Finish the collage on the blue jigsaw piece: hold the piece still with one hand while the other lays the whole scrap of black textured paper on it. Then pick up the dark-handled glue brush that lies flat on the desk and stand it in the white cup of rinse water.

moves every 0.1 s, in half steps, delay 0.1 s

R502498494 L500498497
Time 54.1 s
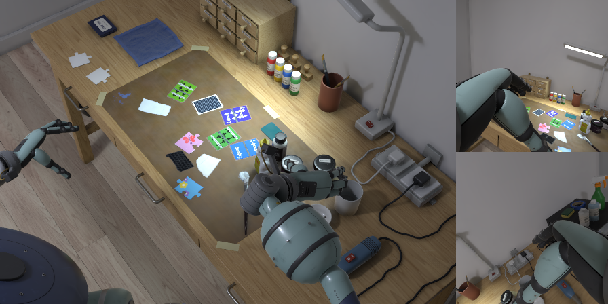C552 R548767443512561579598505481096t515488623i521606624m504606625r487607622e558749337 L406787473574564521492540409096t515512623i521394624m504394625r487393622e316821405

R501500496 L500502497
R502512494e506520529 L500510497e506514505
R502524494e505532526 L501524496e506526505
R502536494e507548528 L501536496e506538505
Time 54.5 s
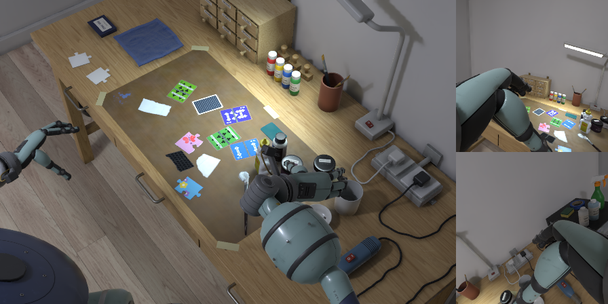C552 R548770443512561578598505481096t515488623i521606624m504606625r487607622e558751337 L406791473574564521492540409096t515512623i521394624m504394625r487393622e315824404

R502542494e507554528 L501542498e506544502
R503550492e507556528 L501550498e506548499
R503546492e507554528 L500546497e506546502
R502538494e507554530 L500538497e506542505
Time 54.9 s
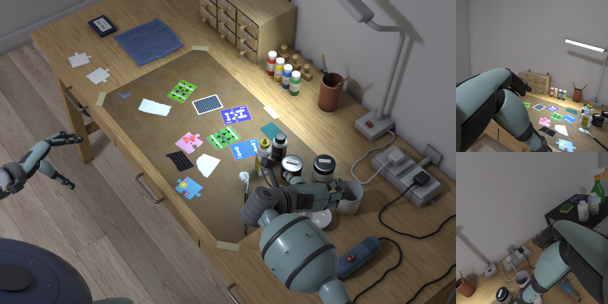C552 R548780443512561578598505481096t515488623i521606624m504606625r487607622e558760337 L406801473574564521492540409096t515512623i521394624m504394625r487393622e315834404

R502536494e509554532 L500536497e505540506
R502538494e507554530 L500538497e506540505
R502540494e507554530 L500538497e506540505
R502540494e507554530 L501538496e506542505
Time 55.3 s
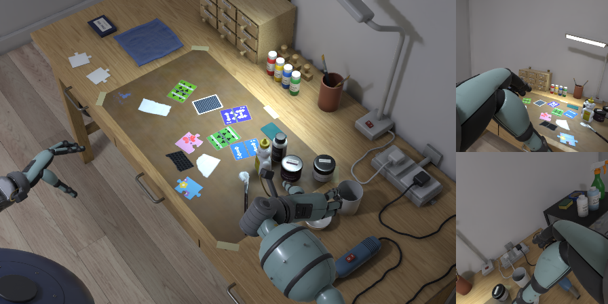C552 R548787443512561578598505481096t515488623i521606624m504606625r487607622e558766337 L406809473574564521492540409096t515512623i521394624m504394625r487393622e315840404

R502540494e507556530 L501538496e506542505
R502538494e507556530 L500538497e505540506
R501538496e507556530 L501538498e505540506
R501542496e509556529 L500542497e506544505
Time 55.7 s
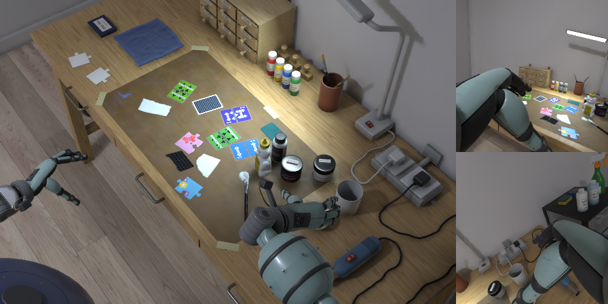C552 R548797443512561579598505481096t515488623i521606624m504606625r487607622e558778337 L406818473574564521492540409096t515512623i521394624m504394625r487393622e315851404

R504544495e507556528 L500542497e508544503
R504540495e507554528 L501538496e506542505
R502532494e507554528 L501532496e506538509
R502522494e507548528 L500522497e507530510
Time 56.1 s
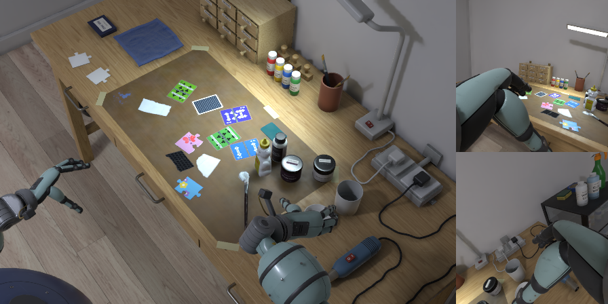C552 R548806443512561579598505481096t515488623i521606624m504606625r487607622e558787337 L406827473574564521492540409096t515512623i521394624m504394625r487393622e315861404

R502510494e507528528
Re507514528
hold
hold
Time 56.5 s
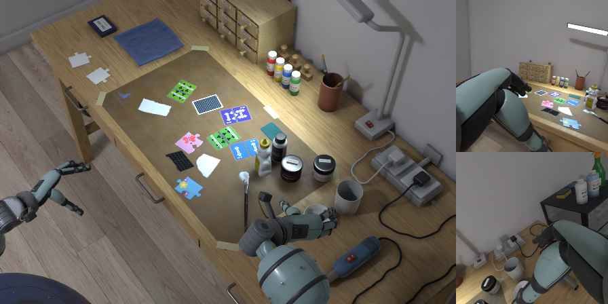C552 R548807443512561579598505481096t515488623i521606624m504606625r487607622e558789338 L405828473574564521492540409096t515512623i521394624m504394625r487393622e316862405

hold
hold
Li498500500m500512501r500507501
Li496500500m500543488r500533498
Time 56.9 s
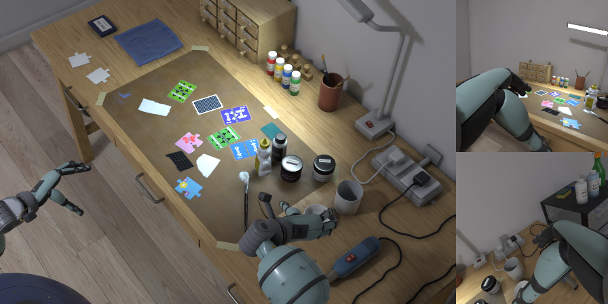C552 R548807443512561578598505481096t515488623i521606624m504606625r487607622e558789338 L405828473574564521492540409096t515512623i521394624m504396626r487394622e316862405

Li495500500m502559464r502562474
Lm502546454r502556453
Li498500500m502521464r504532449
Lm501505484r502508471
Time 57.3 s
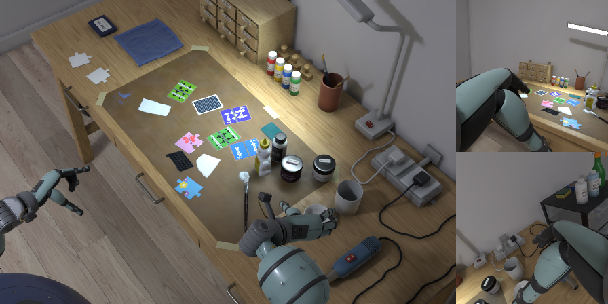C552 R548807443512561578598505481096t515488623i521606624m504606625r487607622e558789338 L405828473574564521492540409072t515512623i516396624m506455582r490459580e316862405

Lm500502493
Lm500501495r500500495
R496502499501496498500t500503501i500497501m500497500r500497500 L504500501502500501500t500497501i499503501
R486510509502488497500t500506501i500494501m500493500r500493500 L514502508502500504500t500494501i499507501
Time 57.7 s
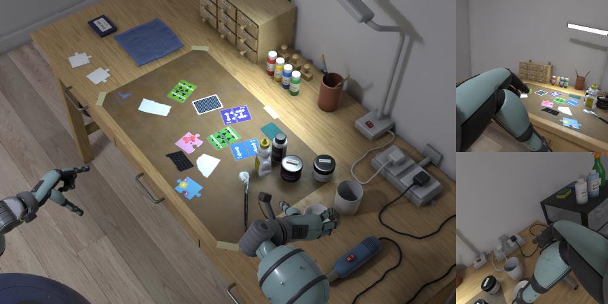C552 R548807443512560579598504482096t515488623i521605624m504606625r487606622e558790338 L406828473574564522492540409071t515512623i515395624m506457575r490460567e316862405

R475518517504480495500t500509501i500491501m500490500r500491500 L522504514502500507500t500491501i500510501
R472522521508476493500t500511500i500490500m500489500r500490500 L524506515504500508500t500489501i500510501
R464526526509472492500t500511500i500490500m500489500r500489500 L523508517504500508500t500489500i500510500
R456530532507468490500t500511500i500490500m500489500r500489500 L525506516506500509500t500489500i500510500
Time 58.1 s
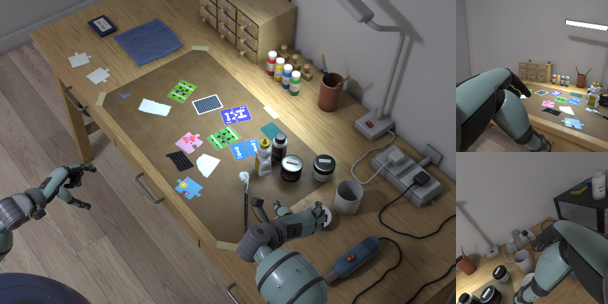C552 R541812449501557582600500499077t515501624i521593625m504593625r488594622e559791338 L410830477570567523490542410053t515500625i515408626m506457574r490460566e320862409

R452534539508464489500t500511500i500489500m500489500r500489500 L529508521506498509500t500489500i500511500
R448538544511460488500t500511500i500489500m500489500r500489500 L534510525506500512500t500489500i500511500
R441540546512456487500t500511500i500489500m500489500r500489500 L536510529506500512500t500489500i500511500
R439540549512456484500t500511500i500489500m500489500r500489500 L540510530508498513500t500490500i500511500
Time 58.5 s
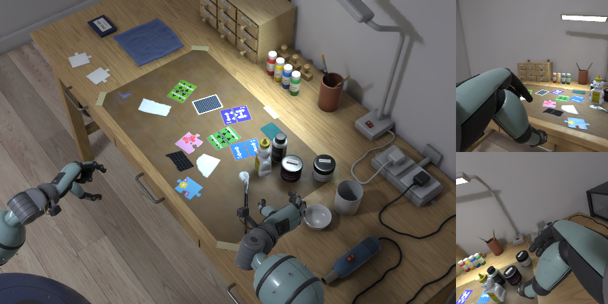C552 R528820459481552583596491527051t515514624i521579626m504579625r488580622e560795343 L417832483564572526486544411032t515487625i515421625m506457574r490460566e327860414

R442540549513456482500t500510500i500489500m500489500r500489500 L543510532509498514500t500491500i500511500
R443540547513458482500t500509500i500488500m500489500r500489500 L546512536508500516500t500491500i500511500
R444538546513458479500t500509500i500488500m500489500r500488500 L547512537508500516500t500491500i500512500
R446538547514458478500t500510500i500494500m500495500r500495500 L549514538510498517500t500490500i500506500
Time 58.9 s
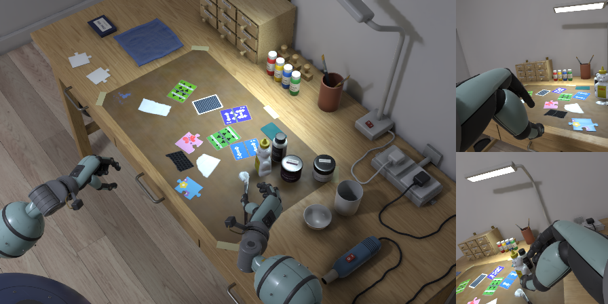C552 R514829470462549578580475555026t515525624i521565626m504566625r488566622e562806351 L426835492556577531482548414015t515476625i515434626m506457574r490460566e336857420

R450534545514460478500t500509500i500495500m500495500r500495500 L550514540510498517500t500491500i501506500
R452532544512460477500t500504500m500496500r500497500 L552514538510500517500t500493498i501509498
R455530541510462473500t500499500m500499500 L552514538510500517500t500500499i500502500
R459526539509464472500t500505498i500495498m500498499 L549514538510500517500t500499500
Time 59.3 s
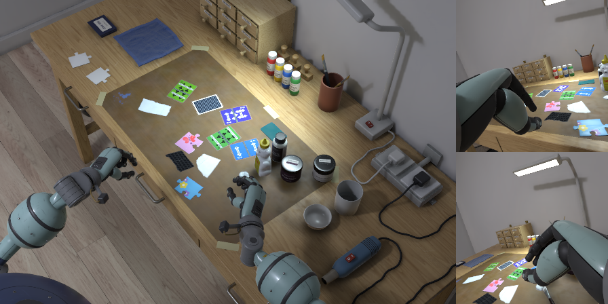C552 R503835479449550570558460571013t515533624i521561626m504561626r488561622e562817358 L436839500546581536476550417002t515467624i516443625m506457574r490460566e344855424

R463522537507464470500t500502500i500499500m500499500 L547512537508498516500t500494499i501506498r500500499
R465520534505466469500 L545512533508498516500t500502501i500499500r499500500
R469516529504468468500t500499501 L540510530508500513500t500500501r500500501e545472516
R475510524502472467500 L534508525506500512500t500502501r500500501
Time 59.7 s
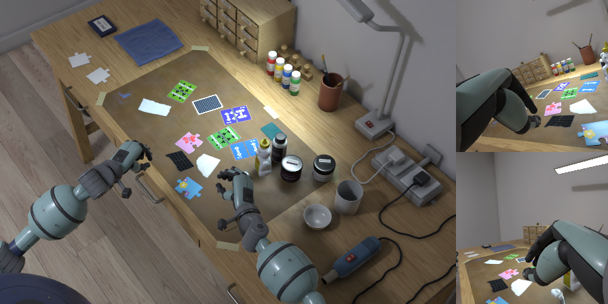C552 R494842488444561557523446581011t515534624i521559626m504560625r488561622e559828369 L446842509535584541470552420002t515467624i516443625m506457574r490460566e357849429

R481506519501474468500 L531508523507500510500t500499500
R485504514498476469500 L526506519506500509500
R489502512497478468500 L523506517504500508500
R493500510494480468500 L521504515504498508500
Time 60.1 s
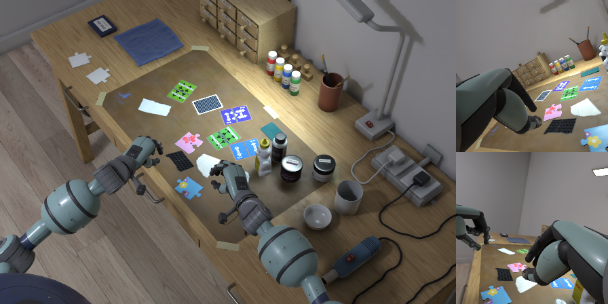C552 R491843491449572548499444583011t515534624i521560626m504560625r488561622e558824375 L451844514529585544467552422002t515466624i516441625m506457574r490460566e363846430

R493498510491480468500 L522506514505498506500
R492498507491482471500 L523506512505500506500e534480505
R495498504492484474500 L521506515504500508500e526464509
R497496500492486477500 L514502511e521468508
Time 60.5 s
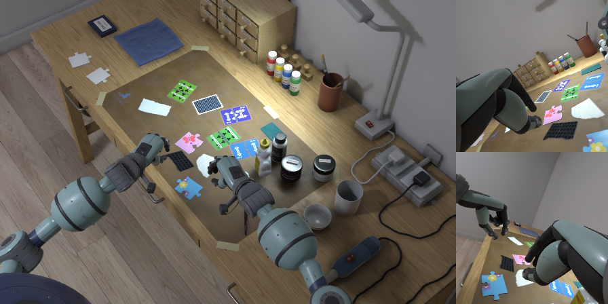C552 R490844494462585536473453584011t515534624i521560626m504560625r488561622e556818382 L457846518524585547464553423002t515466624i516441625m506457574r490460566e369840431

R498494499494488481500 L506498502
R498496499495492486500 L501498496502500501500
hold
hold
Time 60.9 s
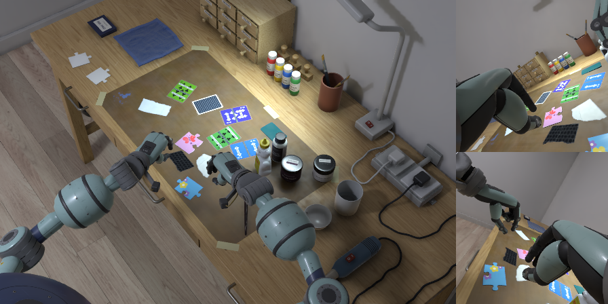C552 R491843494469590530463459584011t515534625i521560626m504560625r488561622e555817385 L458846519523585548463553424002t515466624i516441625m506457574r490460566e370839432

hold
L500498497
hold
R499498494
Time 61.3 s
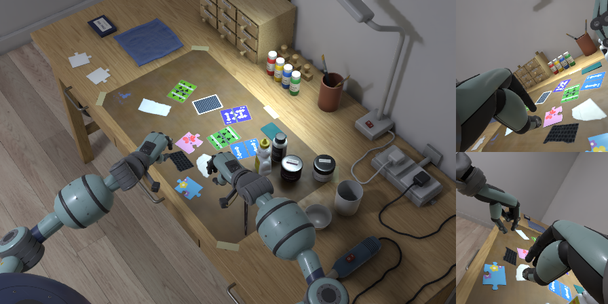C552 R491844494469590530464459584011t515534625i521560626m504560625r488561622e555817385 L458846519523585548463553424002t515466624i516441625m506457574r490460566e370839432

hold
hold
Rt501501500
Rt514521493m501486493r501486494
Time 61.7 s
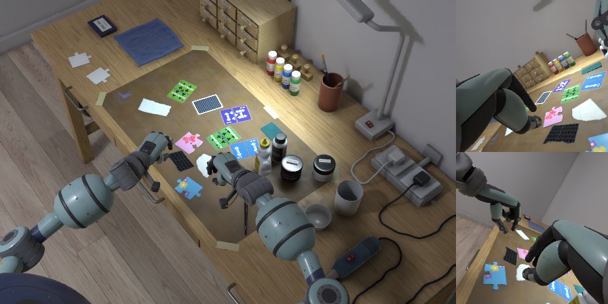C552 R491843494469590530464459584011t515534625i521560626m504560625r488561622e555817385 L458846519523585548463553424002t515466624i516441625m506457574r490460566e370839432

Rt515532484
Rt513532482m500487493r501487493
Rt507529477m500488491r502488492
Rt503524476m500488491r502488492
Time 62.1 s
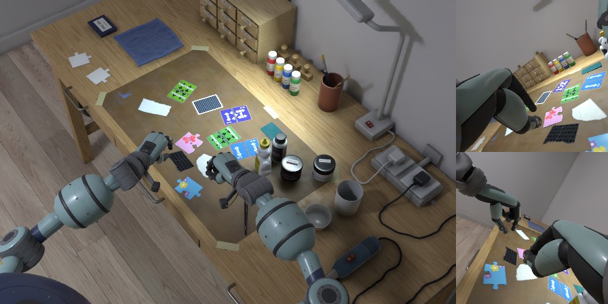C552 R491844494469590530464459584000t531561612i521563626m505545618r489546615e555817385 L458846519523585548463553424002t515466624i516441625m506457574r490460566e370839432

Rt502519481m501489490r502489491
Rm500492491r503490490
Rt500508492m500495493r501490490
Rm500497494r501492491
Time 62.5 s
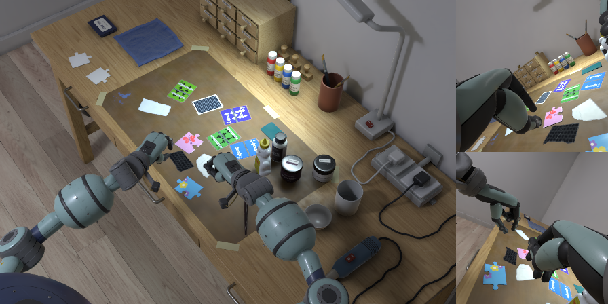C552 R491844494469590530464459584000t535576599i521563626m505532606r491532603e555817385 L458846519523585548463553424002t515466624i516441625m506457574r490460566e370839432

Rm500498495r500495493
Rm500499495r500498495
Rt499505492m500499495r500500496
Rt500504490m500500495r500500496 Lt508492499
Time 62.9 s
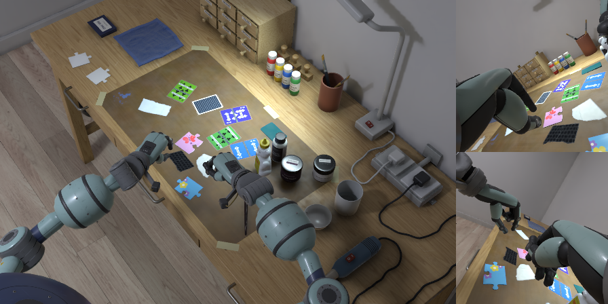C552 R491844494469590530464459584000t535579596i521563626m505530598r492525594e555817385 L458846519523585548463553424002t515466624i516441625m506457574r490460566e370839432

Rt500503494m500500495r500500496 Lt515472488
Rm500500495r500500495 Lt514471487
Rt498503496m500500495r500500495 Lt510478487
Rm500500495r500500496 Lt507491493
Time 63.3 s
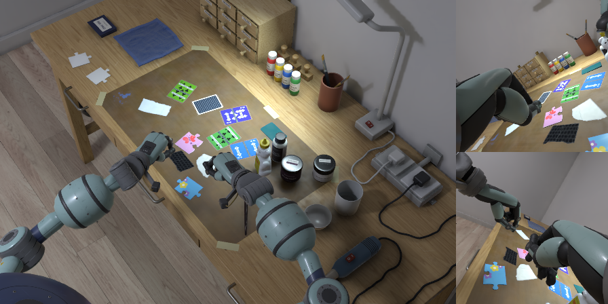C552 R491844494469590530464459584000t536580593i521561626m505530592r492525588e555817385 L458846519523585548463553424000t530439613i516441625m506457574r490460566e370839432

Rm500501496r500500496
Rm500501496r500501496 Lt504499499
Rm500501496r500501496 Lt504499499
Rt498503495m500501495r500501496
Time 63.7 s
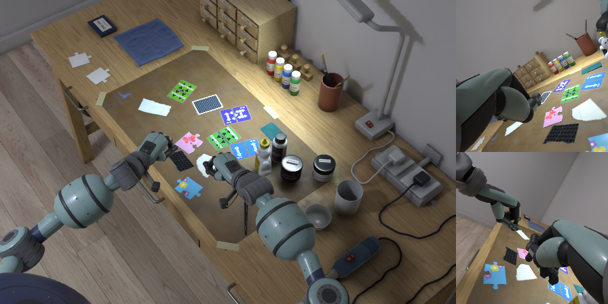C552 R491844494469590530464459584000t536580592i521561626m505530586r492526583e555817385 L458846519523585548463553424000t536436610i516441625m506457574r490460566e370839432

Rr500501496
Rm500501496r500501496 Lt502500500
Rm500502496r500501496 Lt501500500
Rm500502496r500501496
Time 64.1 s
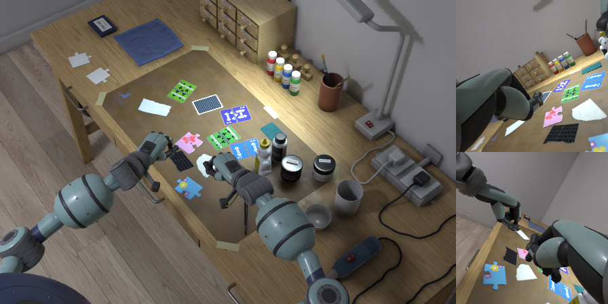C552 R491844494469590530464459584000t535580592i521561626m505532582r492527578e555817385 L458846519523585548463553424000t539435609i516441625m506457574r490460566e370839432

Rm500502496r500502496
Rm500502496r499502496
Rr499502496 L499498494
Rr499502496 L500496493
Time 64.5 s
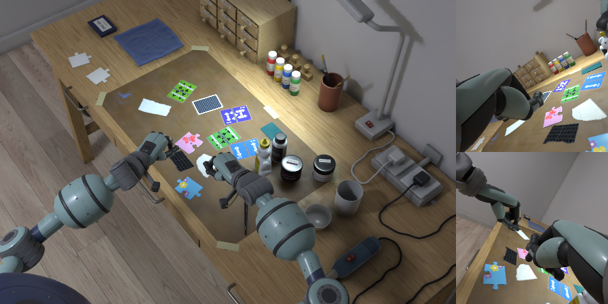C552 R491844494469590530464459584000t535580592i521561626m505535576r491530572e555817385 L458846519523585548463553424000t539435609i516441625m506457574r490460566e370839432

Rr500502496
Rr500502496
hold
hold
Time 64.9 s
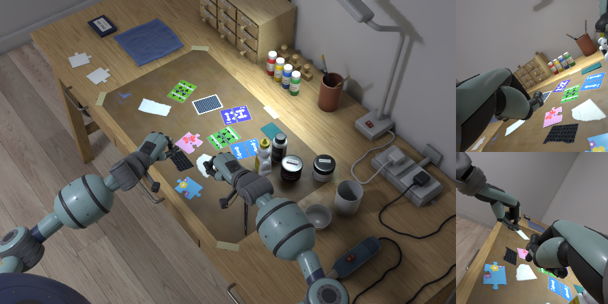C552 R491844494469590530464459584000t535580592i521561626m505535576r491532567e555817385 L458846519523585548463553424000t539435609i516441625m506457574r490460566e370839432

R493514502504500505500 L505514504501500498500e510494500
R487532511507498508500 L510532510505498496500e514494501
R483552520512494511500 L516546519508496496500e524496498
R478564523514492515500 L521554523511496496500e535498496
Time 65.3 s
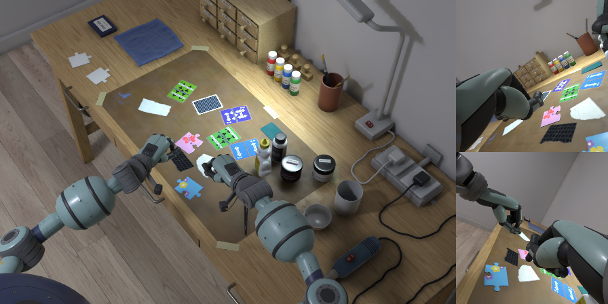C552 R488850496463587534464453581000t535580592i521561626m505535576r491532567e554820386 L460852522524583551466556425000t539435609i516441625m506457574r490460566e371838432

R478572523514494515500 L519562524511496496500e544500495
R479572522514494515500 L519564521511496496500e552502491
R483564517512496511500 L514556515508496496500e551504488
R487554511508498509500 L508546509507498498500e548506488
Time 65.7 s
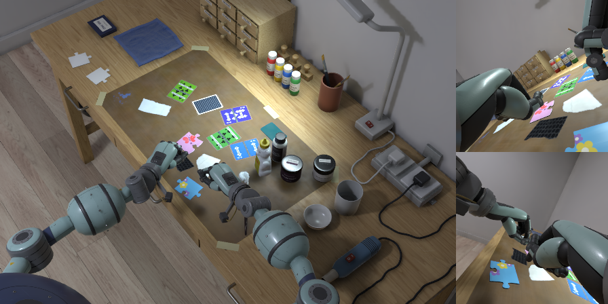C552 R484865502453579539466443575000t535580592i521561626m505535576r491532567e551832390 L464865528525578558470563428000t539435609i516441625m506457574r490460566e378839431

R492538504506498505500 L504534501e537506490
R497526500 L500524497e530502493
R498512499 L499510494
hold
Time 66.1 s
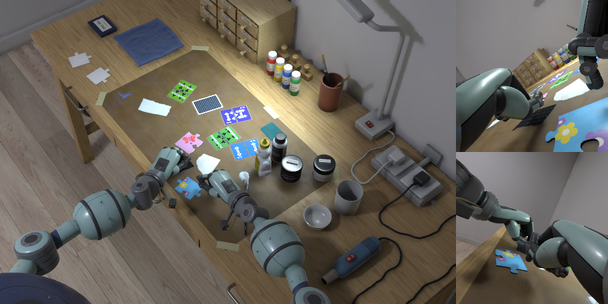C552 R483871503451577541467440573000t535580592i521561626m505535576r491532567e548840390 L465871529525577559470564429000t539435609i516441625m506457574r490460566e381840430

hold
hold
hold
hold
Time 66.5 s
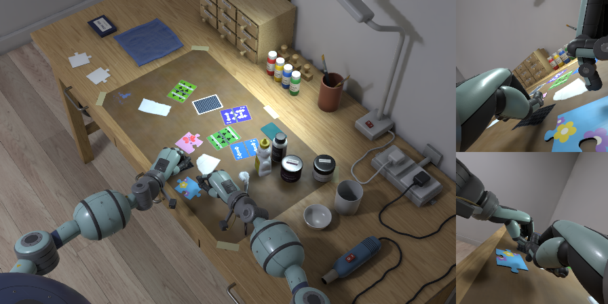C552 R483871503451577541467440573000t535580592i521561626m505535576r491532567e548840390 L465871529525577559470564429000t539435609i516441625m506457574r490460566e381840430

R500496497 L498496496
R500494497 L497496498
hold
hold
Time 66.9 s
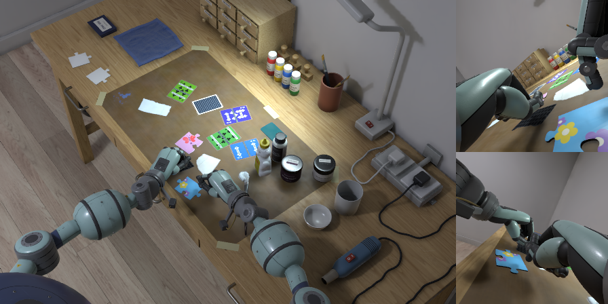C552 R483871503451577541467440573000t535580592i521561626m505535576r491532567e548839390 L465871529525577559470564429000t539435609i516441625m506457574r490460566e381840430

hold
R498500496 L499500494
R498504496 L499504494
R498506496 L498508493
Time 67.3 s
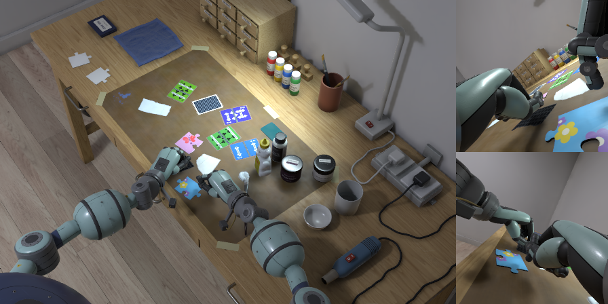C552 R483872503451577541467440573000t535580592i521561626m505535576r491532567e548840390 L465871529525577559470564429000t539435609i516441625m506457574r490460566e381840430

R500508497 L496510495
R500508497 L498508496
R498496496 L498496493
R500494497 L498496493
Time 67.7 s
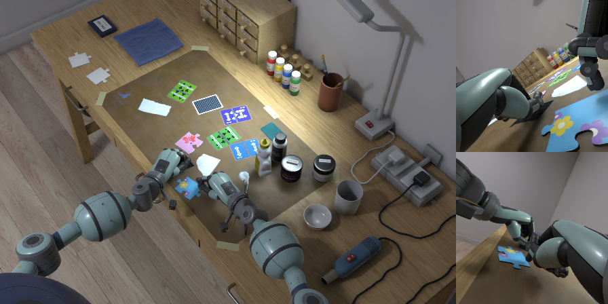C552 R482873502451577541467440573000t535580592i521561626m505535576r491532567e548841390 L465872529525577559470564429000t539435609i516440625m506457574r490460566e381841429

hold
hold
hold
hold
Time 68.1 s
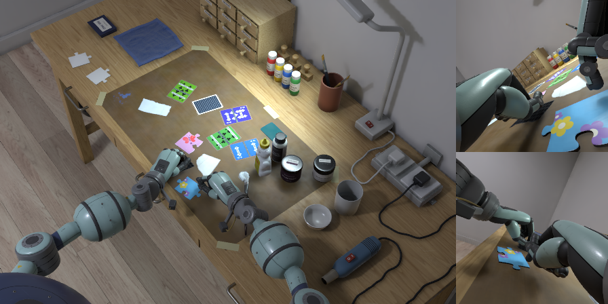C552 R482873503451577541467440573000t535580592i521561626m505535576r491532567e548841390 L465872529525577559470564429000t539435609i516440625m506457574r490460566e381841429

hold
R500498497
R501500498
hold
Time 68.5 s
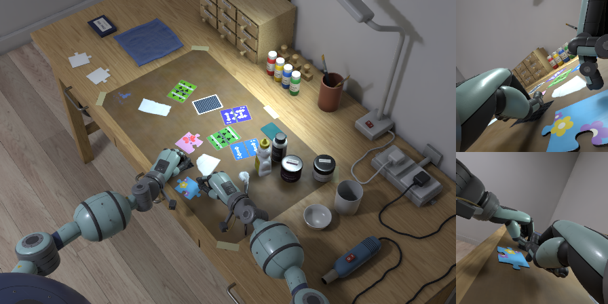C552 R483873503451577541467440573000t535580592i521561626m505535576r491532567e548841390 L465872529525577559470564429000t539435609i516440625m506457574r490460566e381841429

hold
hold
L496498495
R498500496 L490500493500508500500
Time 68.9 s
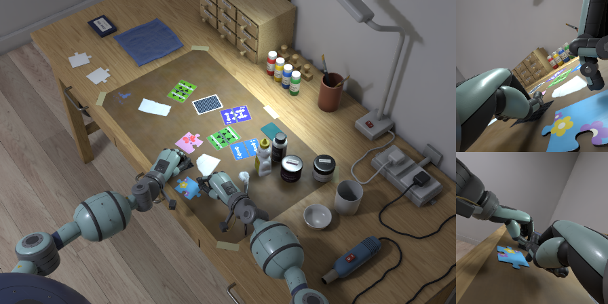C552 R483873503451577541467440573000t535580592i521561626m505535576r491532567e548841390 L465872529525577559470564429000t539435609i516440625m506457574r490460566e381841429

L482500487500516500500
L470502483500524500500
R498500499 L465502480498530499500
L461502479500532500500
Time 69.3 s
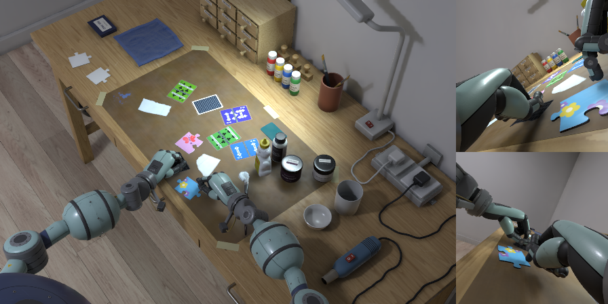C552 R482874503451577541467440573000t535580592i521561626m505535576r491532567e548842390 L460873526534577554459564435000t539435609i516438626m506457574r490460566e369841431

L462502477500534500500
R500498497 L462502477498536499500
R500500497 L459502478498536499500
L459502478497536500500
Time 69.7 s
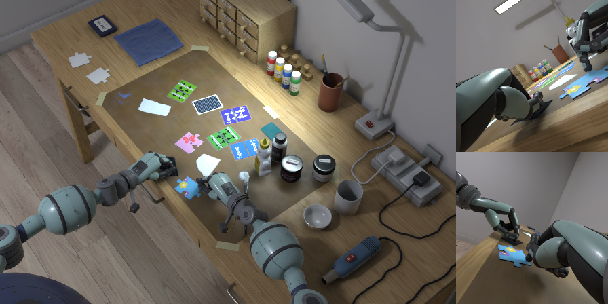C552 R483874503451577541467440573000t535580592i521561626m505535576r491532567e548842390 L452873522547576544444565448000t539435609i516438626m506457574r490460566e356836433

L462502477499534502500
R500498497 L463502480500532500500
R500500497 L469502482498530499500
L473502485497526500500
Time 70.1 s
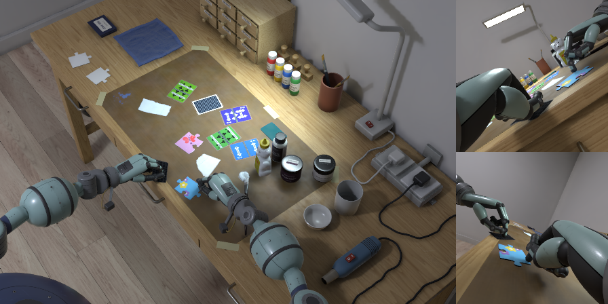C552 R483874502451577541467440573000t535580592i521561626m505535576r491532567e548842390 L445873518556576532434565462000t539435609i516438626m506457574r490460566e350829434

L483502485499518502500
R500500497 L491500488
hold
R498500499
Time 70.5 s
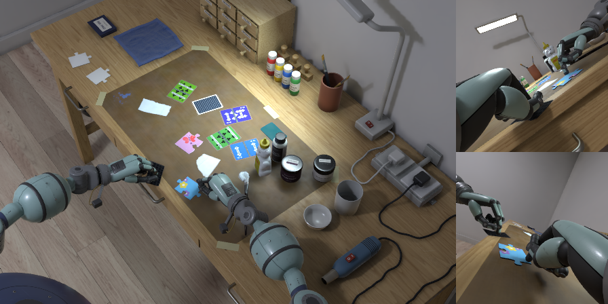C552 R483875503451577541467440573000t535580592i521561626m505535576r491532567e547842390 L443873516558577527431564467000t539435609i516438626m506457574r490460566e350827434

R498502499
hold
R500500497 L499496494
R500502497 L501492496
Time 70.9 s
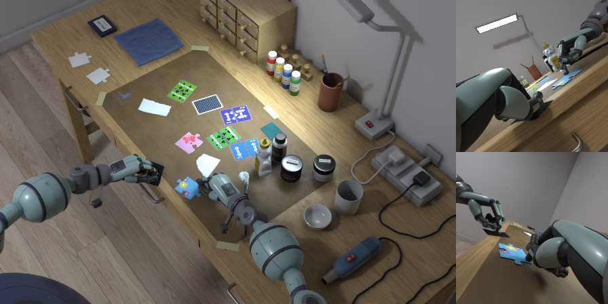C552 R483875503451577541467440573000t535580592i521561626m505535576r491532567e547843390 L443873516558577527431564467000t539435609i516439626m506457574r490460566e350827434

L499488494501498498500
L492482487504494495500
L484480478506486489500
L475482469509480484500
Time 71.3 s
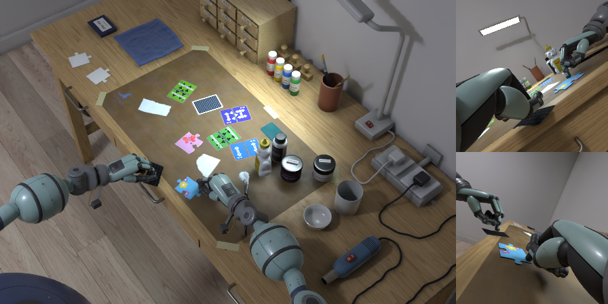C552 R483875503451577541467440573000t535580592i521562626m505535576r491532567e547843390 L441869515560574532435567465000t539435609i516440625m506457574r490460566e343829433

L473484465510478483500
L474488471508478486500
L479490477507484490500
L489494487505492494500
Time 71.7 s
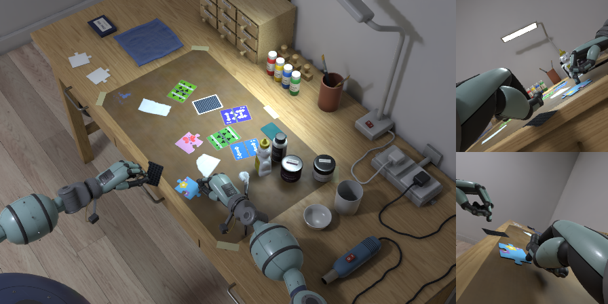C552 R483875503451577541467440573000t535580592i521562626m505535576r491532567e547843390 L436866510561566545447576461000t539435609i516440625m506457574r490460566e332845424

hold
hold
hold
hold
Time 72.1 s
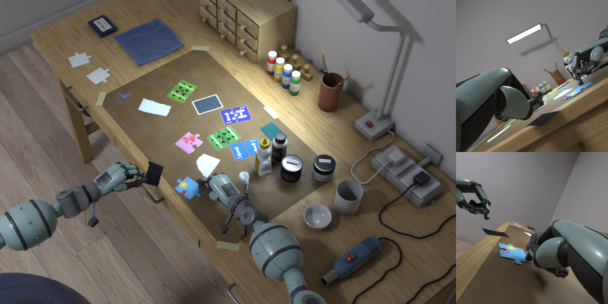C552 R483875503451577541467440573000t535580592i521562626m505535576r491532567e547843390 L435866509561564546449577461000t539435609i516440625m506457574r490460566e331847423

hold
L501500496
L502500494
hold
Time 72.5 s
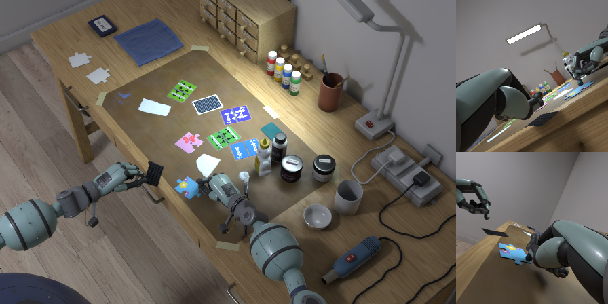C552 R483875503451577541467440573000t535580592i521562626m505535576r491532567e547843390 L435866509561564546449577461000t539435609i516440625m506457574r490460566e331847423

hold
L500504497502500497500t497507505i499498500
L498510499504500495500t481532514i499495500
L500514500505500494500t480537514i499491500
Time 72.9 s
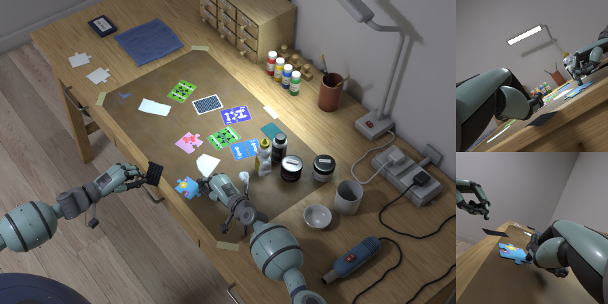C552 R483875503451577541467440573000t535580592i521562626m505535576r491532567e547843390 L435867509562563547450578462000t537439612i516439625m506457574r490460566e332848423

L502514501506500492500t481532510i499491500
L506514505506500492500t490518503i500493500
L513508509
L521502513
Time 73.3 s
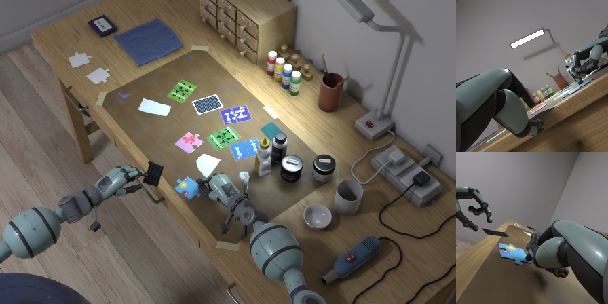C552 R483875503451577541467440573000t535580592i521562626m505535576r491532567e547843390 L436870511565558549454581465017t516475625i515430625m506457574r490460566e335855421

L522500514
L521500513
L516498509
hold
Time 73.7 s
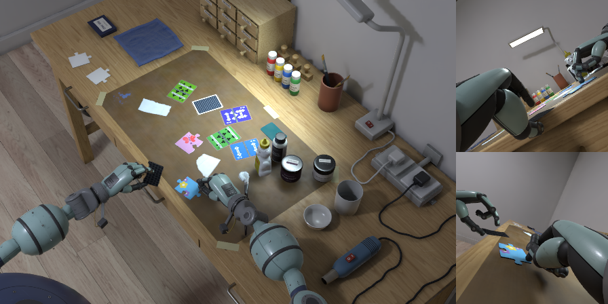C552 R483875503451577541467440573000t535580592i521562626m505535576r491532567e547843390 L441870514565558549454582465019t515477624i515429625m506457574r490460566e342855423

L501498498
hold
hold
Lt500498500i500501500
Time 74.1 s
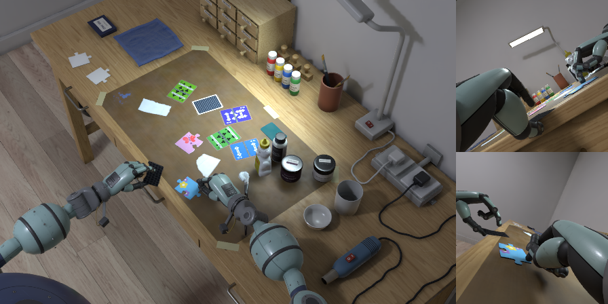C552 R483875503451577541467440573000t535580592i521562626m505535576r491532567e547843390 L441870514565558549454582465019t515477624i515429625m506457574r490460566e342855423

L500496497t500495500i500505500
hold
L501496496t500495500i500505500
L501496496t500496500i500505500
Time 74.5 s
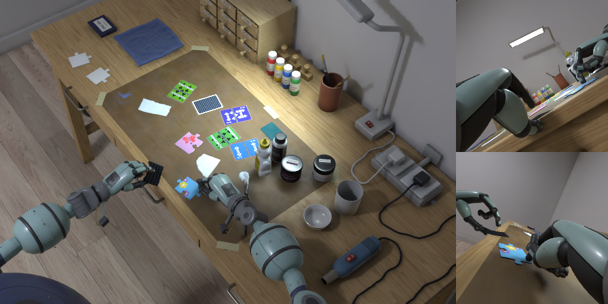C552 R483875503451577541467440573000t535580592i521562626m505535576r491532567e547843390 L441870514565558549454582465012t515472624i516434625m506457574r490460566e342854423

Lt500496500i500505500
L501496498t500496500i500505500
L501494498t499496500i500505500
L501492496501500498500t499496500i500505500
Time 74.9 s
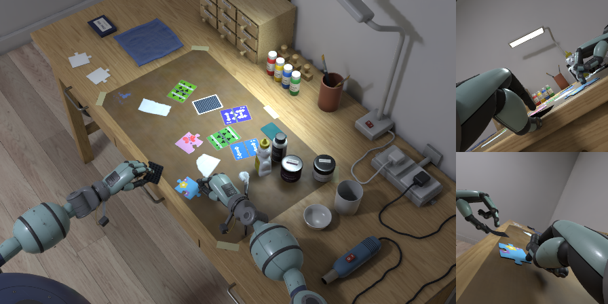C552 R483875503451577541467440573000t535580592i521562626m505535576r491532567e547843390 L441869515565558549454582465005t516468624i516439626m506457574r490460566e342854423

L501490496t500496500i501505500
L500488497t500495500i501506500
L500486497t500495500i501506500
L500484497t500495500i500506500
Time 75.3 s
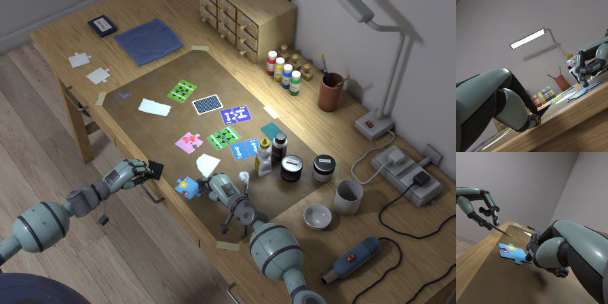C552 R483875503451577541467440573000t535580592i521562626m505535576r491532567e547843390 L441867515565557550454582465000t515463624i516445626m506457574r490460566e341854424

L500480497t500495500i501506499
L500482497t500495500i501506498
L500486497t500493499
Lt500494499i500502499
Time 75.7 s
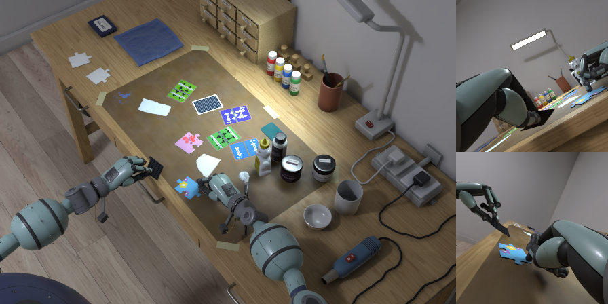C552 R483875503451577541467440573000t535580592i521562626m505535576r491532567e547843390 L441864514565557549454582465000t515461625i517447626m506457574r490460566e340852424

L501496496t501493498i501507498r500500499
Lt501490496i502512496m500500497r500500497
Lt501487495i502516495
Lm500500497r500500497
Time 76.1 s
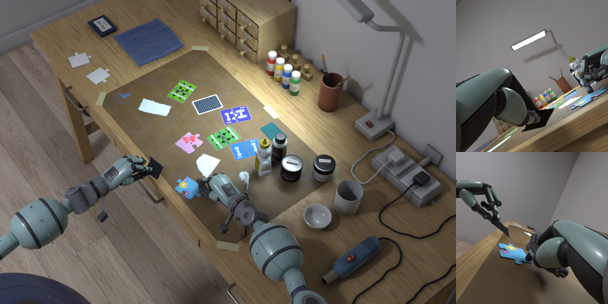C552 R483875503451577541467440573000t535580592i521562626m505535576r491532567e547843390 L441863514565557549454582465000t515460625i516447626m506457572r490460564e340851424

L502496497t501487495i502513495m500500497r500500497
L505490496m500500497
L512484491499498502500t501486496m500500497r500500497
L522482484499494502500m500500497r500500497
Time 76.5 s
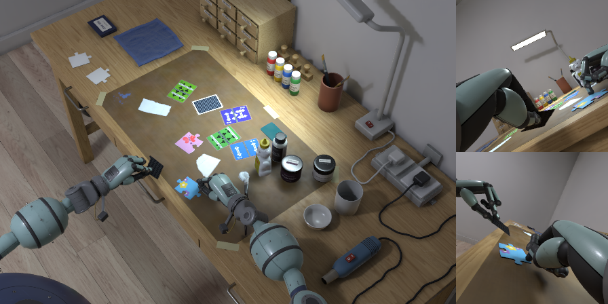C552 R483875503451577541467440573000t535580592i521562626m505535576r491532567e547843390 L442861514565558550454582465000t515462625i517449625m506457568r490460561e340850425

L537480477499490502500i502510496m501500497
L554482470498486503500t501486496m501500497r500499497
L567484463496480505500m500499498
L576488457496474505500
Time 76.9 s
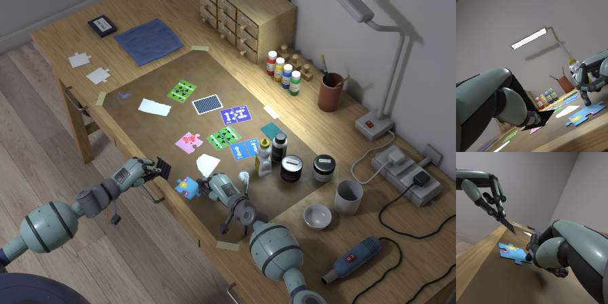C552 R483875503451577541467440573000t535580592i521562626m505535576r491532567e547843390 L453858509558560555456580459000t515461626i517449625m507457565r490459557e348857423

L578492455496474505500m500499499r500498499
L570500459496476505500e591538480
L554506468496480505500r500499500
L538512476498486503500
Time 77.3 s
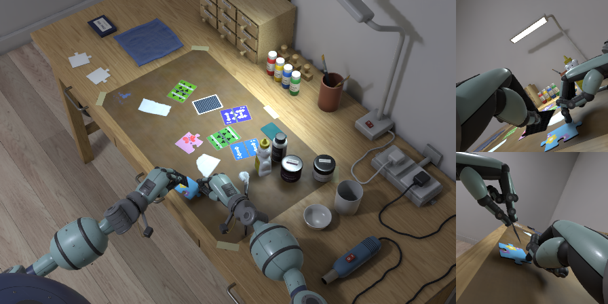C552 R483875503451577541467440573000t535580592i521562626m505535576r491532567e547843390 L467858501546564562462577449000t515461626i517449625m507456564r490457556e365867418

L525518483499490502500
L512520491
L504518495
L498514499e502496501
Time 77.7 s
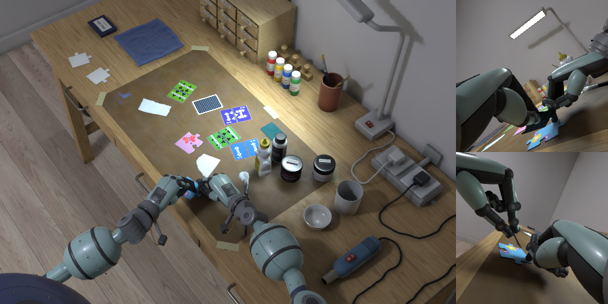C552 R483875503451577541467440573000t535580592i521562626m505535576r491532567e547843390 L470862499542564564464576447000t515461626i517449625m507456564r490457557e370870415

L500510497e498492506
R500502497
hold
hold
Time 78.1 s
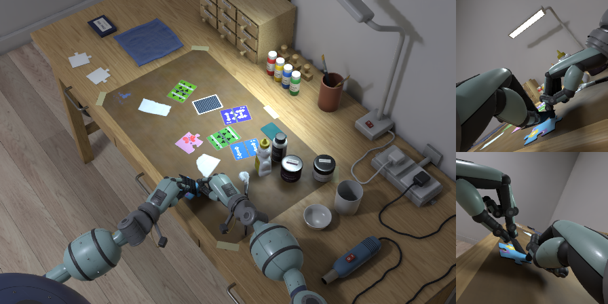C552 R483875503451577541467440573000t535580592i521562626m505535576r491532567e547843390 L470864499543564564464577447000t515461626i517449625m507456564r490457557e370870415

hold
hold
hold
L498500499t500490497i500507498m500500502r500501502
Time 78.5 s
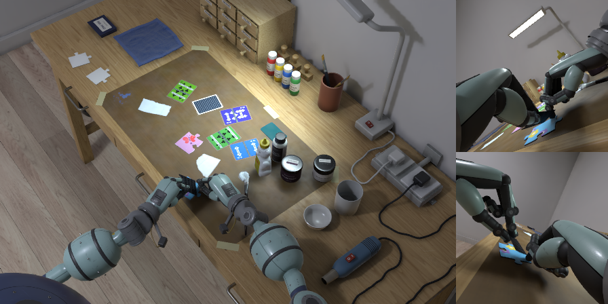C552 R483875503451577541467440573000t535580592i521562626m505535576r491532567e547843390 L470864499543564564464577447000t515461626i517449625m507456564r490457557e370870415

L500504500495500504500t500499499i499497500m500501506r500501505
L500506500488500506500t500507499i498488501m499501509r500501505
L500504500484500511500t500510499i498487500r500501506
L500504500481500513500t500510499i498487499m500500505r500501505
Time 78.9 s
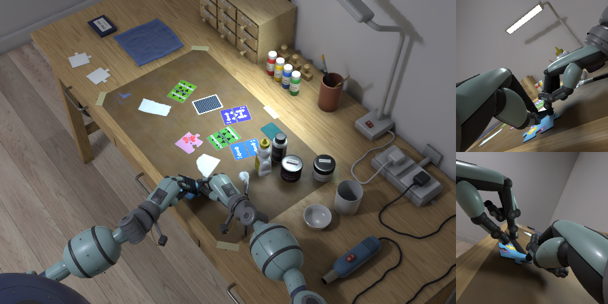C552 R483875503451577541467440573000t535580592i521562626m505535576r491532567e547843390 L470865499540571559460571442002t515466625i516442626m506457572r490459562e369867418

L501506498479500515500t500505499i499493499r500501504
L500504497479500515500i500497500m500500501
L499502494481500513500
L496498492482500511500
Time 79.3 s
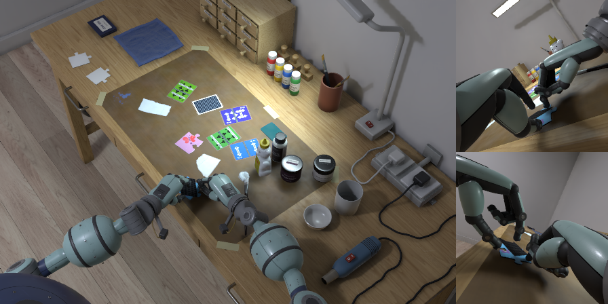C552 R483875503451577541467440573000t535580592i521562626m505535576r491532567e547843390 L469867499533581549455559433010t515471624i515435625m506457574r490460566e369861422

L492494487487500508500
L487490481492500507500
L483484473
L479472465499500502500
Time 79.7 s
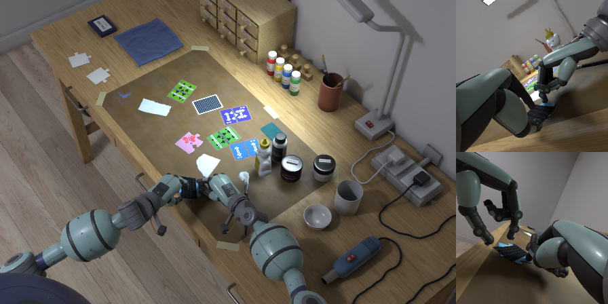C552 R483875503451577541467440573000t535580592i521562626m505535576r491532567e547843390 L467866496528586542452550428010t515471624i515435625m506457574r490460566e368857424

R497500498 L474458458e471490506
L470450456
L472446454
L475450457
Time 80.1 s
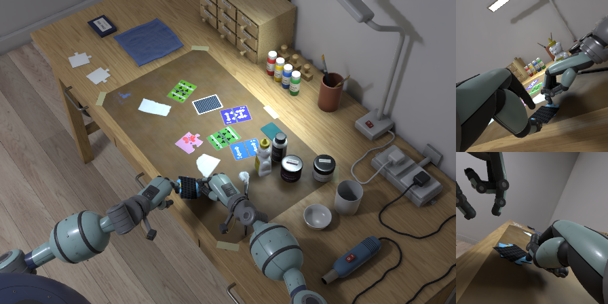C552 R482875503451577541467440573000t535580592i521562626m505535576r491532567e547843390 L461855486528586542452550428010t515471624i515435625m506457574r490460566e361855425

L479460467
R498500499 L487472478
L492486487
hold
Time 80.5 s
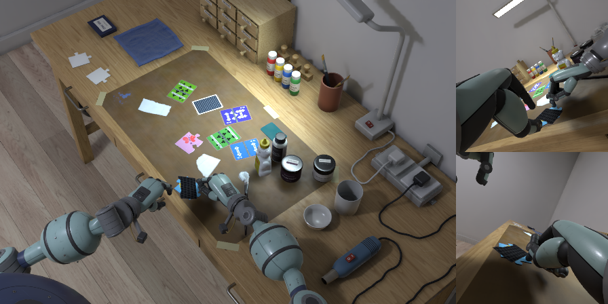C552 R482875503451577541467440573000t535580592i521562626m505535576r491532567e547843390 L457849481528587542452550428010t515471624i515435625m506457574r490460566e358854426

L500498497
L501498498
hold
hold
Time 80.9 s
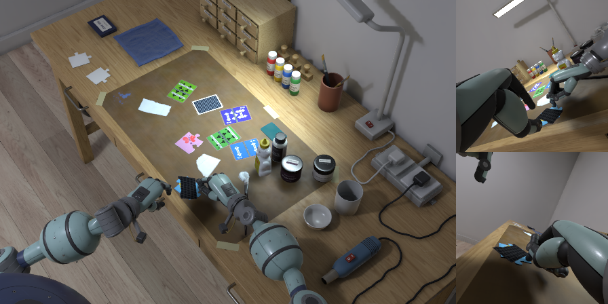C552 R482875503451577541467440573000t535580592i521562626m505535576r491532567e547843390 L457849481528587542452550428010t515471624i515435625m506457574r490460566e358854426

R501492496
R502484494500498497500
R509472492499492494500
R517464487500486490500
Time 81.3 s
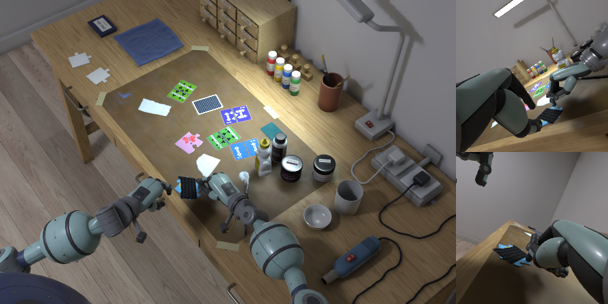C552 R483872502451578539464441572000t535580592i521561626m505535576r491532567e548841390 L457849481528587542452550428010t515471624i515435625m506457574r490460566e358854426

R524462481499480484500
R528460479497474480500
R529460477495470479500
R528462479495472479500
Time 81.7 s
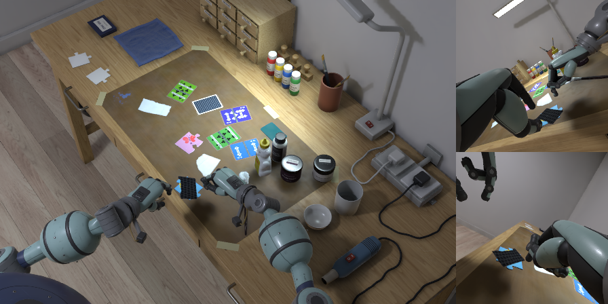C552 R488866498455584531447447566000t535580592i521561626m505535576r491532567e549838389 L457849481528587542451550428010t515471624i515435625m506457574r490460566e358854426

R524468481496476482500
R517476483497482488500
R510486490499490494500
hold
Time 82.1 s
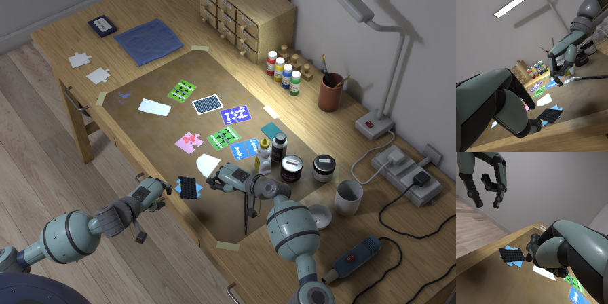C552 R493860495460589522431455557000t535580592i521561626m505535576r491532567e549833392 L457849481528587542452550428010t515471624i515435625m506457574r490460566e358854426

hold
hold
hold
hold
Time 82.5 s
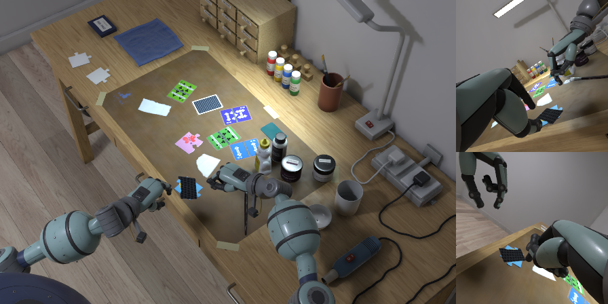C552 R493860495460589522431455557000t535580592i521561626m505535576r491532567e549833392 L457849481528587542452550428010t515471624i515435625m506457574r490460566e358854426

hold
R500500497
hold
hold
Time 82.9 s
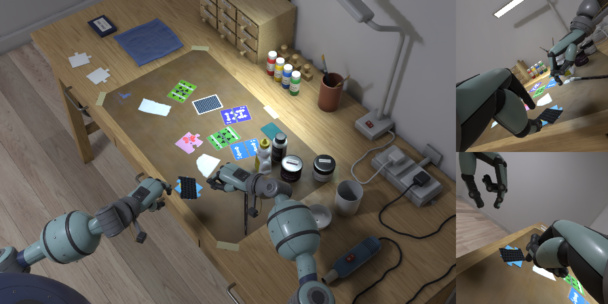C552 R493860495460589522431455557000t535580592i521561626m505535576r491532567e549833392 L457849481528587542452550428010t515471624i515435625m506457574r490460566e358854426

hold
Rt499501499i500501500
Rt497490513i499512501m500501500r500501500
Rt495457533i498529501m501504500r500503500
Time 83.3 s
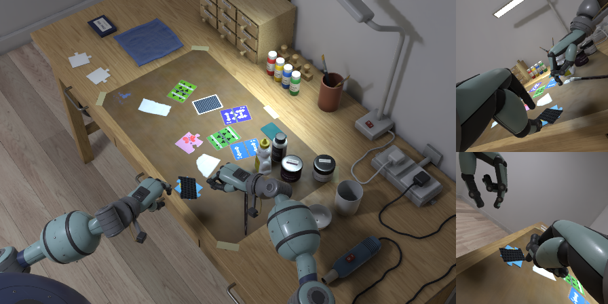C552 R493860495460589522431455557000t535579593i520562626m505535576r491532567e549833392 L457849481528587542452550428010t515471624i515435626m506457574r490460566e358854426

Rt489425533i497537499m501505501r500504500
Rt484419519i496532496m501505501r500505501
Rt485446502i496519496m500505500r499504500
Rt490472495m500504499r499504499
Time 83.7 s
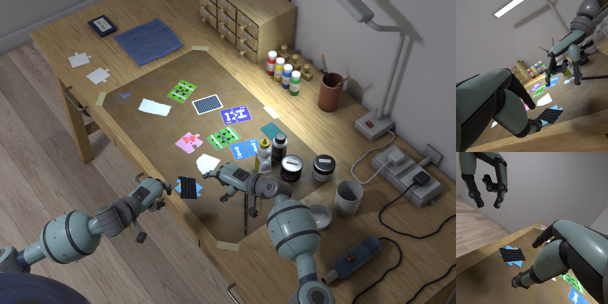C552 R493860495460589522431455557059t520498626i516603624m506541576r491538567e549833392 L457849481528587542452550428010t515471624i515435625m506457574r490460566e358854426

Rm500503498
Rm500501499
hold
hold
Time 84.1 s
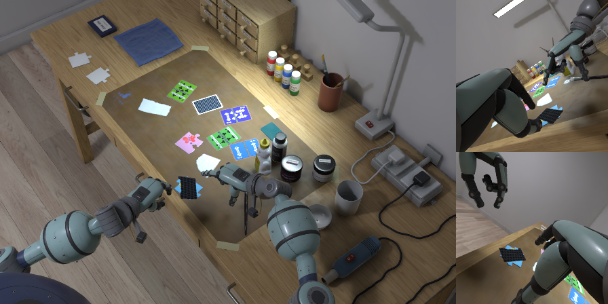C552 R493860495460589522431455557072t516488623i515606623m506544574r490540566e549833392 L457849481528587542452550428010t515471624i515435625m506457574r490460566e358854426

hold
hold
hold
hold
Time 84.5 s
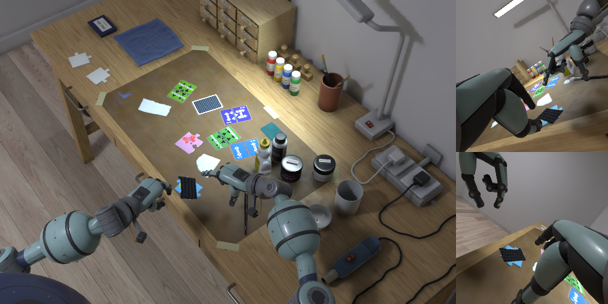C552 R493860495460589522431455557072t516488623i515606623m506544574r490540566e549833392 L457849481528587542452550428010t515471624i515435625m506457574r490460566e358854426

hold
hold
hold
hold
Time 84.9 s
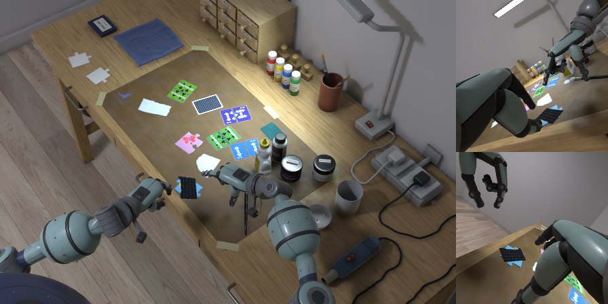C552 R493860495460589522431455557072t516488623i515606623m506544574r490540566e549833392 L457849481528587542452550428010t515471624i515435625m506457574r490460566e358854426

R506500492499496494500t499508502i500491502
R511502488499490492500t499511502i500488502
R518502486498484489500t499514501i500486501
R520504483498480486500t500511498i500488495
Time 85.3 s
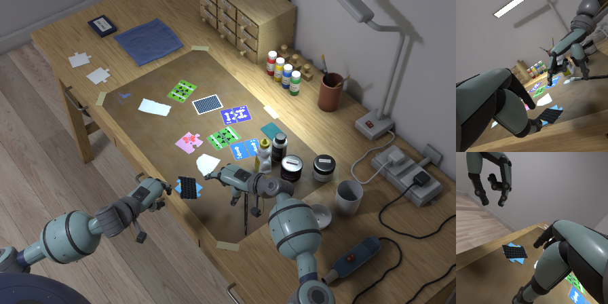C552 R496861493464591519425460552056t515498625i515594625m506544574r490540566e549833393 L457849481528587542452550428010t515471624i515435625m506457574r490460566e358854426

R524506481496476482500t500509493i500489489
R527508477495472479500t500509488i500490485
R528510476495472479500t500510486i501491487
R528510476495472479500t501510488i502491493e477486538
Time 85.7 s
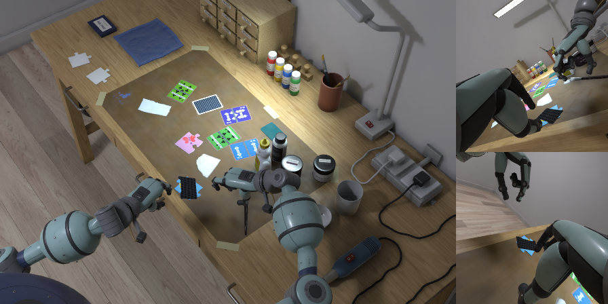C552 R502863489474596510411472537035t515511614i515579611m506544574r490540566e547831396 L457849481528587542452550428010t515471624i515435625m506457574r490460566e358854426

R526510475497472478500t502510493i502490497
R526506475498472479500t502510496i501493499
R526510475495472479500t501506499i501494500
R527510477495474479500t500507499i500495500
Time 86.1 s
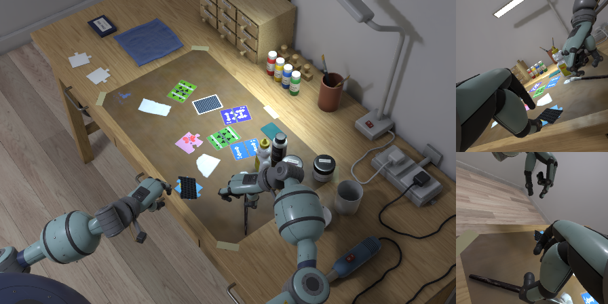C552 R508866484488599503402487518019t517523607i517569608m506544574r490540566e546828399 L457849481528587542452550428010t515471624i515435625m506457574r490460566e358854426

R523512479496476482500t499499500i500498499
R519512481498480486500t500504498i501492497m500500498r500500498
R513514485498486489500t500499500i500499500m499500500r501500500
R508516489500492493500t501503500m500500501
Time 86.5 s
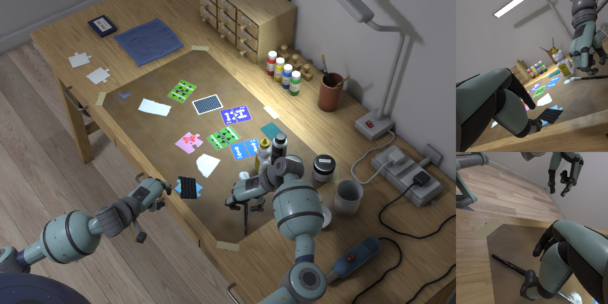C552 R513868481498600501400498504013t517525606i518564606m506544573r490540565e545827401 L457849481528587542452550428010t515471624i515435625m506457574r490460566e358854426

R503516492500496497500t500502500i500499500m500500501
R501516496t501509497i502491496m500500497r500500497
R500512497t500501500i500501500m500500499r499500500
R500510497m500500501
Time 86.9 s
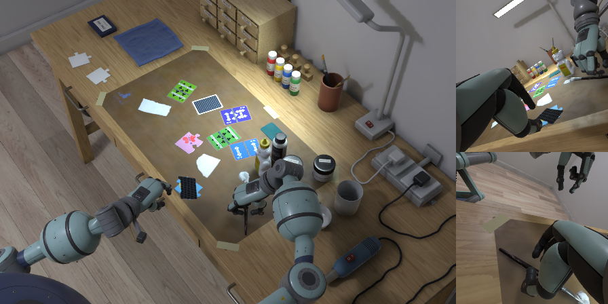C552 R514872480500600500400500501005t517531604i519560605m506543572r490540564e544828401 L457849481528587542452550428010t515471624i515435625m506457574r490460566e358854426

Rt500497502m500500502
Rr500500501
hold
hold
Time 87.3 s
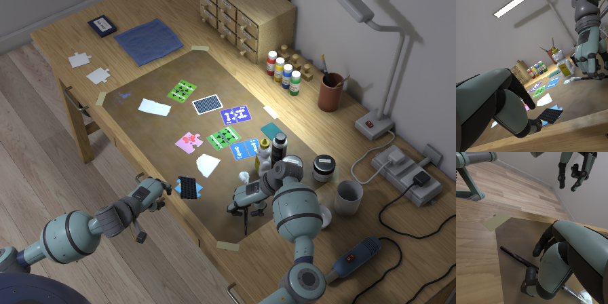C552 R514873480500600500400500501011t517528606i518566607m506543574r490540566e544828401 L457849481528587542452550428010t515471624i515435625m506457574r490460566e358854426

R500500497
R498502496500498500500
R495504496
R495504496500498500500
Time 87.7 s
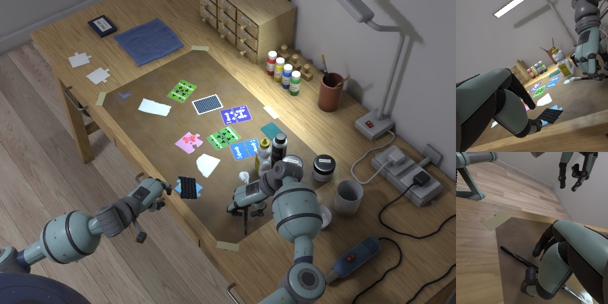C552 R514873480500600500400500501011t517528606i518566607m506543574r490540566e544828401 L457849481528587542452550428010t515471624i515435625m506457574r490460566e358854426

R497506498
R498508496
R498510496
R500510497
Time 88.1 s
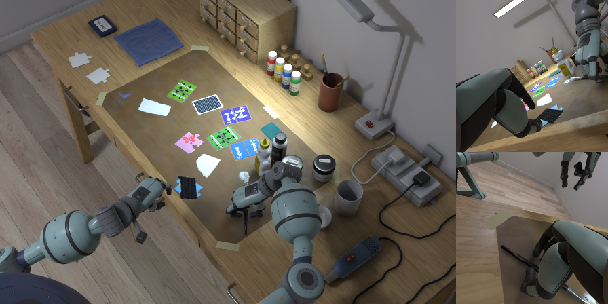C552 R513875480500600500400500500011t517528606i518566607m506543574r490540566e544829401 L457849481528587542452550428010t515471624i515435625m506457574r490460566e358854426

R500510497
R500510497
R498498496 L500498497
hold
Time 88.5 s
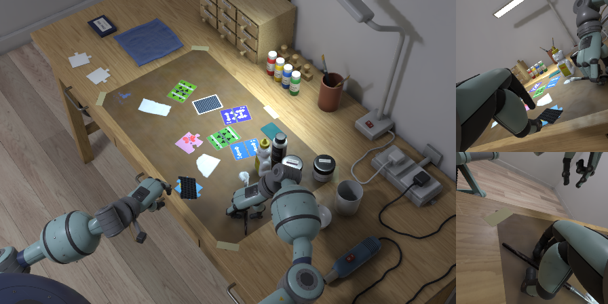C552 R513877480500600500400500500011t517528606i518566607m506543574r490540566e544830401 L457849481528587542452550428010t515471624i515435625m506457574r490460566e358854426

R500498497
hold
hold
Ri500500501
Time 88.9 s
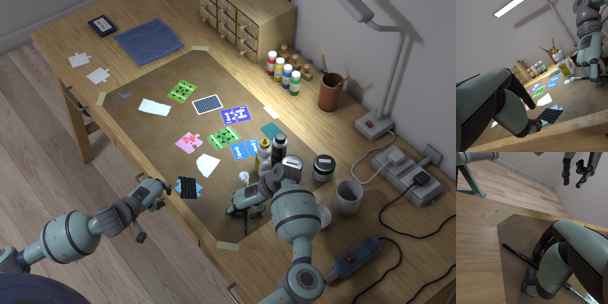C552 R513877480500600500400500500011t517528606i518566607m506543574r490540566e544830401 L457849481528587542452550428010t515471624i515435625m506457574r490460566e358854426

Rt500501500
Rt500504500i500496500
Rt500505500i500495500
hold
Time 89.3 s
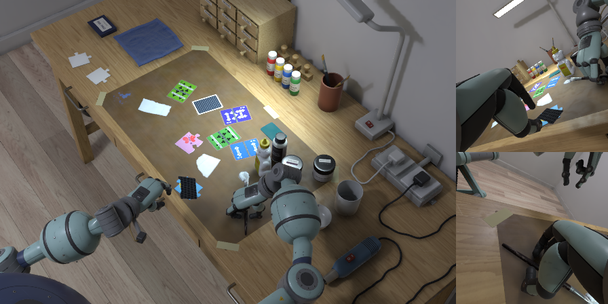C552 R513877480500600500400500500007t517531606i518563608m506543574r490540566e544830401 L457849481528587542452550428010t515471624i515435625m506457574r490460566e358854426

Ri501495500
Rt500501500i501495500
Rt500501500
Rt500502500i500495500
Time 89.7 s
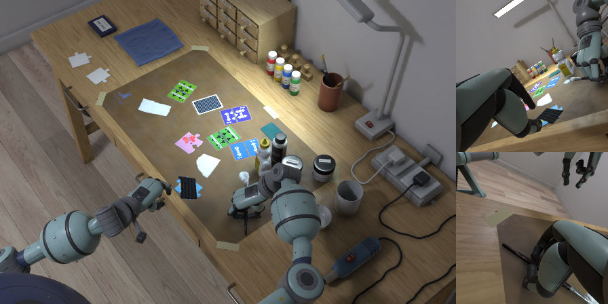C552 R513877480500600500400500500002t517534606i519558608m506543574r490540566e544830401 L457849481528587542452550428010t515471624i515435625m506457574r490460566e358854426

Rt500503500i500495500
Rt500503500
Rt500503500i500496500
Rt500500499i500499499
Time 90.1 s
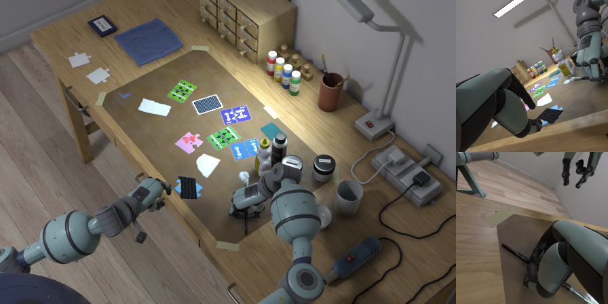C552 R513876480500600500400500500000t517536607i519554608m506543574r490540566e544830401 L457849481528587542452550428010t515471624i515435625m506457574r490460566e358854426

Rt501502498i501497498m500500498r500500497
R501502496m500500497
Rt501504498i501496498m500500497r500500497
Rm500500497r500500497
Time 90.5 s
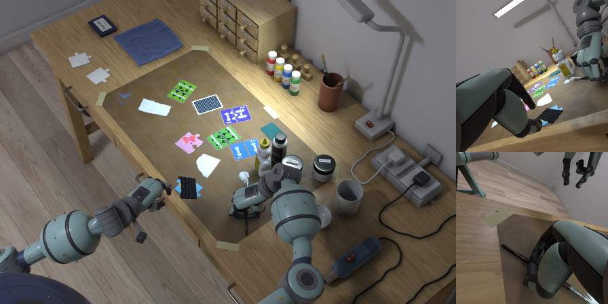C552 R513877480500600500400500500000t518536606i519554607m506543572r490540564e544830401 L457849481528587542452550428010t515471624i515435625m506457574r490460566e358854426

R500500497t500504499m500500497
Rm500500497r500500497
R500502497m500500497r500501497
hold
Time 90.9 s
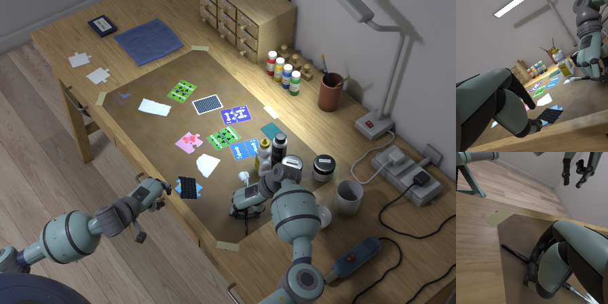C552 R513877480500600500400500500000t518536606i519554607m506543568r490540560e544830401 L457849481528587542452550428010t515471624i515435625m506457574r490460566e358854426

Rm500500497r500501498
hold
hold
R500496497m500501499r500501499
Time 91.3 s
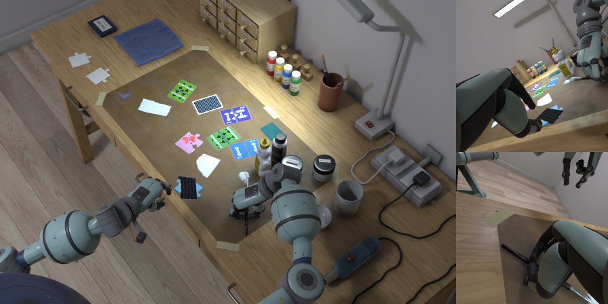C552 R513877480500600500400500500000t518536606i519554607m506543565r490541558e544830401 L457849481528587542452550428010t515471624i515435625m506457574r490460566e358854426

R500492497
R500486497
R499478494
R502466491500504503500
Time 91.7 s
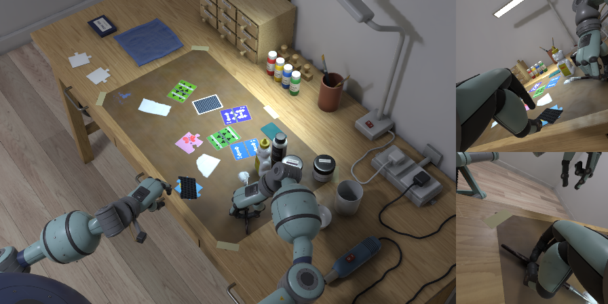C552 R513874480500600500400500500000t518536606i519554608m506544564r490542557e544829401 L457849481528587542452550428010t515471624i515435625m506457574r490460566e358854426

R505456486498510506500
R509444477494516511500
R510432470492522514500
R514422463490530520500
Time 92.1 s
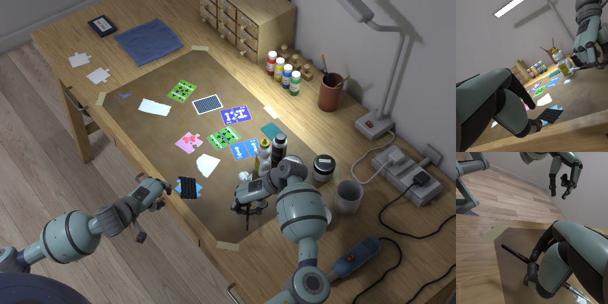C552 R514865477494600497401495509000t518536606i519554608m506544564r490542557e546827398 L457849481528587542451550428010t515471624i515435625m506457574r490460566e358854426

R520420460488536523500
R526422465488540526500
R527430473487540528500e517484470
R532440484486542529500
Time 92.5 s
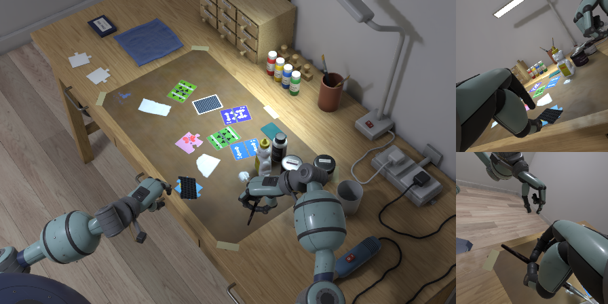C552 R518848470476597493409480536000t518536606i519554608m506544564r490542557e553823388 L457849481528587542451550428010t515471624i515435625m506457574r490460566e358854426

R535448496486542529500
R540458507485542527500
R541468515485542527500
R542472521486544529500
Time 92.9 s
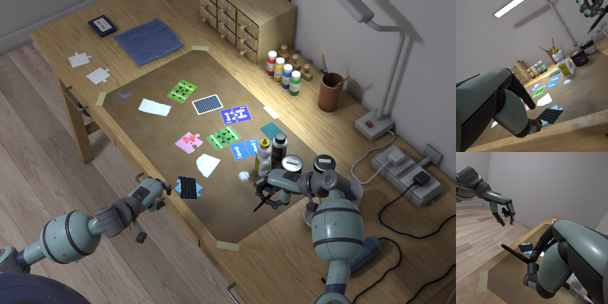C552 R525838470455589494430469565000t518536606i519554608m506544564r490542557e557820380 L457849481528587542451550428010t515471624i515435625m506457574r490460566e358854426

R542472521486544529500
R543470519487544528500
R541470518487544528500
R540472520486544529500
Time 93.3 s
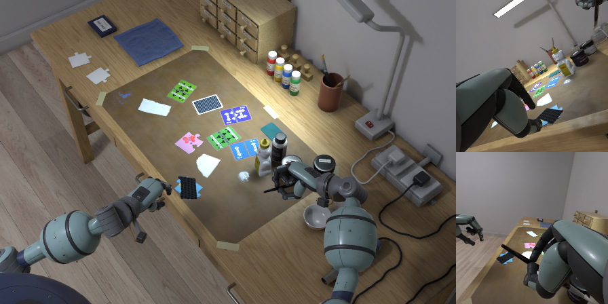C552 R535830476435576504467467588000t518536606i519554608m506544564r490542557e559820374 L457849481528587542452550428010t515471624i515435625m506457574r490460566e358854426

R540472520486544529500
R542472521487544528500
R545474520487544525500
R553478526485542527500
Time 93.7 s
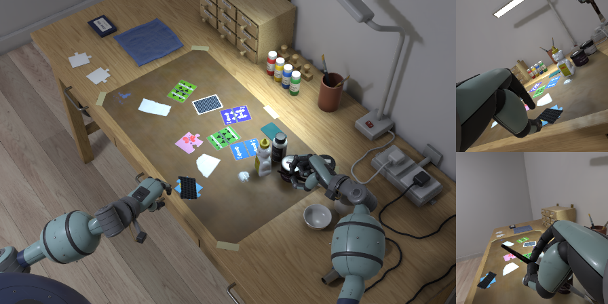C552 R542825482425563518499472596000t518536606i519554608m506544564r490542557e560819371 L457849481528587542452550428010t515471624i515435625m506457574r490460566e358854426

R562478531487542528500
R572482538488542526500e490498537
R578486540488540526500
R576488539488536523500
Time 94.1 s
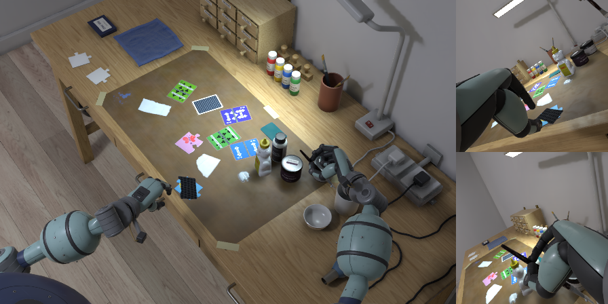C552 R559820491422549538537487592000t518536606i519554608m506544564r490542557e559817373 L457849481528587542452550428010t515471624i515435625m506457574r490460566e358854426

R568494535489532519500
R557494530491526516500
R543496522493520512500
R524498511497512508500
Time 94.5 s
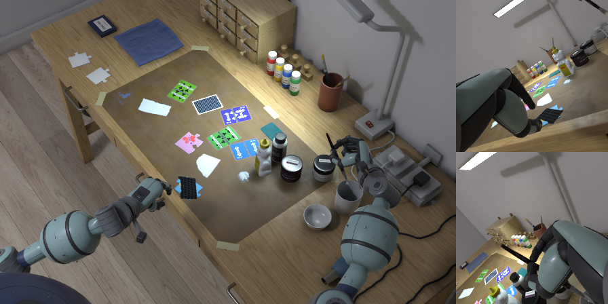C552 R571818499424543549554499584000t518536606i519554608m506544564r490542557e557817380 L457849481528587542452550428010t515471624i515435625m506457574r490460566e358854426

hold
R498498496501502498500
hold
hold
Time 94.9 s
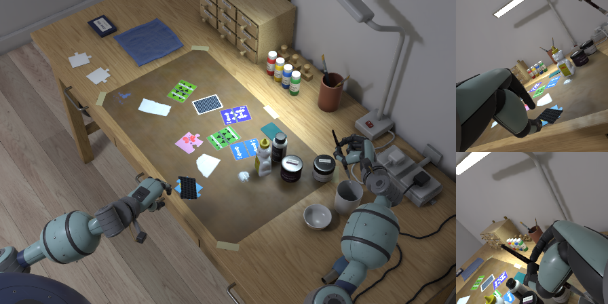C552 R573818500426543552557500582000t518536606i519554608m506544564r490542557e556816382 L457849481528587542451550428010t515471624i515435625m506457574r490460566e358854426

hold
hold
R501514496
R503530492
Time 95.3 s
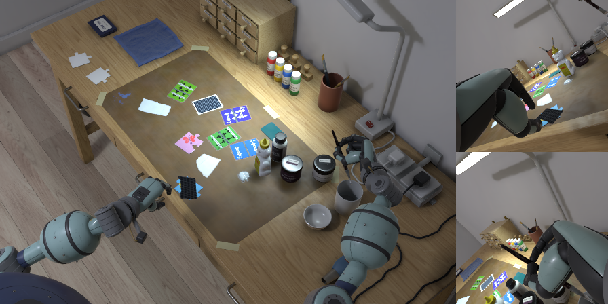C552 R573819500426543552557500582000t518536606i519554608m506544564r490542557e556817382 L457849481528587542452550428010t515471624i515435625m506457574r490460566e358854426

R504548491
R506558489
R507564490
R507564490
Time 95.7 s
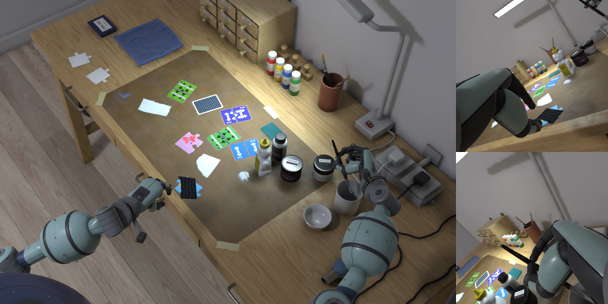C552 R575831499426543551557500582000t518536606i519554608m506544564r490542557e557821380 L457849481528587542451550428010t515471624i515435625m506457574r490460566e358854426

R504556491
R504548491
R503532492
R500524493
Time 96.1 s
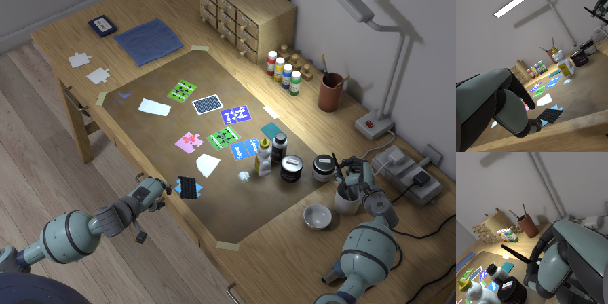C552 R576842498426543552557500582000t518536606i519554608m506544564r490542557e556825380 L457849481528587542451550428010t515471624i515435625m506457574r490460566e358854426

R500518493
R499510494
hold
R496500495
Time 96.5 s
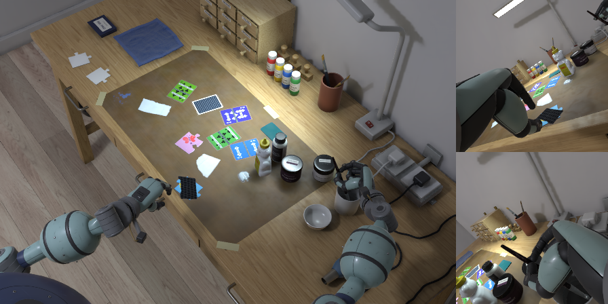C552 R576845498426543551557500582000t518536606i519554608m506544564r490542557e556826380 L457849481528587542451550428010t515471624i515435625m506457574r490460566e358854426

hold
hold
hold
Rt500502499
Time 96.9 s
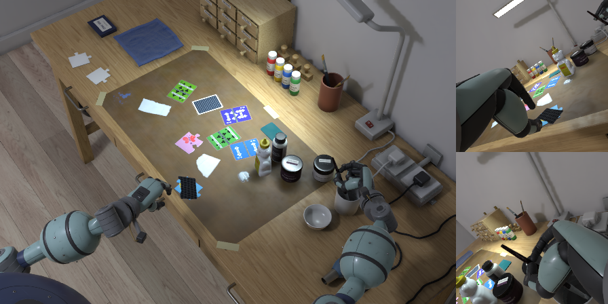C552 R576845497426543551557500582000t518536606i519554608m506544564r490542557e556826380 L457849481528587542451550428010t515471624i515435625m506457574r490460566e358854426

R499498494t500501500i500499500
Rt500499500i500501500
hold
Rt500499500i500501500
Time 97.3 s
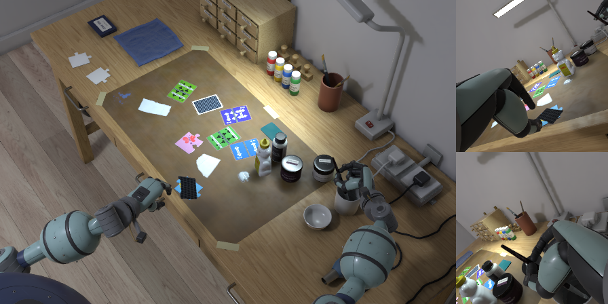C552 R576845497426543551557500582000t518535607i519555608m506544564r490542557e556826380 L457849481528587542452550428010t515471624i515435625m506457574r490460566e358854426

Rt500498500i500502500
Rt500496500i499505500m500500502r500499502
Rt500493501i499508500m500499505r500499505
Rt499491500i498510500m500500506r500498506
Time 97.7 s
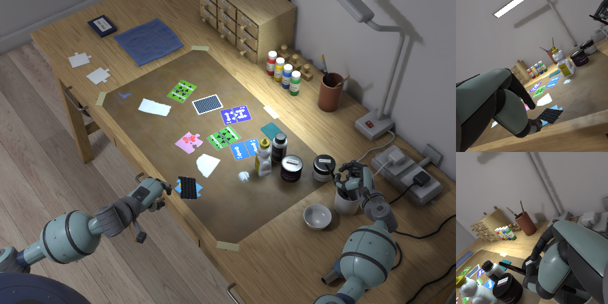C552 R576845497426543551557500582005t518532607i519559608m506544566r490542559e556826380 L457849481528587542452550428010t515471624i515435625m506457574r490460566e358854426

Rt499490500i498511500m500500506r500499505
Rt499491499i498512499m500500505r500499504
Rt499489502i499512500
Rt499491503i499509501r500500502
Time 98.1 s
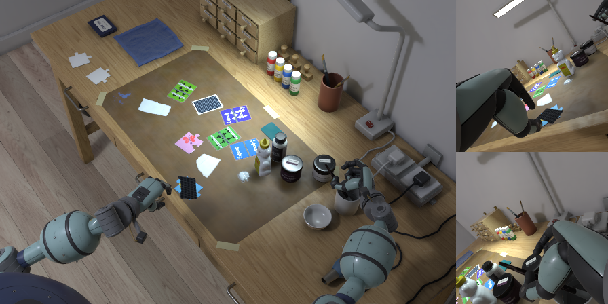C552 R576845497426543551557500582021t517522606i517572608m506544573r490540565e556826380 L457849481528587542452550428010t515471624i515435625m506457574r490460566e358854426

Rt499494502i499505501m500500501
Rt500498499
Rt500500499
hold
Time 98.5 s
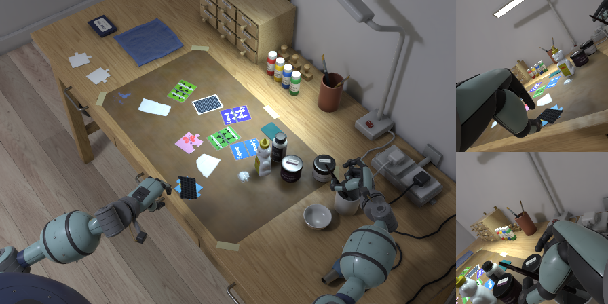C552 R576845497426543551557500582031t516514608i516578609m506544574r490540566e556826380 L457849481528587542452550428010t515471624i515435625m506457574r490460566e358854426

R499498494
hold
R499498494
R500498493
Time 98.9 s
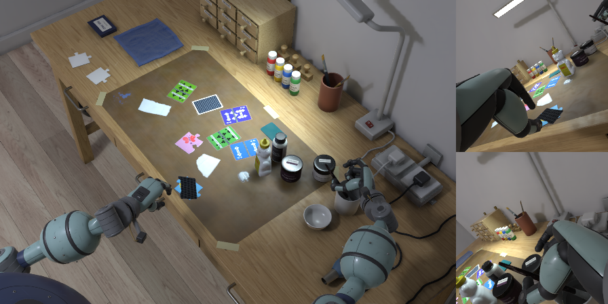C552 R577845497426543551557500582031t516515608i516578609m506544574r490540566e556826380 L457849481528587542452550428010t515471624i515435625m506457574r490460566e358854426

R503496492
R506492489
R508486486
R514480481
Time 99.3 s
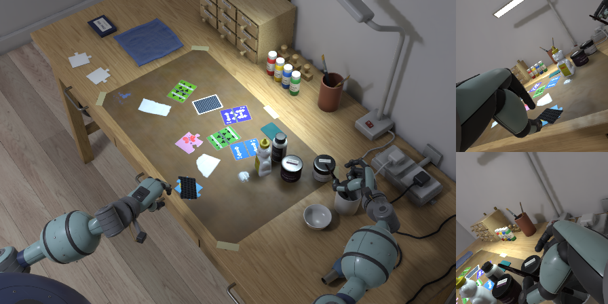C552 R578843496426543551557500582031t516515608i516578609m506544574r490540566e556826380 L457849481528587542452550428010t515471624i515435625m506457574r490460566e358854426

R520468473
R523456465
R525446456e503474500
R524440451
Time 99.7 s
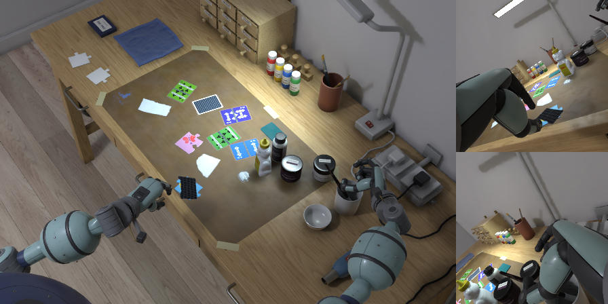C552 R583835490426543551557500582031t516515608i516578609m506544574r490540566e558821376 L457849481528587542451550428010t515471624i515435625m506457574r490460566e358854426

R522438449
R518444451
R514454461
R510466470
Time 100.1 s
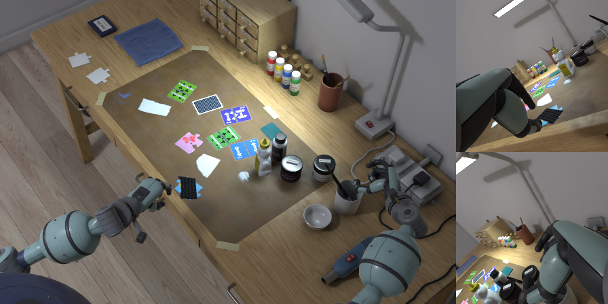C552 R588823481426543552557500582031t516515608i516578609m506544574r490540566e560816370 L457849481528587542451550428010t515471624i515435625m506457574r490460566e358854426

R504482481
R500494490
hold
hold
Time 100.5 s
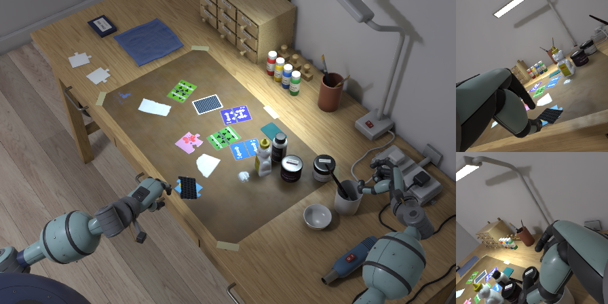C552 R589820479426543552557500582031t516515608i516578609m506544574r490540566e561816369 L457849481528587542451550428010t515471624i515435625m506457574r490460566e358854426

hold
hold
hold
hold
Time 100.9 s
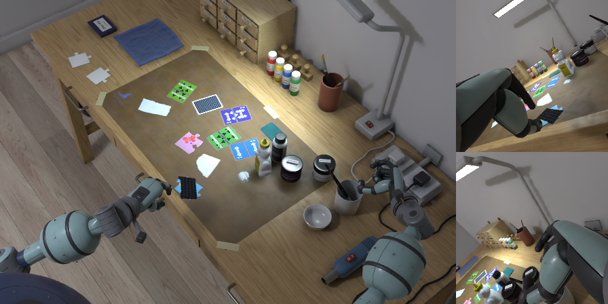C552 R589821479426543552557500582031t516515608i516578609m506544574r490540566e561816369 L457849481528587542452550428010t515471624i515435625m506457574r490460566e358854426

hold
hold
hold
hold
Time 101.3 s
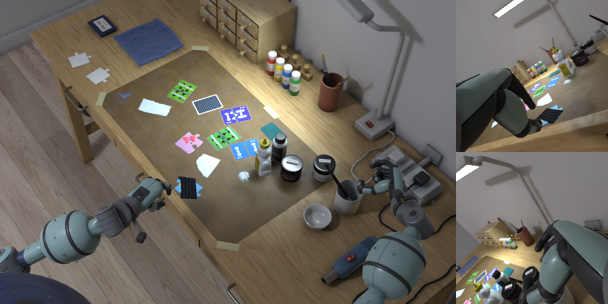C552 R589821479426543552557500582031t516515608i516578609m506544574r490540566e560816369 L457849481528587542452550428010t515471624i515435625m506457574r490460566e358854426

hold
hold
hold
hold
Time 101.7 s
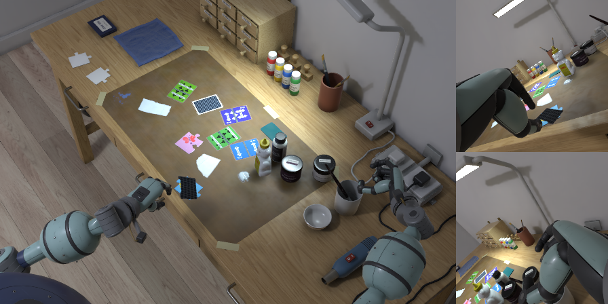C552 R589821479426543552557500582031t516515608i516578609m506544574r490540566e561816369 L457849481528587542452550428010t515471624i515435625m506457574r490460566e358854426

done
